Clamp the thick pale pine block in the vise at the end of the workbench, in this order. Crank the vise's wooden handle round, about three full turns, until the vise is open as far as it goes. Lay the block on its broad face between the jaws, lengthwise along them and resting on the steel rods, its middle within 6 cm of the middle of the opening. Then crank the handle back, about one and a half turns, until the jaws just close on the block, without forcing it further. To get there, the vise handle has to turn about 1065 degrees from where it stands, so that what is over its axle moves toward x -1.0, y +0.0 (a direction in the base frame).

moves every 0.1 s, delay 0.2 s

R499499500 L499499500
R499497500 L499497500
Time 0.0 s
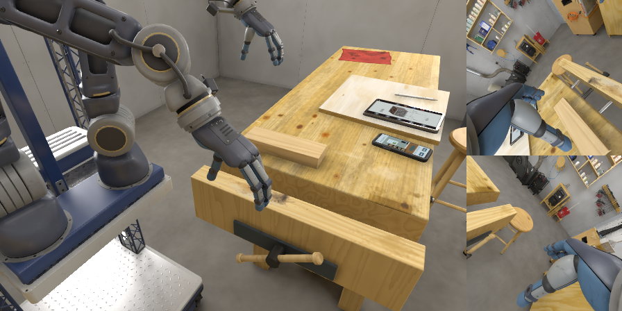C534 R502572336500600500585500447081t513490603i518589604m503590605r489590602e400502354 L518552442500600500415500553081t513510603i518411604m503411605r489410602e425500424

R499491501e500491500 L499491500e500491500
R498482501e500482500 L498482501e500482500
R498475500e499477500 L498475501e500477500
R499472500e499478501 L499472500e500478500
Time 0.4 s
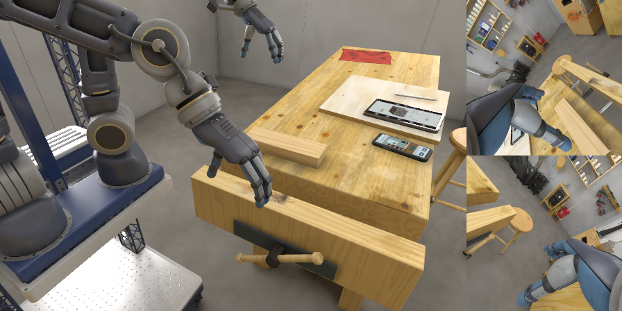C534 R502567336500600500585500447081t513490603i518589604m503590605r489590602e400499354 L518547442500600500415500553081t513510603i518411604m503411605r489410602e425497424

R499473501e499479501 L499474500e500479500
R499477501e500479500 L499477501e500479500
R499479500e500479500 L499479501e500479500
R499479500e500479500 L499479500e500479500
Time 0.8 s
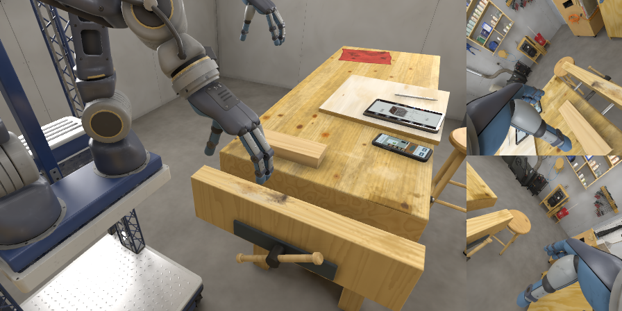C534 R502556336500600500585500447081t513490603i518589604m503590605r489590602e400489354 L518536442500600500415500553081t513510603i518411604m503411605r489410602e425487424

R499480500e500479499 L498481500e500479500
R498485500e501480499 L498485501e500479500
Re501488499
R499498501 L499498500
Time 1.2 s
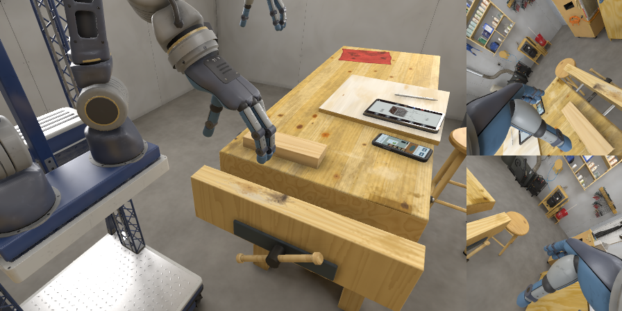C534 R502549336500600500585500447081t513490603i518589604m503590605r489590602e400480354 L518529442500600500415500553081t513510603i518411604m503411605r489410602e425478424

hold
hold
hold
hold
R499500500
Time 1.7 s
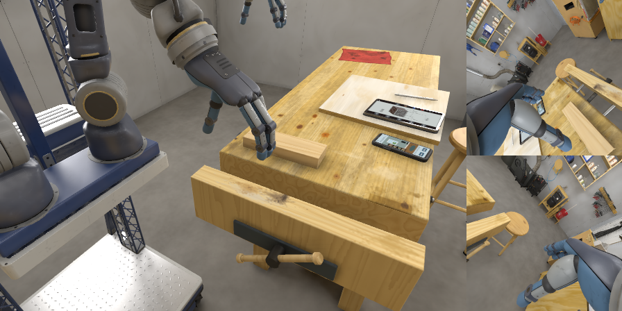C534 R502549336500600500585500447081t513490603i518589604m503590605r489590602e401480353 L518530442500600500415500553081t513510603i518411604m503411605r489410602e425478424

R501502499
R505505497501500499500
R508508495502500498500
R510511493503499498500
R513515492504499498500
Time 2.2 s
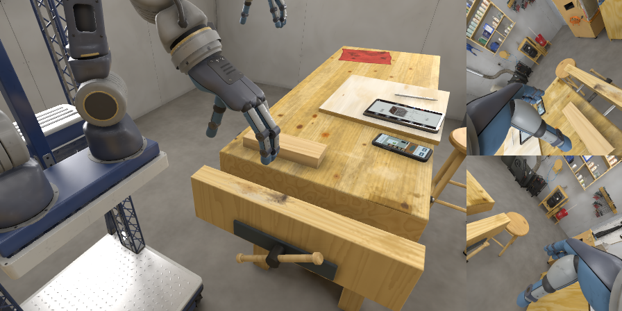C534 R505552334501600502585500447081t513490603i518589604m503590605r489590602e403480352 L518529442500600500415500553081t513510603i518411604m503411605r489410602e425478424

R516519490504499498500
R518523489505499497500e520511477
R519526489506499497500e521513473
R519529488507500496500e522516472
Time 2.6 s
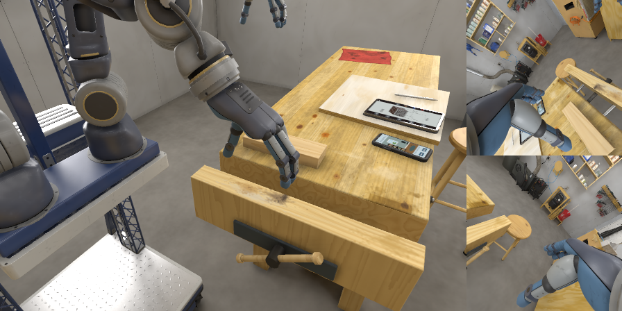C534 R513562330505599509586501448081t513490603i518589604m503590605r489590602e410484344 L518529442500600500415500553081t513510603i518411604m503411605r489410602e425478424

R520533488508500496500e523519472
R520536487509500495500e523523469
R520539488510500495500
R519541489512500494500
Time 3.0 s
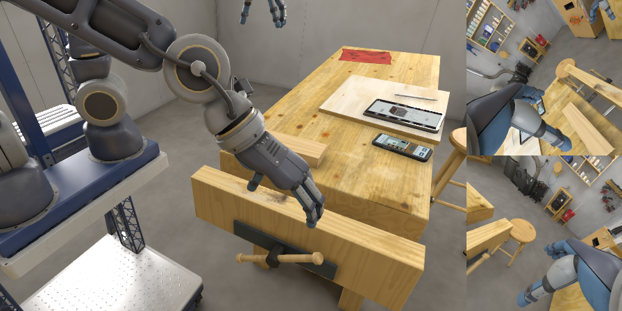C534 R521574325510598520586502449081t513490603i518589604m503590605r489590602e420492331 L518529442500600500415500553081t513510603i518411604m503411605r489410602e425478424

R517544489512500494500e521533464
R515546490513500493500e519537463
R513547492514501493500e517541464
R511547494514502493500
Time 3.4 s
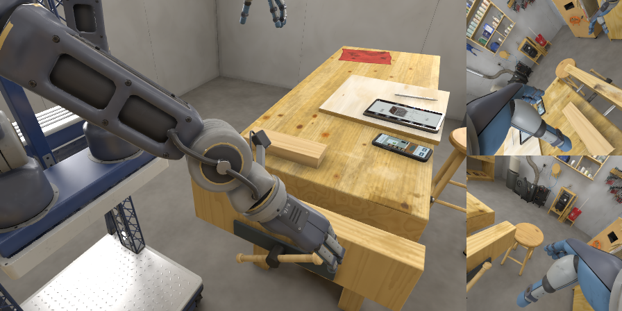C534 R530596321519590539586504449081t513490603i518589604m503590605r489590602e429506316 L518529442500600500415500553081t513510603i518411604m503411605r489410602e425478424

R509546495515502493500
R506546497516502492500
R504545498516503492500e506551470
R501543500516503492500e504551475
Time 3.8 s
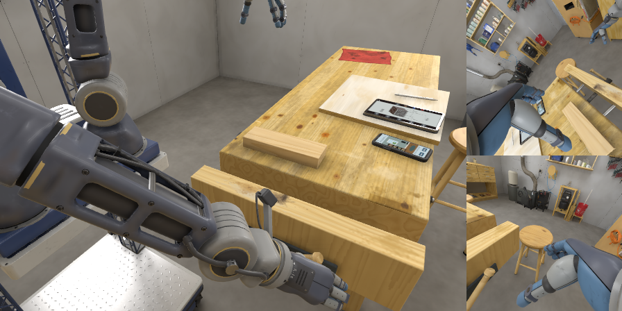C534 R534616320529576558585507448081t513490603i518589604m503590605r489590602e434526302 L518529442500600500415500553081t513510603i518411604m503411605r489410602e425478424

R499541502516503492500e501552477
R497540504516504492500e498552480
R496536506516504492500e497551484
R495534508515503492500e495551487
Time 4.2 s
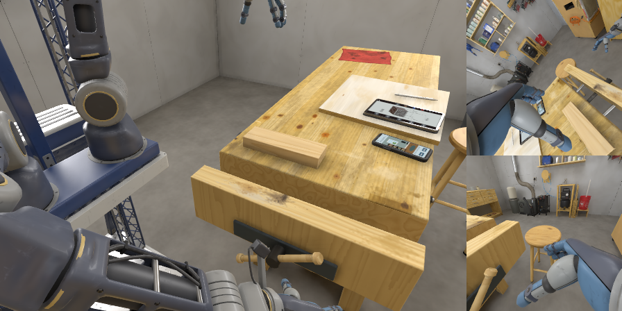C534 R534631321539559570584509446081t513490603i518589604m503590605r489590602e435548292 L518529442500600500415500553081t513510603i518411604m503411605r489410602e425477424

R495530510513502492500
R495528512511502492500
R495525515509501492500
R496522517507500492500
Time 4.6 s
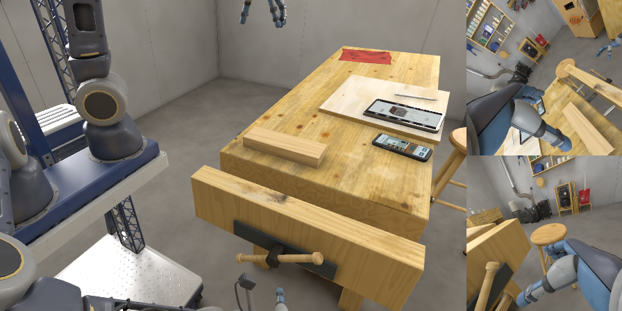C534 R533645325548539579583510445081t513490603i518589604m503590605r489590602e432569288 L518529442500600500415500553081t513510603i518411604m503411605r489410602e425477424

R497520517505500493500e497537503
R497518517503499493500e497534504
R497515516502499494500e498529505
R497513515502499495500
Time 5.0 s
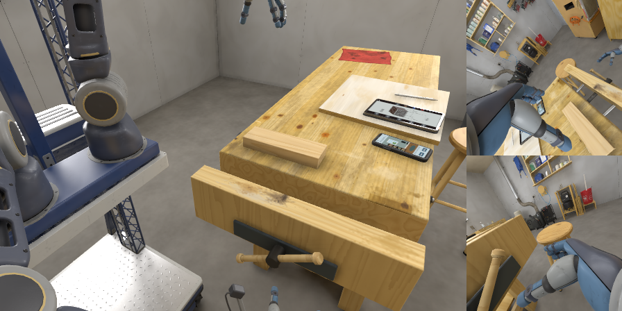C534 R532653332551527582584505446081t513490603i518589604m503590605r489590602e431585289 L518529442500600500415500553081t513510603i518411604m503411605r489410602e425478424

R497510513502500496500
R497508511501500496500
R498505508
R498503505500499499500
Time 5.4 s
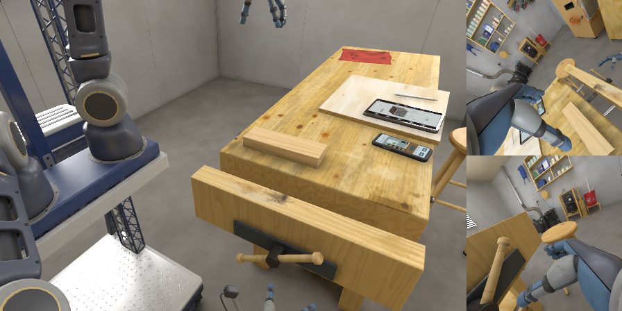C534 R531659338552521583584501447081t513490603i518589604m503590605r489590602e431593291 L518529442500600500415500553081t513510603i518411604m503411605r489410602e425478424

hold
R500499500500500499500
R500499500
hold
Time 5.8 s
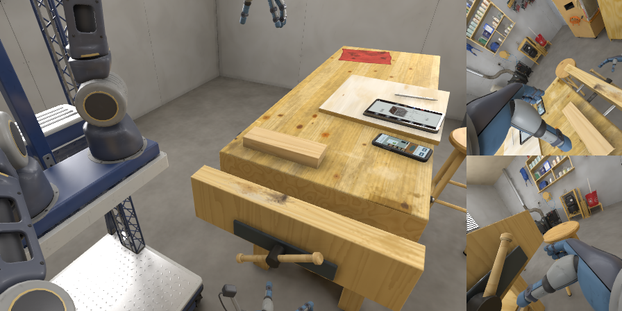C534 R531659339552521583585500447081t513490603i518589604m503590605r489590602e432594292 L518529442500600500415500553081t513510603i518411604m503411605r489410602e425478424

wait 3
R498498501
hold
R499498500
hold
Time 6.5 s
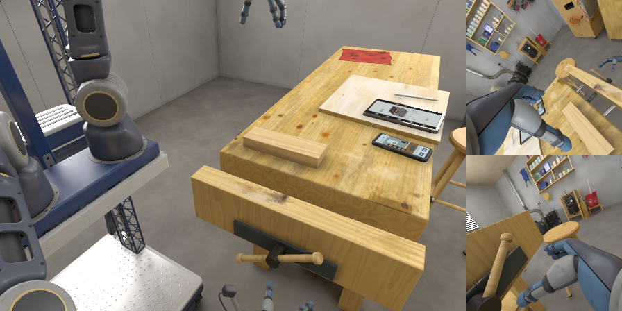C534 R530659339552521583585500447081t513490603i518589604m503590605r489590602e431594292 L518529442500600500415500553081t513510603i518411604m503411605r489410602e425478424

hold
R501500503t500509501i500491501m500491500r500491500
R503502506t500512501i500488501m500488500r500488500
R506504510t500513501i500487500m500488500r500489500
R508506512t500511500i500489500m500488500r500489500
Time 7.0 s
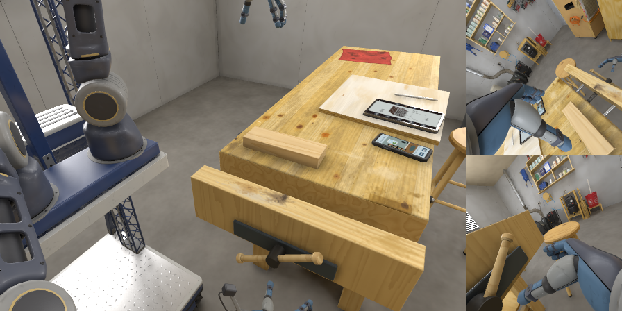C534 R531660340552521583585500447072t513497605i518580606m503582605r490582602e432595293 L518529442500600500415500553081t513510603i518411604m503411605r489410602e425478424

R508506513t500511500i500488500m500488500r500488500e506511510
R508506513t500512500i500488500m500488500r500488500
R508506514t500511500i500488500m500488500r500488500
R509505514t500510500i500488500m500488500r500488500e514503513
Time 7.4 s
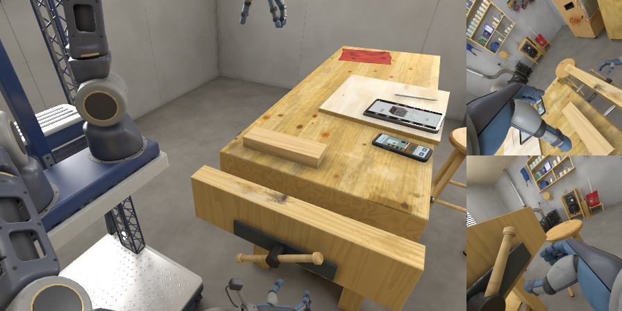C534 R535662345552521583585500447043t513511605i518566605m503567605r490568602e435599297 L518529442500600500415500553081t513510603i518411604m503411605r489410602e425477424

R508503514t500510500i500489500m500488500r500488500e516498513
R508501514t500510500i500494500m500494500r500494500e515498513
R508499515t500505500i500496500m500495500r500495500e510501511
R508497515t500504500
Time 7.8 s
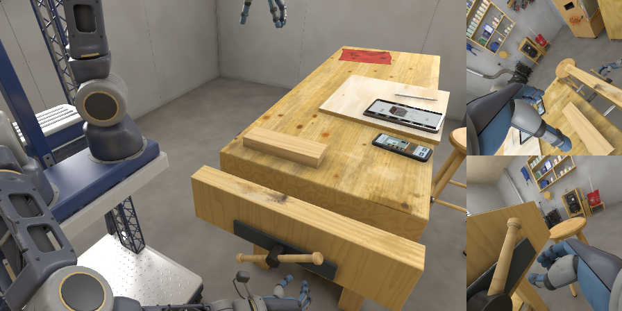C534 R539664352552521583585500447016t513525605i518552606m503553606r490554602e441599302 L518529442500600500415500553081t513510603i518411604m503411605r489410602e425478424

R508496515t500505498i500496499m500497499
R507495514t500502500i500500499m500499500
R503492511i500501500
R500490507
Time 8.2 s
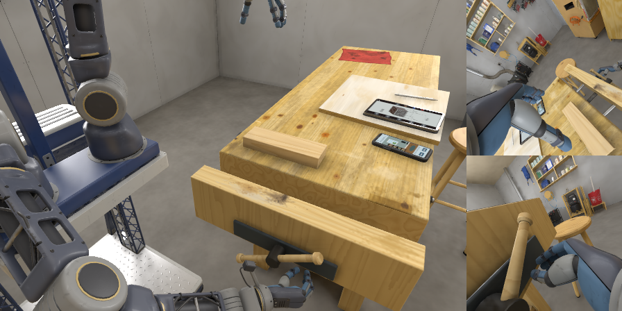C534 R543663358552521583585500447010t513528604i518550605m503551605r490552602e444600306 L518529442500600500415500553081t513510603i518411604m503411605r489410602e425477424

R499490504
R498492502
R498495501
hold
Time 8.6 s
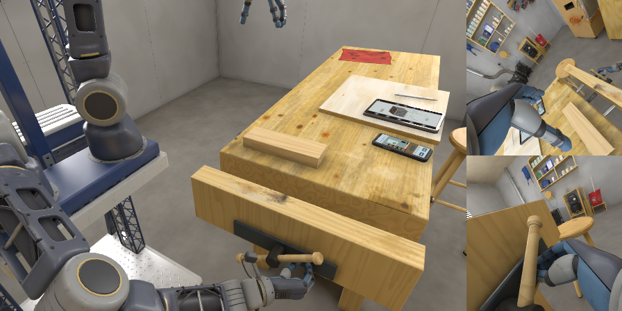C534 R542660360552521583585500447011t513528605i518551605m503551606r490551602e445597305 L518529442500600500415500553081t513510603i518411604m503411605r489410602e425477424

hold
hold
R498487502
R494473504
R483460511
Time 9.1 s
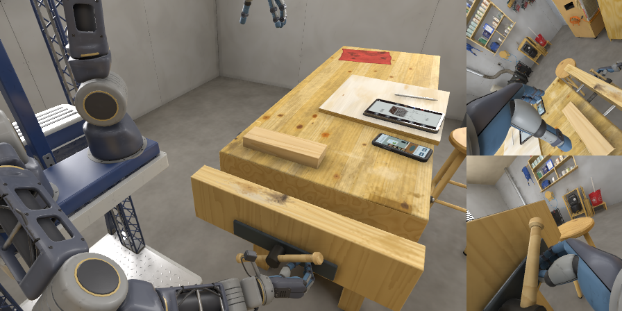C534 R542657360552521583585500447010t509529604i518551605m503551606r490551602e445596304 L519529442500600500415500553081t513510603i518411604m503411605r489410602e425477424

R470456520t505498500
R458469528t506496501
R450488532t506495501
R450510532t504494501
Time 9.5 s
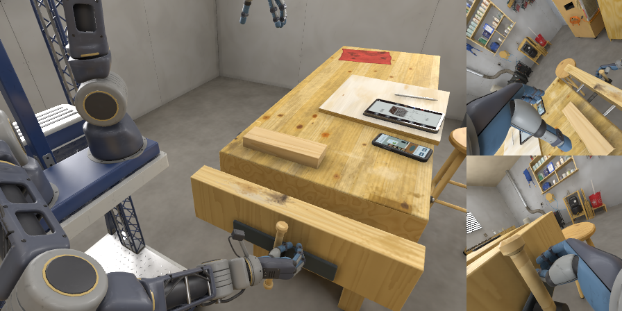C534 R531643366552521583585499447007t512532604i518551605m503551606r490551602e442584297 L518529442500600500415500553081t513510603i518411604m503411605r489410602e425477424

R454529528t502493501
R465545521t499493501
R478554513e498542515
R494562503t497501500r499495499e509533524
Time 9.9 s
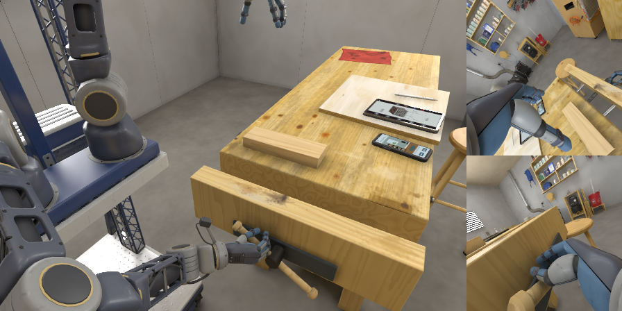C534 R513655377553521583585498447013t515525605i518551605m503551606r491555603e439593298 L518529442500600500415500553081t513510603i518411604m503411605r489410602e425477424

R513558491r498497499e520521532
R531543480t498503500e519513529
R543527473r499502500
R549505470m499504500
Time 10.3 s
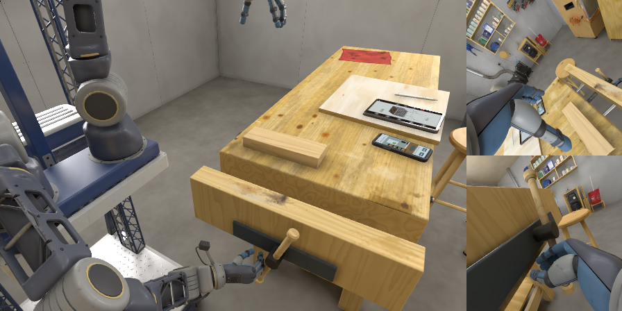C534 R518675374552521583585499447010t513527605i518551605m504548605r489550602e445603309 L518529442500600500415500553081t513510603i518411604m503411605r489410602e425478424

R549485470
R542464474
R531449482i500504501
R515440491i501504501m500499501
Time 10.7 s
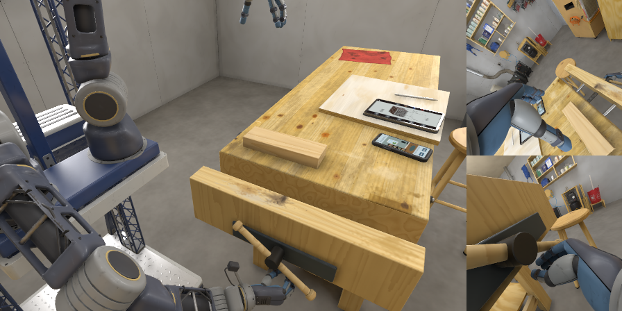C534 R538669361552521583585500447010t513528605i517549605m503552605r489551602e449599311 L519529442500600500415500553081t513510603i518411604m503411605r489410602e425478424

R499439500i501504501
R481444511t506500500i500501500m501499500
R465457523t508498501i500499500
R454478530t508496501
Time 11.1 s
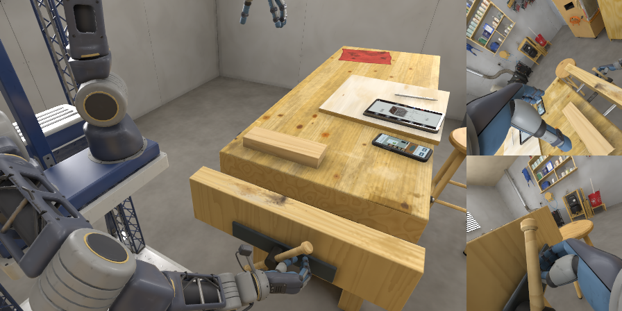C534 R535646362552521583585499447008t509531603i518552606m503551605r489551602e449580303 L518529442500600500415500553081t513510603i518411604m503411605r489410602e425478424

R449498533
R451520531t504494501
R458537526t501494501
R471550517t499493501
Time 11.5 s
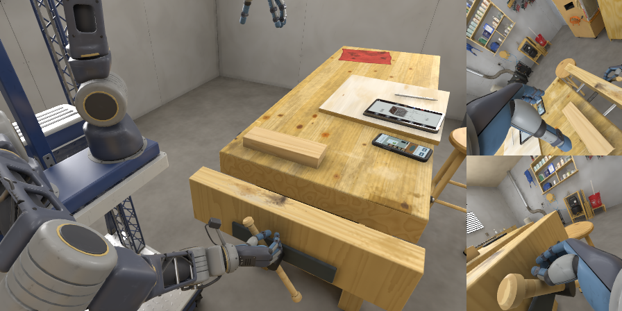C534 R518646373552521583585499447007t517531604i518551606m504550605r489551602e447578301 L518529442500600500415500553081t513510603i518411604m503411605r489410602e425478424

R484560508t497498501
R503562497t496501500r499495499
R522552486501500501500
R537537476r499502501
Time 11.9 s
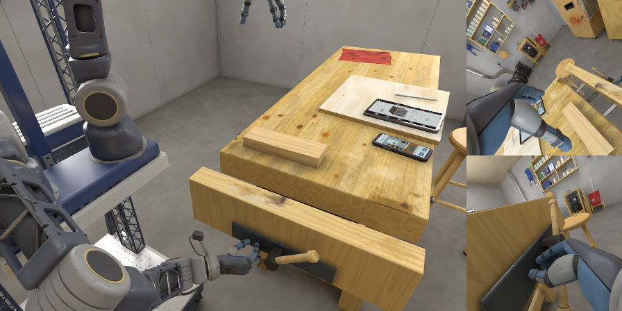C534 R513670375552521583585499447011t514526605i518551606m504549605r490549601e446597306 L518529442500600500415500553081t513510603i518411604m503411605r489410602e425478424

R546519471t499501500m499503501
R549495470t500501500r500501501
R546475472m499504501r500501500
R538457477i500505501m500501500
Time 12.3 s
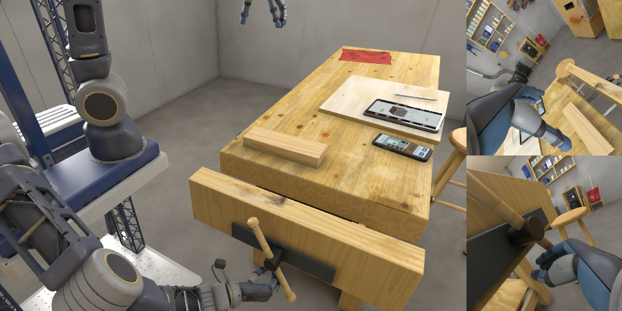C534 R529677365552521583585500447009t513527605i518547605m503551605r489551602e448602312 L518529442500600500415500553081t513510603i518411604m503411605r489410602e425478424

R525445485
R507439495i500504501m500499500
R490440505i500502500e499445483
R473449518t507500501i500500499
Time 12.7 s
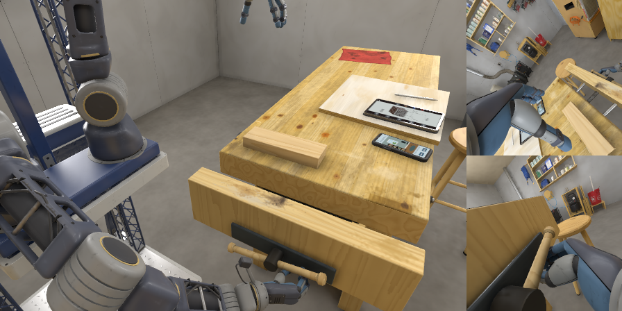C534 R539657358552521583585500447011t506528604i517552606m503551605r489551602e451586307 L519529442500600500415500553081t513510603i518411604m503411605r489410602e425478424

R459466527t507498501
R451489532t507496501i500499500
R449509532t505495501
R453529529t502494501
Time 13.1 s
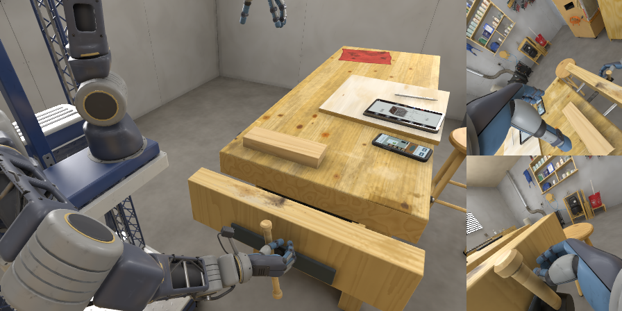C534 R525643366552521583585500447007t514532604i517551605m503551606r489551602e449572302 L518529442500600500415500553081t513510603i518411604m503411605r489410602e425477424

R462543523t500493501
R478554513t498493501
R493563503t497499500r499495499
R512559491t497502500
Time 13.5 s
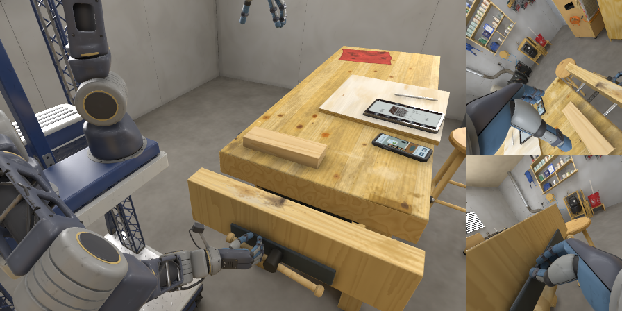C534 R511658375552520583585499447013t516525605i517551605m503551606r491554602e448587304 L518529442500600500415500553081t513510603i518411604m503411605r489410602e425477424

R528547481
R541529474m500502500
R548510470r500501501
R548486471m500505501
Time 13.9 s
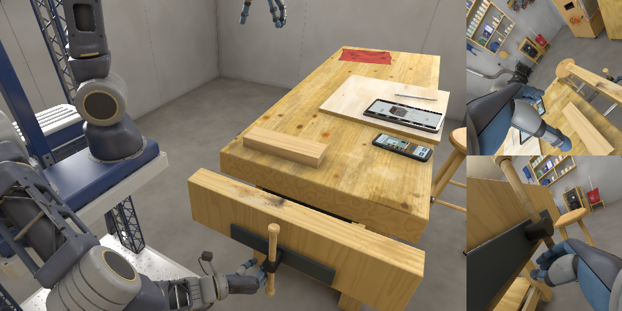C534 R523678367552521583585500447009t513527605i517549605m503549605r490550602e448601311 L518529442500600500415500553081t513510603i518411604m503411605r489410602e425477424

R543466474m500502501r500501500
R532450481i501505501
R518444489i501505501m500499500
R503446498
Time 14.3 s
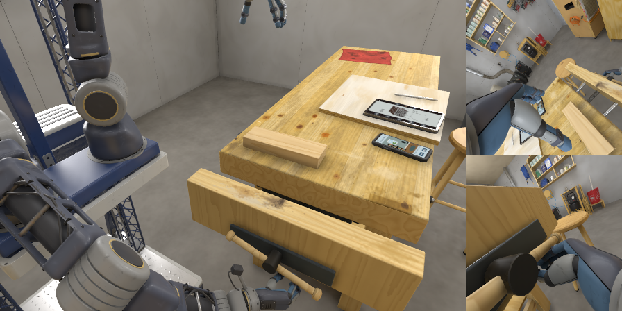C534 R538666357552520583585500447011t513527605i517549605m503552606r490551602e452592311 L519529442500600500415500553081t513510603i518411604m503411605r489410602e425477424

R493453505t505501500i500501500
R486467509t507500500i500499500
R486479509
R491490507t505497501
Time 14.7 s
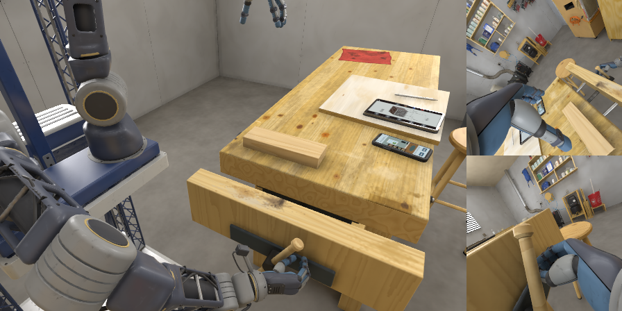C534 R536647357552520583585500447009t510530604i518552606m503551606r490552602e451575305 L518529442500600500415500553081t513510603i518411604m503411605r489410602e425477424

R495497504t504495501i500499500
hold
Rt504492502
R497500502t504485502i500505500m500505500r500505500 L500501501
R494501494t504470501i500517500m500515500r500512500 L505508500501500501500
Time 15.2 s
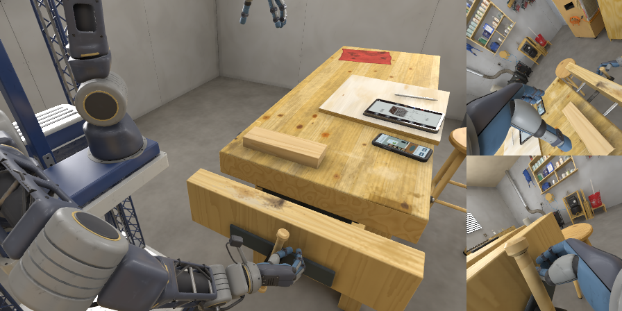C534 R535645358552520583585500447005t513533603i518551606m503551606r490552602e450573304 L518529442500600500415500553081t513510603i518411604m503411605r489410602e425477424

R489501484t504454497i500526500m500528500r500526500 L511517499502500502500
R481498475498499502500t504443490i500529499m500533499r500528501e488486486 L518528497502500504500
R475491473496498503500t502449486r500521500 L524537497503500505500
R471477488493497505500t502453482m500512499r500511499 L527541497504499506500
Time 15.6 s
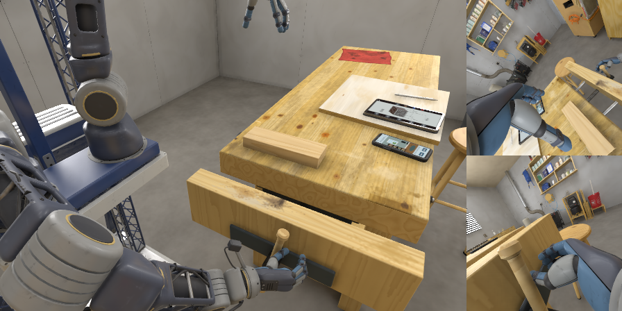C534 R533645353552521583585500447044t515516606i518572606m503572606r490571603e447570300 L522535441497600502415497553081t513510603i518411604m503411605r489410602e431478425

R474464502490497506500t498497499i500506499r500508499 L528541496504499506500
R475457513488496507500t496512506 L528541496503500505500
R475456515488496507500t496515507r500503500 L527541496503500505500
R476455516489496507500 L527541497504500505500
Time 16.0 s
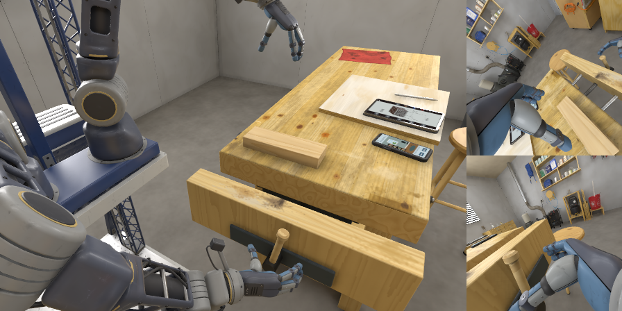C534 R520632350546537581587500451081t515480599i518589604m503590605r489590602e443547299 L535555440487599507416485552081t513510603i518411604m503411605r489410602e447482427

R476456516489496507500 L527541497504499505500
R477457516489496507500 L527540496504499505500
R478458515489497507500 L526538497503500505500
R481464513491497506500 L522533497503500505500
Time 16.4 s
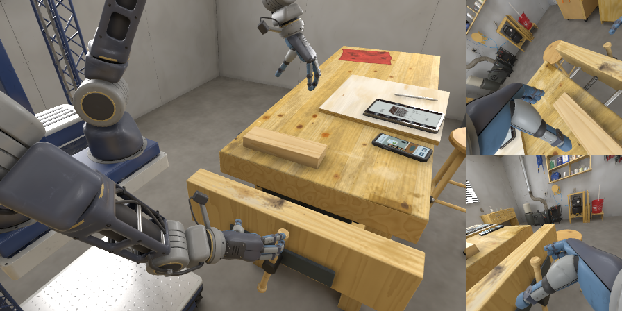C534 R511616356538552576589502455081t513489603i518590604m503590605r489590602e437519310 L546571438480597512417477550081t513510603i518411604m503411605r489410602e464491427

R484472511493497505500 L517526498502500503500
R491484506 L509514498501500501500
R496493502
R499498500500500500500
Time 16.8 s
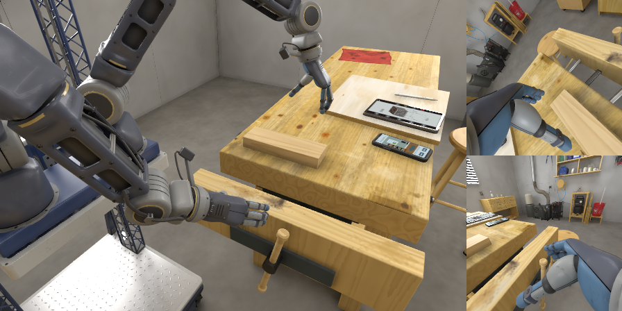C534 R503602361530564570591504458081t513489603i518590604m503590605r489590602e429503321 L554584437474595515419470550081t513510603i518411604m503411605r489410602e475499427

hold
hold
hold
L498498501
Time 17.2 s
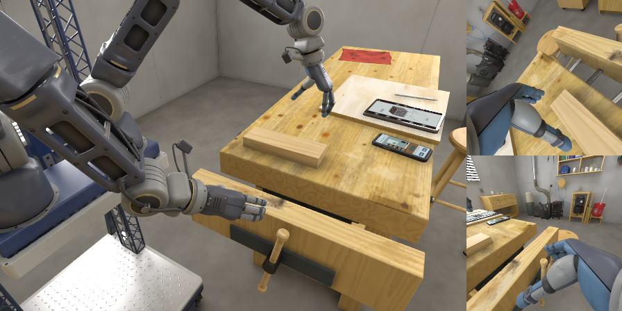C534 R503602361530565570591504458081t513489603i518590604m503590605r489590602e428502321 L555584437474595516418470549081t513510603i518411604m503411605r489410602e475498427

hold
L498498500
hold
hold
hold
L499499501
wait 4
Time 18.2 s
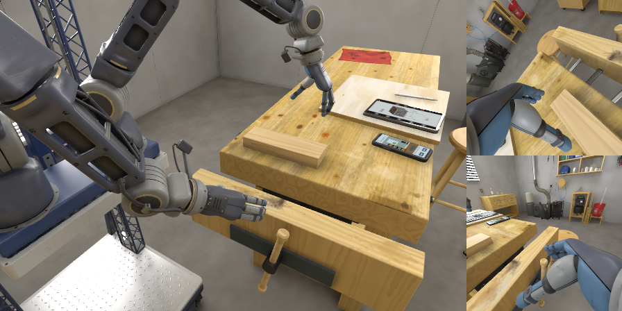C534 R503602361530565570591504458081t513489603i518590604m503590605r489590602e428503321 L554584437474595516418470549081t513510603i518411604m503411605r489410602e475498427

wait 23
R499499501
R502499504499499499500
R506498509498498498500
R510497516498497497500e509504504
R513495522498495495500e511507502
R517494529497494494500e514509503
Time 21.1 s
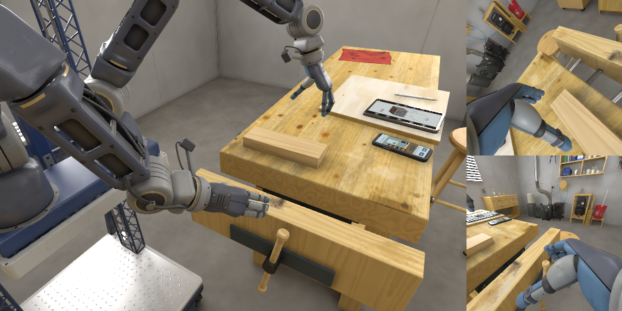C534 R507601366529565570592500461081t513489603i518590604m503590605r489590602e431503322 L554584437474595516418470549081t513510603i518411604m503411605r489410602e475498427

R519493536496494493500e517510506
R521491544496493493500e519512508
R521490550497492492500e521514509
R521488556497491492500e522516512
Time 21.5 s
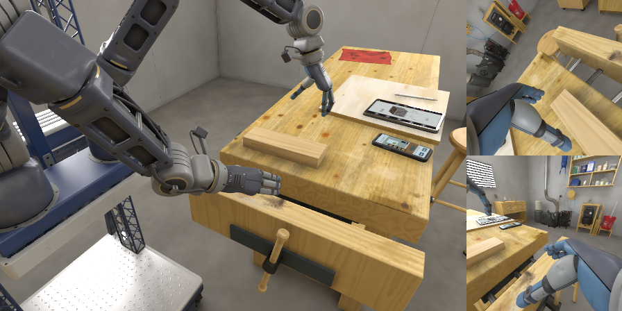C534 R514599379529566569595490470081t513489603i518590604m503590605r489590602e437507325 L554584437474595516418470549081t513510603i518411604m503411605r489410602e475498427

R519485562497491492500e524517514
R515483568497491492500e525518517
R511483572497491493500e525520520
R507482576498491494500e525523522
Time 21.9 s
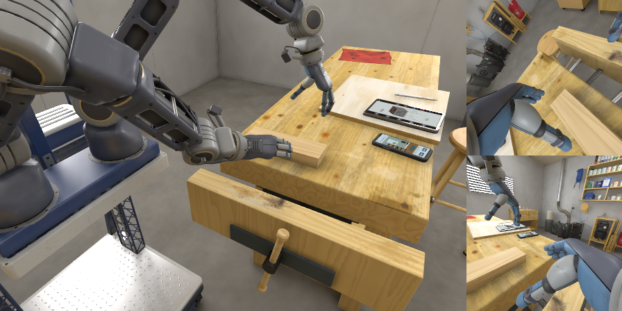C534 R524592410527566570596477485081t513489603i518590604m503590605r489590602e447514331 L554584437474595516418470549081t513510603i518411604m503411605r489410602e475498427

R502479578499491495500e525524525
R496478578499491496500e524524528
R491478578500491497500e522525531
R487479577500492499500e521527534
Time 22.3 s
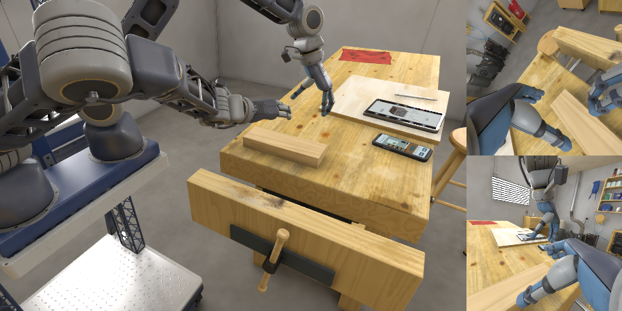C534 R525585439522566572596471497081t513489603i518590604m503590605r489590602e458524342 L554584437474595516418470549081t513510603i518411604m503411605r489410602e475498427

R484480574500494501500e519529538
R482485570499498504500e517531542
R481497562497502509500e514533548
R481512548493507513500e509530548
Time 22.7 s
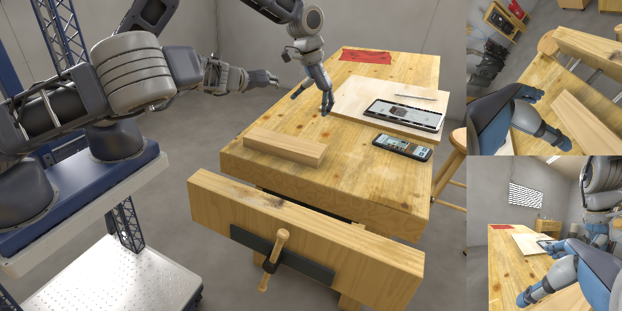C534 R519577471515566573596473505081t513489603i518590604m503590605r489590602e466535358 L554584437474595516418470549081t513510603i518411604m503411605r489410602e475498427

R481525530489511515500e505528544
R480531515486513515500e501522536
R480532505485512514500e499518532
R479529500485511512500e498516527
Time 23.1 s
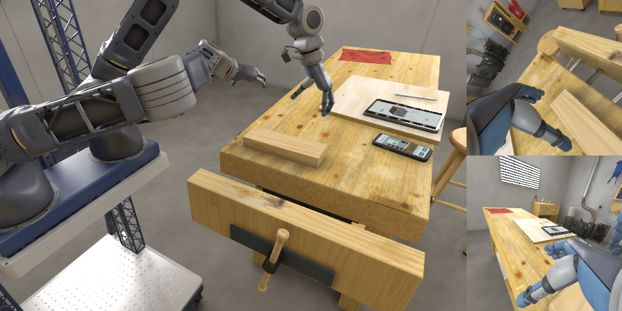C534 R510589485508581559600497491081t513489603i518590604m503590605r489590602e469547377 L554584437474595516418470549081t513510603i518411604m503411605r489410602e475498427

R478527497485510511500e497514524
R477524495485508511500e496511522
R477520494486507510500e496511519
R478516494488506508500e496509516
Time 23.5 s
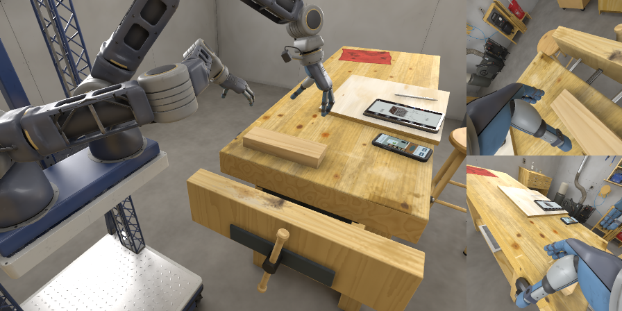C534 R502600484501591541597509478081t513489603i518590604m503590605r489590602e468553387 L554584437474595516418470549081t513510603i518411604m503411605r489410602e475498427

R480513495490504507500e496505514
R484510495492503506500e497505512
R488506496493502504500e498506507
R492504498496501502500
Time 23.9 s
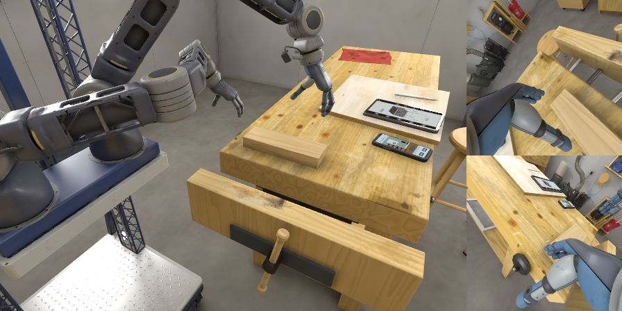C534 R493606481492596527594516470081t513489603i518590604m503590605r489590602e466556393 L554584437474595516419470549081t513510603i518411604m503411605r489410602e475498427

R495501499498500501500
hold
hold
R499499500
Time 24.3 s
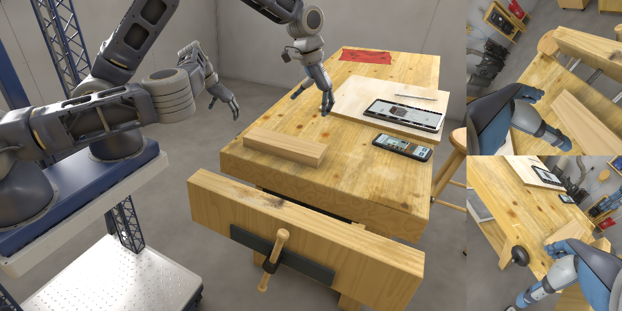C534 R491607481490597523593517469081t513489603i518590604m503590605r489590602e466557395 L554584437474595516418470549081t513510603i518411604m503411605r489410602e475498427

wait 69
R502503498 L502509497
R505509496 L507521495
R509515494 L511534491500501500500
R510518493 L514542490
R510518492 L514545491
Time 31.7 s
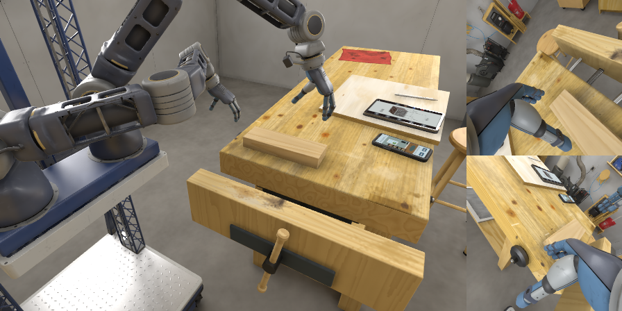C534 R493610479490597523593517469081t513489603i518590604m503590605r489590602e466559393 L557590436474595516419470549081t513510603i518411604m503411605r489410602e480502427

R509516493 L511543493
R506513495 L505537495
R503510497 L499530499
R503506497 L494522503
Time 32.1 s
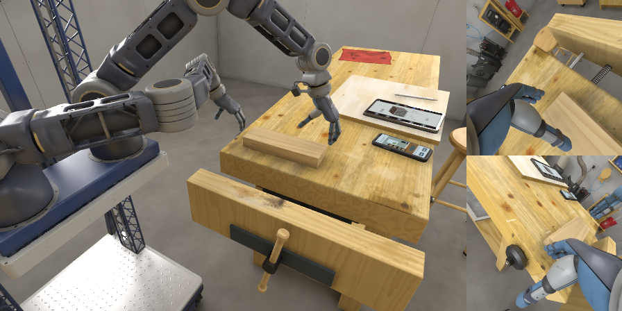C534 R498619476490597523593517468081t513489603i518590604m503590605r489590602e467563391 L562611432474595516419469550081t513510603i518411604m503411605r489410602e489513427

R505504496 L491516504500501500500
R507502495 L489508506
R508500494e502506496 L488501507
R508499494e502505496 L488498507
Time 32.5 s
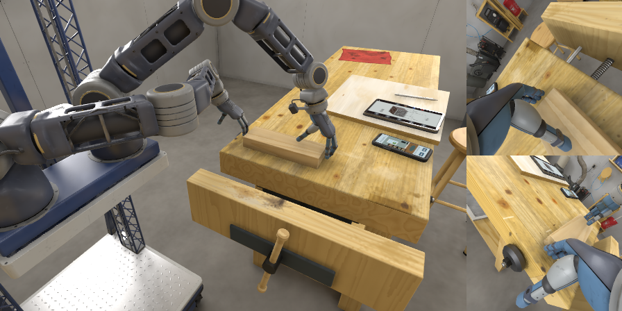C534 R501621475490597523593517469081t513489603i518590604m503590605r489590602e468564390 L560619434474595516419469551081t513510603i518411604m503411605r489410602e491515430

R508500494 L489499506
R507500494m499505499 L491500506i500505502
Rm499508498r499505498 Li500509503m500506501r500504501
Rm498510498r499507497 Li499511505m500508502r500506502
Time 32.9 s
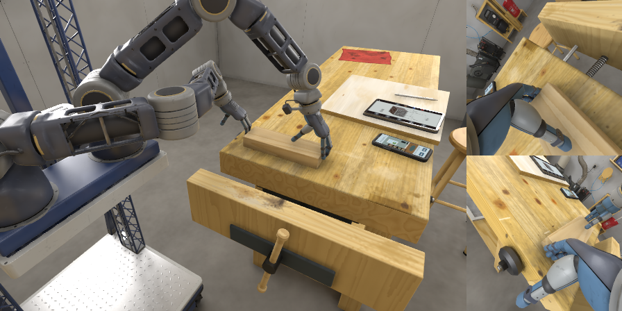C534 R502621474490597523594517469081t513489603i518590604m504583607r490585604e468565389 L557619435475595516419470551081t513510603i518403601m503404604r489405601e489513432

Rm498512497r498508497 Li499512505m500510502r500508502
Rm498513497r498510497 Li499513505m500511502r500509503
Rm498514496r498511497 Li500515505m500512502r500509503
Rm497514496r498511496 Li500516506m500513502r500509503
Rm497515496r498511496 Li500517505m500513502r500510503
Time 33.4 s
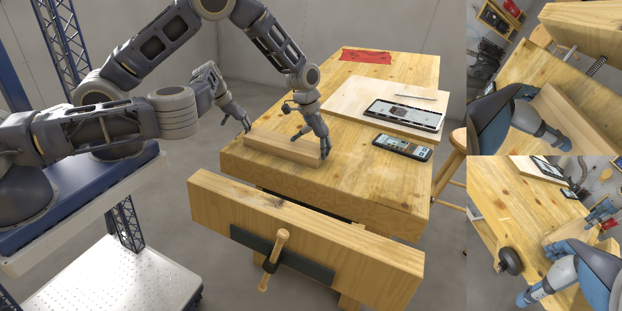C534 R502621474490597523594517469081t513489603i518590604m504584607r490586603e468565389 L557619435475596516419470551081t513511603i518404601m503405604r489406601e489513432

Rm497515495 Li499517505m500514502
Rm497515495r498511496 L493500506i499518505m500514502r500510503
Rm497516495 Lm500514502r500510503
Rm497516495r498510495 Li500518505m500515502r501511503
Rm497516495 Li500519505m500515502
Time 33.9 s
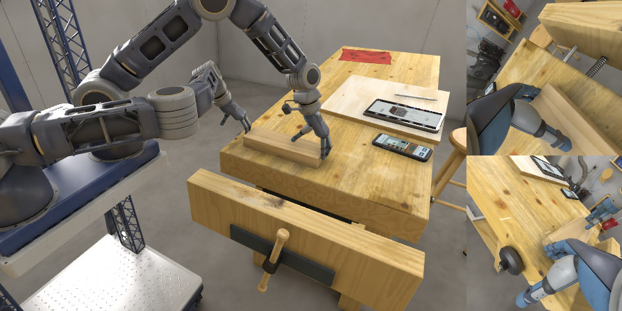C534 R501621475490597523594517470081t513489603i518590604m504588606r490588602e468565389 L558618434475596516419471551081t513510603i518408603m503408605r490409602e489513432

Rm497516494r498510495 Lm500516502
Rm497516494 Li499519505r500511502
Rr498511496 Li499520505m500516502
hold
Rm497516494r498511496 Li499519505m500516502
Li499518504
hold
Lm500515501
hold
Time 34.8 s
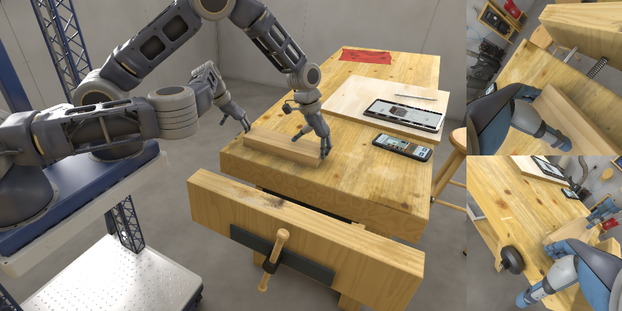C534 R501621475490597523594517470081t513489603i518590604m503589606r489590602e468565390 L558618434476596515419471552081t513510603i518410604m503411606r489412603e489513432

hold
Li499517504m500513501r500506501
Rm497517493
Li499518504m500512500
Lr501505501
hold
Lm500511501r501504501
hold
Rm497518493 Lr500503501
Lm500510501
Rr499509496 Lr500503501
hold
Lr500502501
hold
Rm496519493 Li500519505m500509501r500502501
Rr498509496
Lr500502500
hold
Li499519504
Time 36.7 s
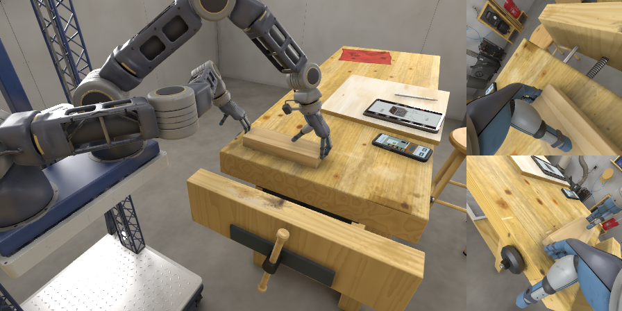C534 R501621475490597523594517470081t513489603i518590604m503590606r489590602e468565390 L558618434475596516419471551081t513511603i518410604m503410605r490410602e489513432

hold
Lm500511501r500503501
hold
Rm496517492 Li499520505
Li499521505m500512501
Rr498508497
hold
Li499522505m500512501r500504501
R509498491 L491498508501499501500m500513501
R509494492499502498500m496518493r498507497 L491492508500499500500i499522505
R508490488498502496500 L490484505499499498500
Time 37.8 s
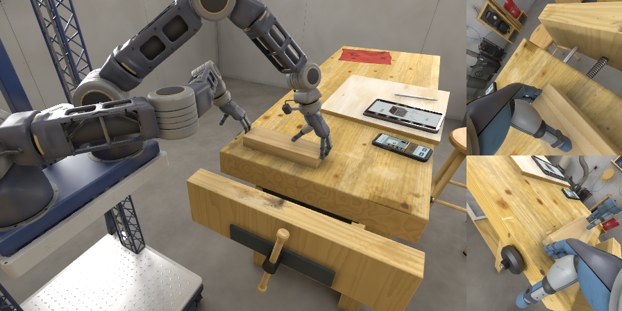C534 R501621475490597523594517470081t513489603i518590604m503589605r489591602e468565390 L558618434475596516419471551081t513511603i518410604m504410605r490410602e489513432

R507484482497503494500r499507497 L489476499498499496500i498522505
R508486469496503494500 L488477487498500496500
R508491455497502495500 L489487472498500498500
R508497444498502496500r499507497e510495450 L490496460499499499500
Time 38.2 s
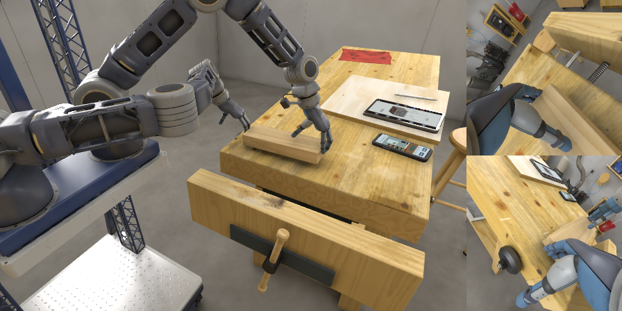C534 R500617471495598520595511469081t513489603i518590604m503589605r489591602e469561387 L557609430482598512417478552081t513511603i517411604m503410605r489410602e483506432

R508499440498502497500r499507497 L490499457500499499500
R508498441497502497500m496519493 L489499457500500499500
R508498441497502496500e501492449 L489499457499500500500
R508498444m496520492e499496452 L490500460499499500500
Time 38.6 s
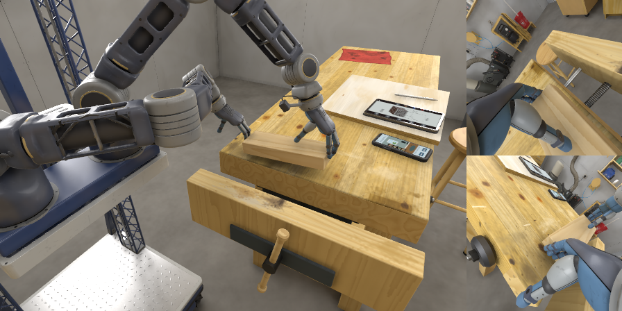C534 R500618453498598519595507470081t513489603i518590604m503588606r489590602e472559367 L556607412485598510417482552081t513511603i517411604m503410605r489410602e481503423

R508498450498503497500e497495455 L490501466499499500500
R508496459e496494465 L490501474i499522504
R508496467498502498500m496521491e496496472 L490503482500500501500
R508495476 L491503490r500503501
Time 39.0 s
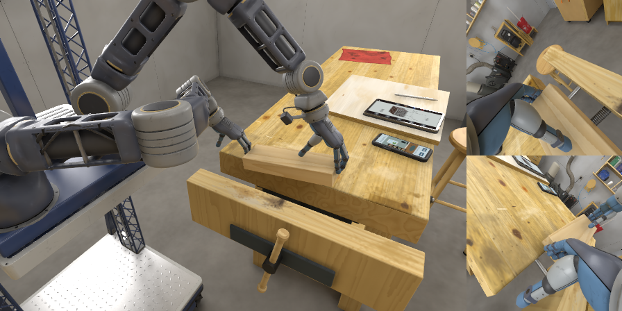C534 R500619434501599517595504469081t513489603i518590604m503588606r489589603e471558351 L555605394488599508416485553081t513511603i517411604m503410605r489410602e480502414

R508495485499502498500r499509496 L492503499m500513502
Li500522505
Rm496522491
Lm500514502
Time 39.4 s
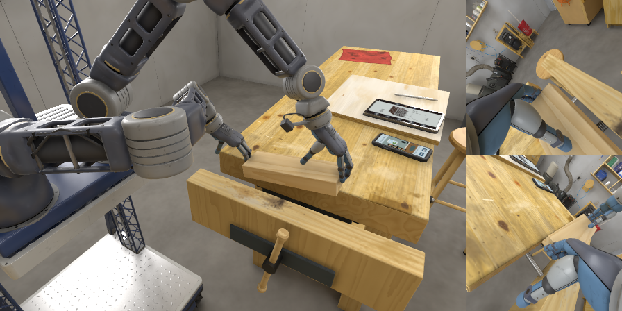C534 R500620428502599516595503469081t513489603i518590604m503588606r489589602e470557347 L555605389488599507416486553081t513511603i517410604m503409605r489409602e479502412

hold
L492504506
Rm495522490r499510496 Lm500514501
hold
Rm495523490 Li499522505r501504501
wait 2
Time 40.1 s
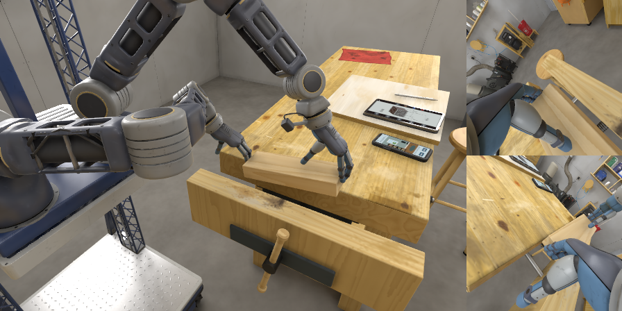C534 R499620428502599516595503469081t513489603i518590604m503589606r489590602e470557347 L555605388488599507416486553081t513511603i518411604m504410605r490410602e479502412

Li498522505r500504501
Lm500514501
hold
Rm495522489
hold
Lm500514500
Rm495523490 Li499522504
Rm495524490
Lr500502500
Lm500512501
hold
Rr499509496
hold
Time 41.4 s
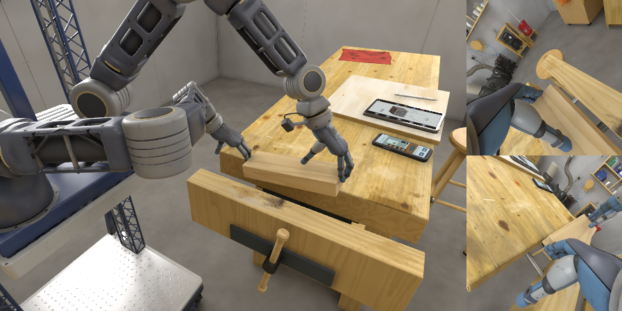C534 R499620429502599516595504469081t513489603i518590604m503589606r489590602e470557347 L555605388488599507416486553081t513511603i518411604m503411605r490411602e479502412

Lm500511501r500501501
hold
hold
Lr499501500
hold
Lm499510501
Rr499509497 Li499521504m499510502
hold
Lr501500500
Rr499507497 Lm500510501
hold
Rm495523489
Rr499506497
Li499521504
hold
Rr500506497 Li499520504m500509501
hold
Li499519503m500509500
Lr499500500
Rr499507497 Li499518503
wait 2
Li500517503
Lr500500501
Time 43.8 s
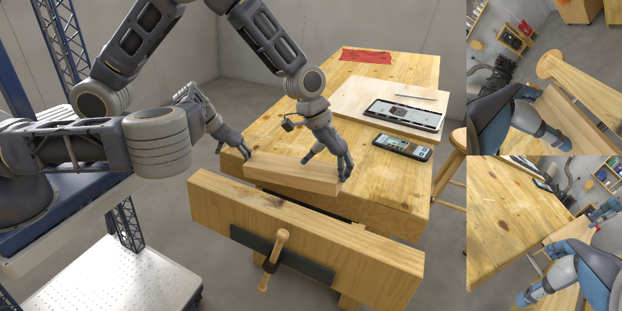C534 R499620428502599516595503469081t513489603i518590604m504589605r490590602e470557347 L555605388488599507416486553081t513511603i518410604m503410605r489409603e479502412

hold
Lr501501501
Li499517504
Lm500510502
Li499516504r500501500
Rm494524489
Lr500502500
R508496492 L492506507i499516504
R507497491500501499500 L492509507502499502500i499516504r500503500
R507500490500500499500 L493513507502498503500
R509505490500501499500 L494518506502498503500m500511501
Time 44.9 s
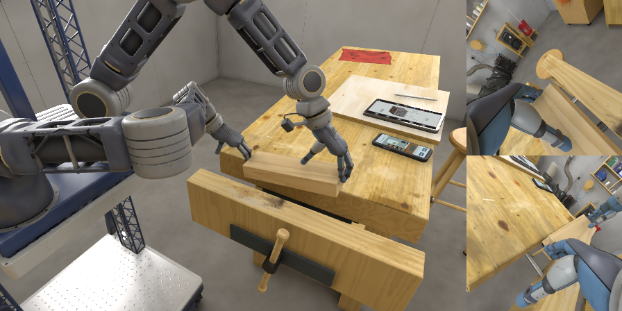C534 R499620428502599516595504469081t513489603i518590604m503590606r489590602e470558347 L555606389488599507416486553081t513510603i518409603m504409605r490409602e480502412

R510510490500502500500 L495523506502499503500m499512501
R511513490501502500500m494523489 L495527504502499504500
R512516490501502501500e499513490 L496531504503500504500i498516504
R514519489501502502500e499518490 L497536503503500505500r500503501
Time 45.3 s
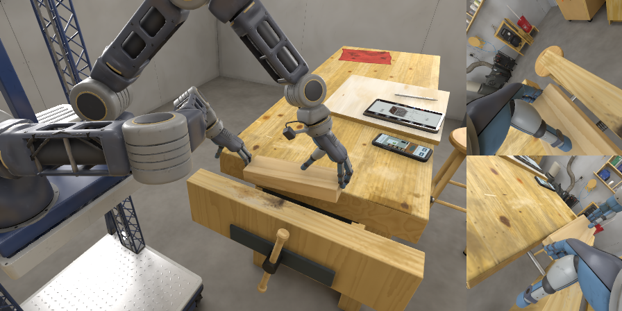C534 R499625427499598518595506471081t513489603i518590604m503590606r489590602e470561345 L556612388487599509415484551081t513510603i518409603m503409605r490409602e484507410

R515521488501502502500m495523489r500506498 L498541501503500506500m500512501
R516522487502502502500 L500542501503500506500
R516523487502502502500 L499542502504499506500
R516521488502502502500m495522489e497517490 L499540502504499506500i500515504
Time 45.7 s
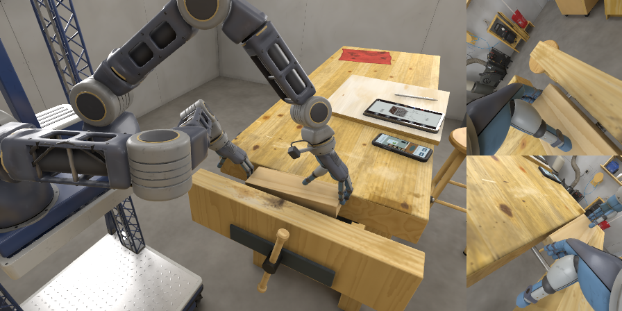C534 R502637426494598521595512472081t513489603i518590604m503590606r489591602e470568343 L559628387481597512417477550081t513510603i517409603m503410605r489410602e492518406

R515519488501502502500 L497536502503500505500m500513501e513529487
R513516489 L495530504502500504500
R511512490m495523490 L493523505
R510508491 L493517506r501504501
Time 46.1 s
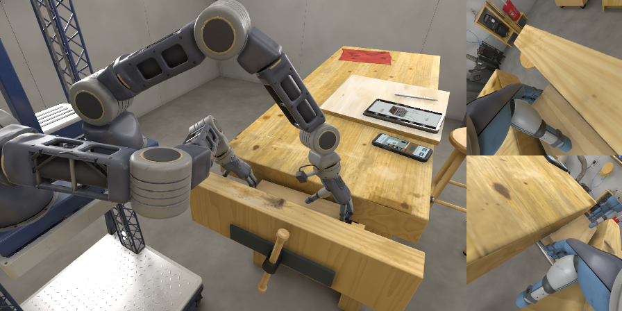C534 R504646425489597524594517472081t513489603i518590604m503589605r489591602e469576342 L561641385477596515418472549081t513510603i518409603m503410605r489409602e497530400

R508505492r500505498 L493513506
R504500495 L495508504
R499498498 L498504502i499514503m500513501
R494498501500502500500 L500503500i499513503r500502501
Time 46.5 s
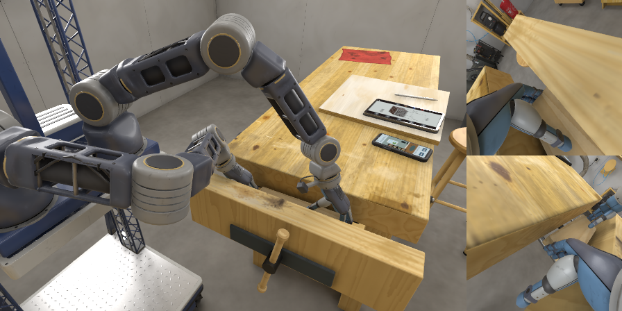C534 R504650425490597524594517472081t513489603i518590604m503591605r489592602e469577342 L562646385476596515418472549081t513510603i518410604m503410605r490410602e499533400

R493498502m496516492r500498501 L501502500i499510502r500499500
R497497501m497511494r500496502 Li500506501m500506501r499498500
Rm499506496r500496502 L498500501i500501500m500502501r499498499
R501498499m499504497r500497501 Li500499499m500499500
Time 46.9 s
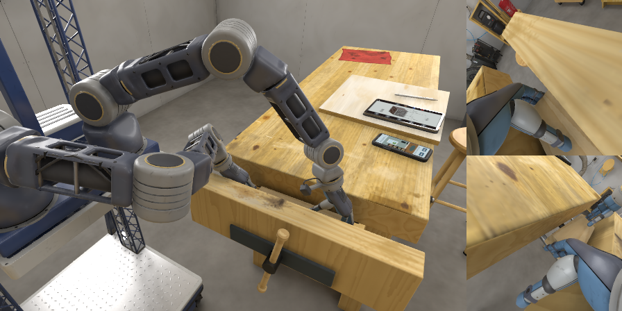C534 R501650426490597524594517471081t513489603i518590604m500603601r489593601e470577343 L563647384475596516418471549079t513510603i517419607m503419606r490412603e499535399

Rm500502499 Li500496498m500498500
R501495498501501498500t500510501i500488501m502483504r500490500 Li500495498m500496500r500499500
R502488498504502497500t500516501i500485501m503478504r500488500e498500491 Li501494497m500495499
R503479498507503495500t500515500i500487500m502480503r500489500e496500483 Li501493497m500494499
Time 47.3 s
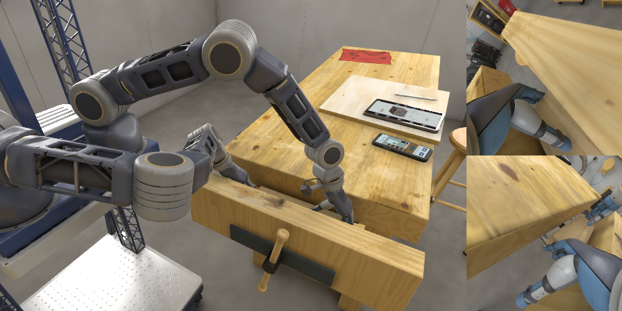C534 R501649426492596525594516470080t513495604i518582605m501593603r489585603e470577343 L563647384475595516418470549081t513511603i517417606m503416606r489410602e499535399

R505470496511504492500t500512500i500489500m501485501r500489500 Li501492497
R508465493514504491500t500510500i500487500m501487501r500489500 Li500492497
R513463489515504491500t500509500i500488500m500488500r500489500e490496469 Li500496499
R518463485516505491500t500508500i500488500m500488500r500488500e487501466 Li500499500m500499500
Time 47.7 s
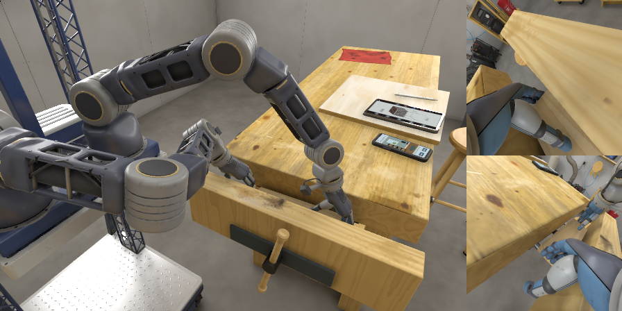C534 R505636424504591542594511467045t513511604i518565605m503571605r489570602e467575334 L563647384475595516418470549081t513511603i518411604m503411606r489410602e499535399

R521465482516505491500t500509500i500488500m500488500r500488500e485503466
R519469479516506492500t500509500i500494500m500488500r500487500e483505466
R511475474515508496500t500509500i500494500m500489500r500494500e481510467
R504482470515509500500t500508500m500495500r500494499
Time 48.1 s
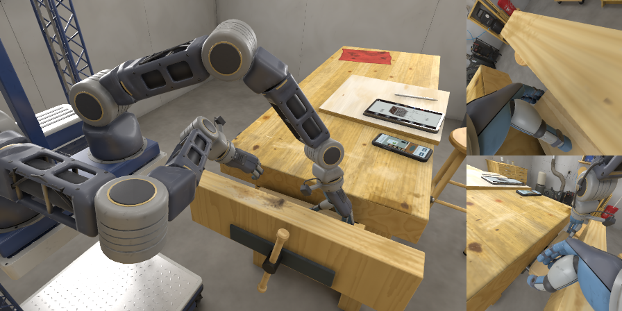C534 R514621416519577560592508461022t513521604i518554605m503556605r489555603e461576320 L563647384475595516418470549081t513511603i518412604m503410606r489410602e499535399

R498488469515510503500t500503500m500496500
R494493469515510505500t500503500
R492495468514510505500t500503499i500497499e473518472
R492495468514511506500t500502500i499500500e471519472
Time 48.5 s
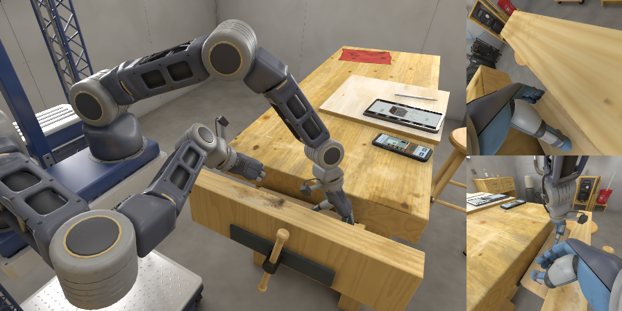C534 R514617405524565572586520453013t513526604i518551606m503551605r489551602e451581306 L563647384475595516418470549081t513511603i518412604m503410606r489410602e499535399

R492494468514510506500i500501500e472508474
R492494468514510506500e472497473
R492495468514510506500
R493496469514510506500e470504478
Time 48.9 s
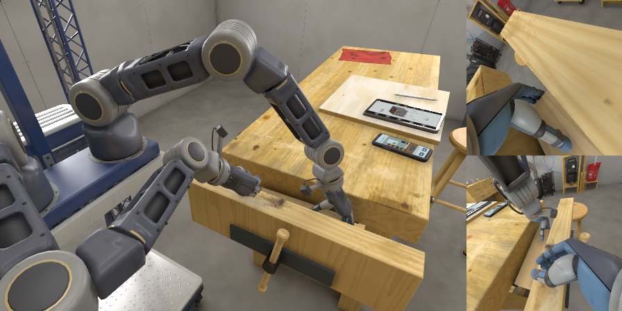C534 R510614389532550581574540446011t513528604i518551605m503551605r489551602e439585295 L563647384475595516418470549081t513511603i518412604m503410606r489410602e499535399

R493499470514510506500e471500480
R494505472514510506500e472504483
R496514474514510506500e474511488
R500526479514510505500e479510491
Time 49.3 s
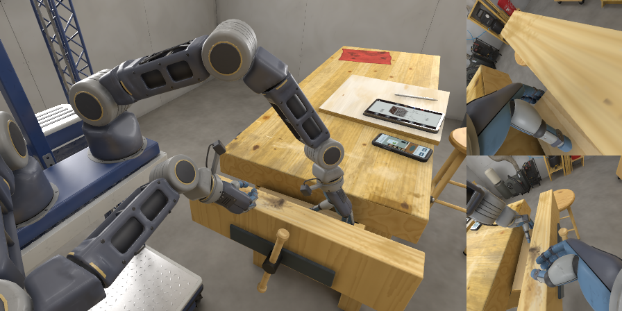C534 R508615376541535584561558446011t513528604i518551605m503551605r489551602e426586286 L563647384475595516418470549081t513511603i518412604m503410606r489410602e499535399

R504540487512509505500e491506497
R507549493510507504500e500509503
R510550495508506504500e506510506
R514543495507505503500e510508508
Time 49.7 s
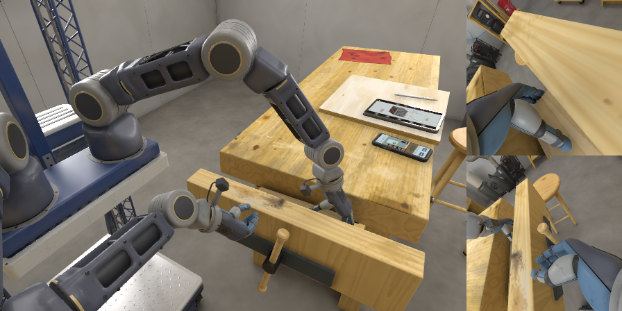C534 R511632371549524584550571450011t513528604i518551605m503551605r489551602e421591284 L563647384475595516418470549081t513511603i518412604m503410606r489410602e499535399

R521527493
R522512493501501501500
R513503496
hold
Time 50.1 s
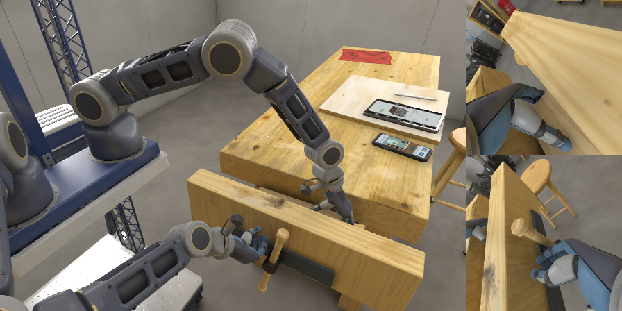C534 R518642368551521583547574453011t513528604i518551605m503551605r489551602e426592287 L563647384475595516418470549081t513511603i518412604m503410606r489410602e499535399

hold
R509496495
R520495488
R534501479
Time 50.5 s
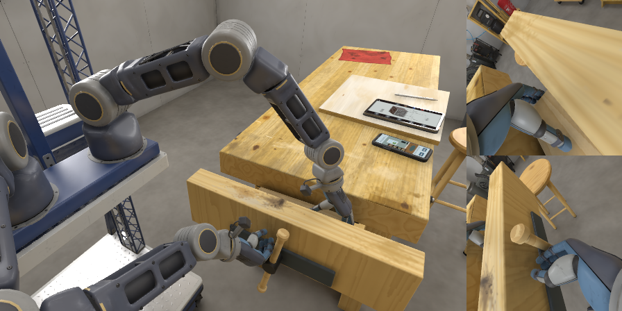C534 R521642367551521583546575452010t513528604i518550605m503551605r489551602e428590288 L563647384475595516418470549081t513511603i518412604m503410606r489410602e499535399

R542511474
R541524475
R532539481m500505501
R517550490r500505502
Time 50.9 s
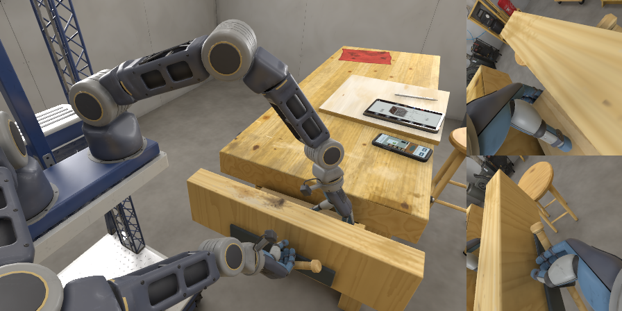C534 R537649357552521583546575452010t513528604i518551605m503550605r490546600e437582293 L563647384475595516418470549081t513511603i518411604m503410606r489410602e499535399

R502555499m500501500r499508503 Li500499500
R485553510r499509503
R471546519r499507502
R460534526r499506501
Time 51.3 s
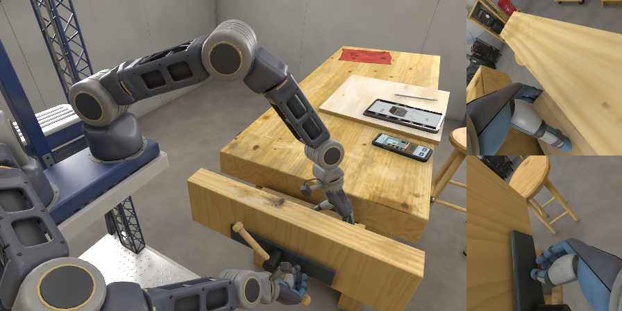C534 R537671358551521583547574452011t513528604i518551605m503552605r490551602e439597299 L563647384475595516418470549081t513511603i518410604m503410605r489410602e499535399

R455520530r499503501e463542497
R452501533t495498500r500499500e469523493 Li500501501
R454481533t492495501r500497499e476508489
R464463527t493493501r500496499e491486485
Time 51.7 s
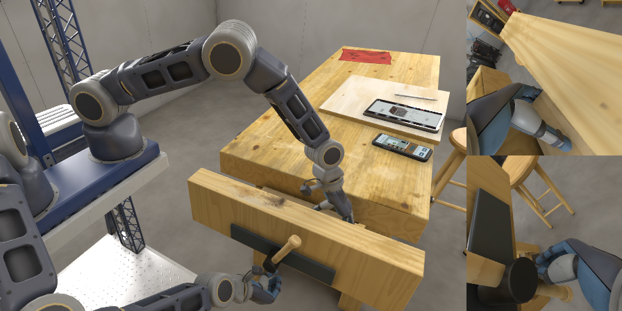C534 R521677367552522583546575452006t517533603i518551605m503552605r489555603e426613298 L563647384475595516418470549081t513511603i518410604m503410605r489410602e499535399

R477451519t495492501e508463483
R493443508500500499500t498491501e521444485
R507443499t501492502e524439489
R521449489e521443494
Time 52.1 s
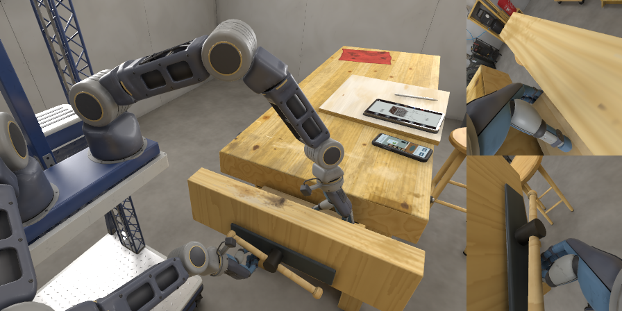C534 R512656374552521583547574452011t508528604i518551605m503551605r489551602e426600291 L563647384475595516418470549081t513511603i518412605m503410605r489410602e499535399

R532457482t504497501i500499500
R543470475t503502500 Li500498499
R548490472t502504499
R547510472
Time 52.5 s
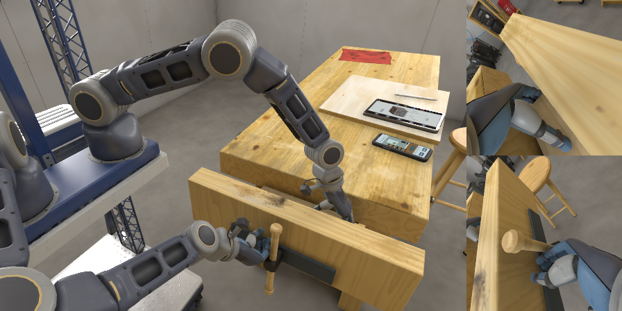C534 R526643366552521583547575453012t512524605i517549605m503549604r489551602e435579290 L563647384475595516418470549081t513511603i518413605m503410605r489410602e499535399

R541526476 Li500497499
R529541483 Li500496499
R516551491r500505501
R499555501r500508502
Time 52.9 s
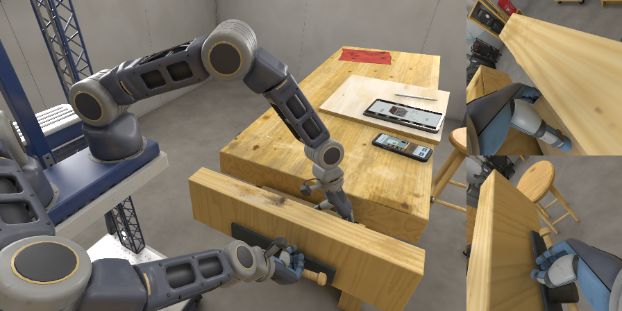C534 R540652358552521583547575452011t512527604i518550605m503551605r490545600e444580298 L563647384475595516418470549081t513511603i518410604m503410605r489410602e499535399

R483553511r500509502
R468544520r499507502 Li500501501m500501500
R459533526r499505501 Li500502501
R454515530
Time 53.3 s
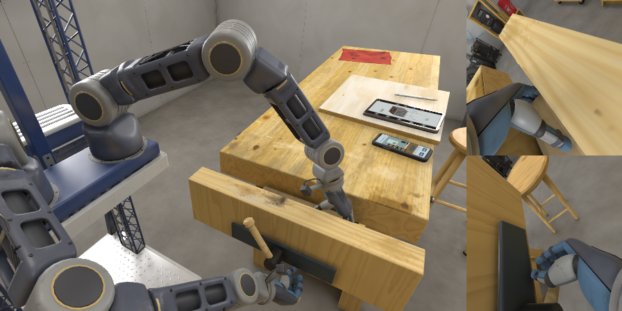C534 R535673361552521583547574452011t512527604i518551605m503551605r490553602e439600301 L563647384475595516418470549081t513511603i518409603m503409605r489410602e499535399

R451500535r500499500e473520490
R456478533t493495501r500497500e486497487
R465461526t494493501e500474486
R480449516t496492502e509459486
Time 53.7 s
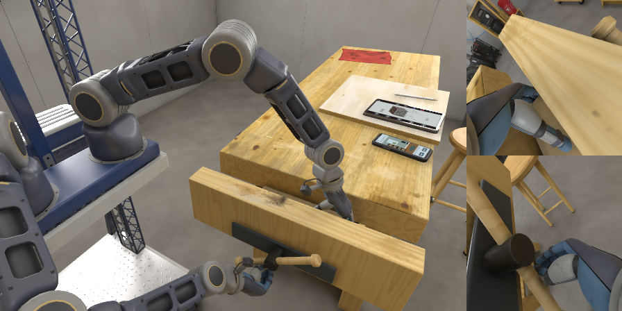C534 R516672373552521583547574452006t513533603i518551605m503551605r490553603e429608296 L563647384475595516418470549081t513511603i518411604m503410605r489410602e499535399

R495444506t498492502e512453488
R510444497t500493502e514450492
R521448489t502494501
R534460481t503497500 Li500502501
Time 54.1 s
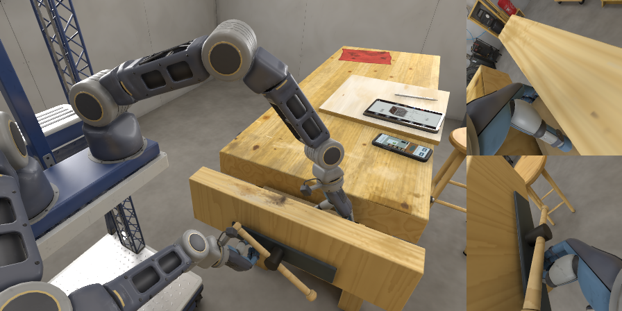C534 R515651374552521583546575452014t509525605i517552606m503551605r490552603e433589291 L563647384475595516418470549081t513511603i518410604m503410605r489410602e499535399

R544473474t503502499
R548493472t502504499
R547511472
R539530477t501502500
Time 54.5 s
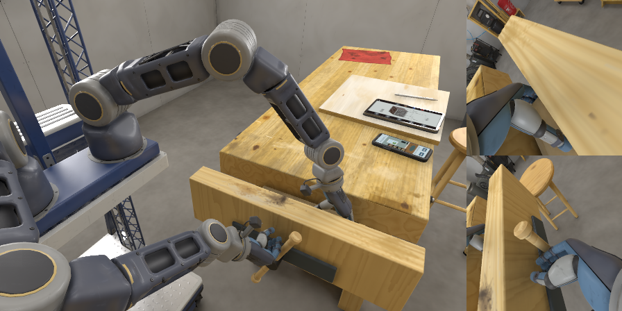C534 R532644364552521583546575452010t512526604i518550605m503547604r490552603e440573294 L563647384475595516418470549081t513511603i518411604m503410605r489410602e499535399

R528543483m501504502
R512553493m500502501
R498555502m500500501r499506501
R485547510m500499500r499507502 Li500501500
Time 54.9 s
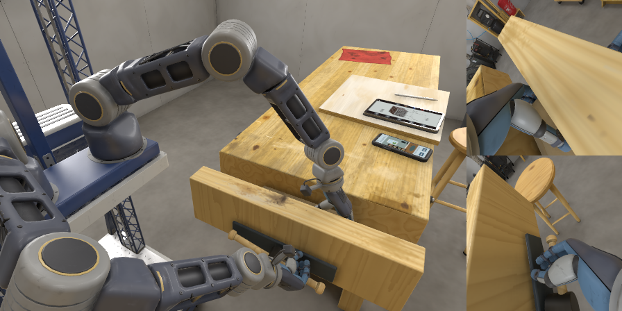C534 R542659358552521583547574452011t513528604i518551605m504552606r490547601e446584301 L563647384475595516418470549081t513511603i518411604m503410605r489410602e499535399

R478535514r499506501
R478523514r499505501 Li501500500
R482514511
R489507507
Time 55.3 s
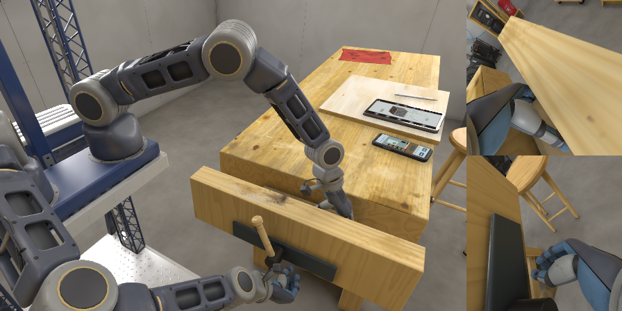C534 R535675363552521583547574452010t514528604i518551605m504551606r489554603e440601302 L563647384475595516418470549081t513511603i518411604m503410605r489410602e499535399

Rr499500500 Li500501500
Rt495499500r500497500
Rt494498500 Li499501500
Rt493498500
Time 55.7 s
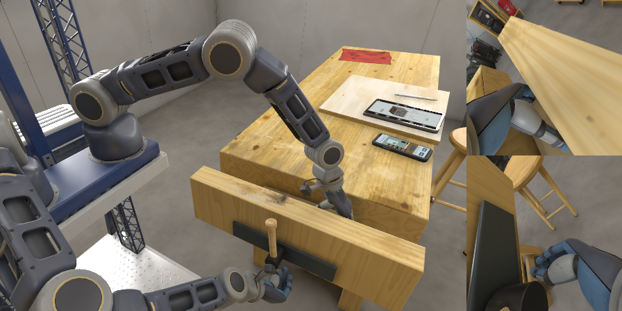C534 R534676364552521583547574452009t517529604i518551605m504551606r489554603e439603302 L563647384475595516418470549081t513511603i518411604m503410605r489410602e499535399

R496501504t492498500
R494502505
R493503506t492497500
R493503506
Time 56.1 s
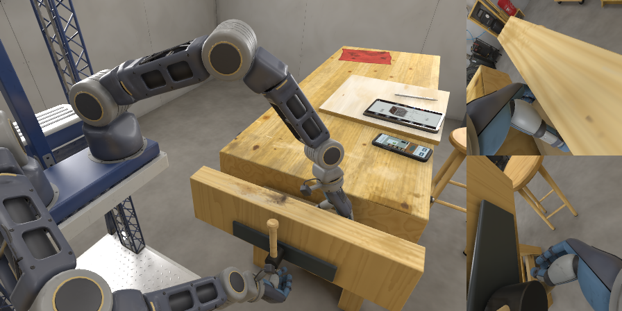C534 R533676364552521583547574452009t515529604i518551605m504551606r489552603e439603302 L563647384475595516418470549081t513511603i518411604m503410605r489410602e499535399

R492502506t493496500 Li500501501
R492502507
R493502507 Li500501500
R493502507t495495501
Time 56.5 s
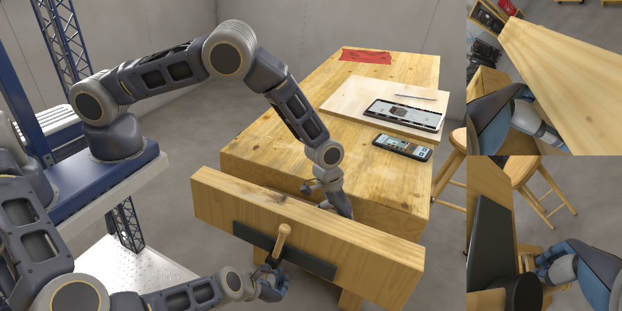C534 R531677365552521583547574452009t512529604i518551605m504551606r489552603e437604301 L563647384475595516418470549081t513511603i518410604m503410605r489410602e499535399

R492501507
R492501507
R492500508t495494501
R501499501t495492501 L499499500
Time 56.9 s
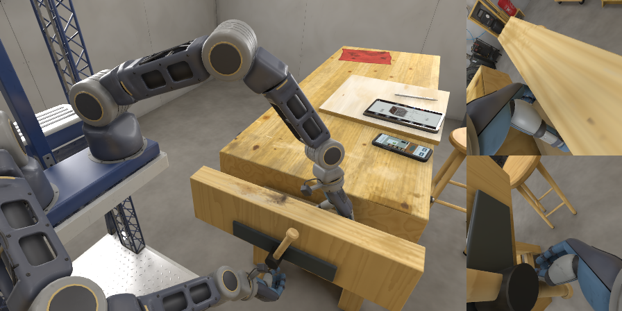C534 R529678366552521583547574452007t513531604i518551605m504551606r489552603e436606301 L563647384475595516418470549081t513511603i518411604m503410605r489410602e499535399

hold
Rt496492500
Li501500500
Rt499495500 L498499501
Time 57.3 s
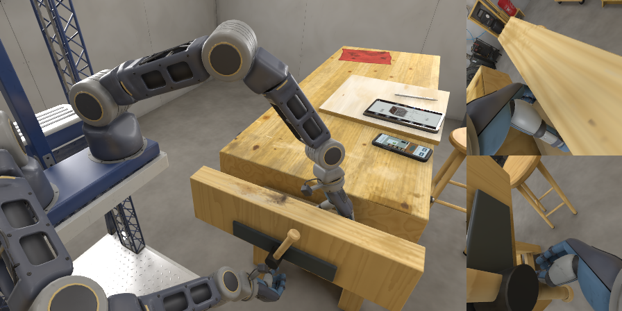C534 R530678366552521583547574452011t509527605i518551605m504551606r489552603e436606301 L563647384475595516418470549081t513511603i517412604m503410605r489410602e499535398

Rt500495500
R498497499t500484499i500510500m500510499r501508499 L500495500
R497495491t501469498i500522500m500518500r500521500 L502487499
R493492484t500454495i500531500m500531500r500531500 L503476498
R485490481t500450490i500526499m500527501r500529500 L501465499i500498499
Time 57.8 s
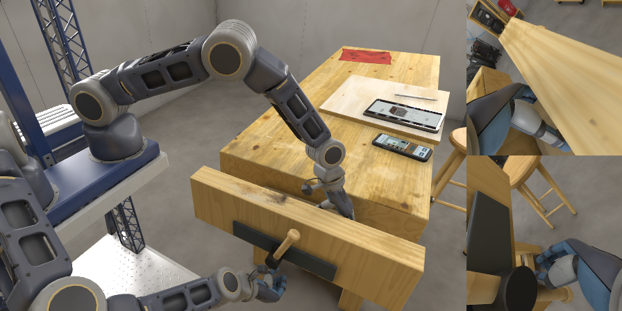C534 R530678362552521583547574452036t513517605i518566606m504564606r489566603e436605300 L564643384475595516418470549081t513511603i518413605m503410605r489410602e499534398

R478489481500500500500t499456485m500520499 L498457501
R474488482t494459483i500508498r500508499 L496455502
R475487482t497473486i500504499 L496455502
R476490479t499503502 L496456502
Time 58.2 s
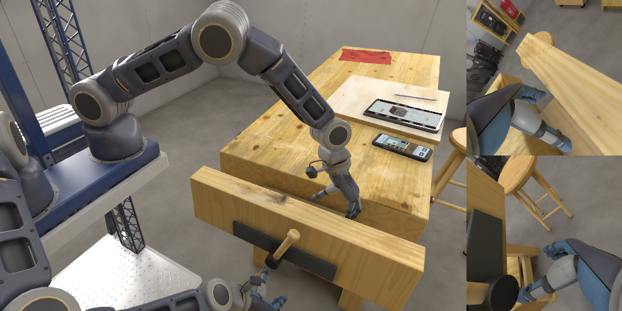C534 R522674355552521583547574452081t513477598i518587605m503588605r489589603e428601292 L564628384475595516418470549081t513511603i518414605m503410605r489410602e493523397

R477491481t500512506 L496458502
R480492483t500512506 L496463502
R484494486t500508503 L497470502
R488495490 L498478502
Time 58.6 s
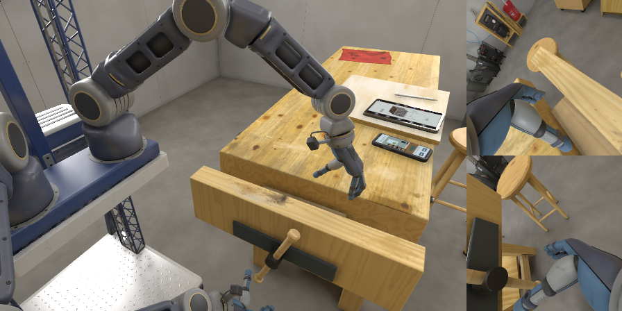C534 R513670347552521583547574452081t513485602i518589604m503589605r489590602e418597285 L562611384475595516418470549081t513511603i518415605m503410605r489410602e487513398

R492496494 L499485501
hold
hold
L499499501
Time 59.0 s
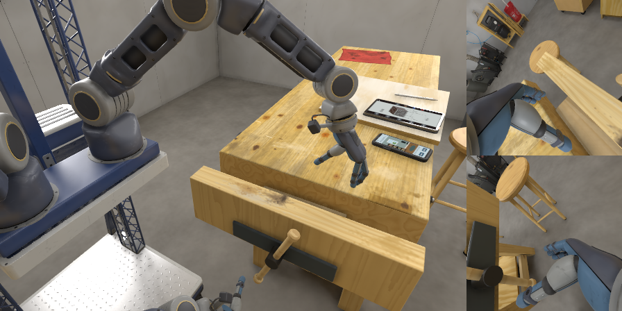C534 R509669344552521583547574452081t513489603i518589604m503589605r489590602e415595283 L562604385475595516418470549081t513511603i518415605m503410605r489410602e484510398

hold
hold
hold
L499499500
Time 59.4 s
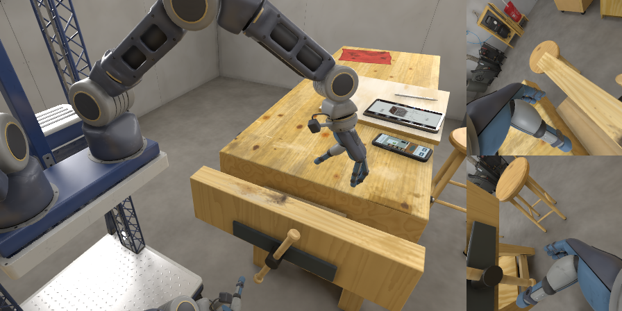C534 R509669344552521583547574452081t513489603i518589604m503589605r489590602e415595283 L562604385475595516418470549081t513511603i518415605m503410605r489410602e484510398

hold
hold
hold
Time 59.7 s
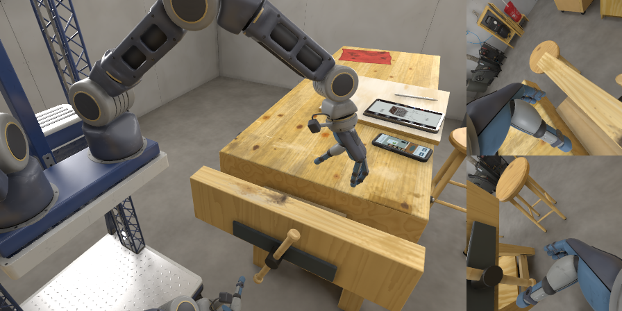C534 R510669344552521583547574452081t513489603i518589604m503589605r489590602e415595283 L562604385475595516418470549081t513511603i518415605m503410605r489410602e484510398

hold
hold
hold
hold
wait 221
done
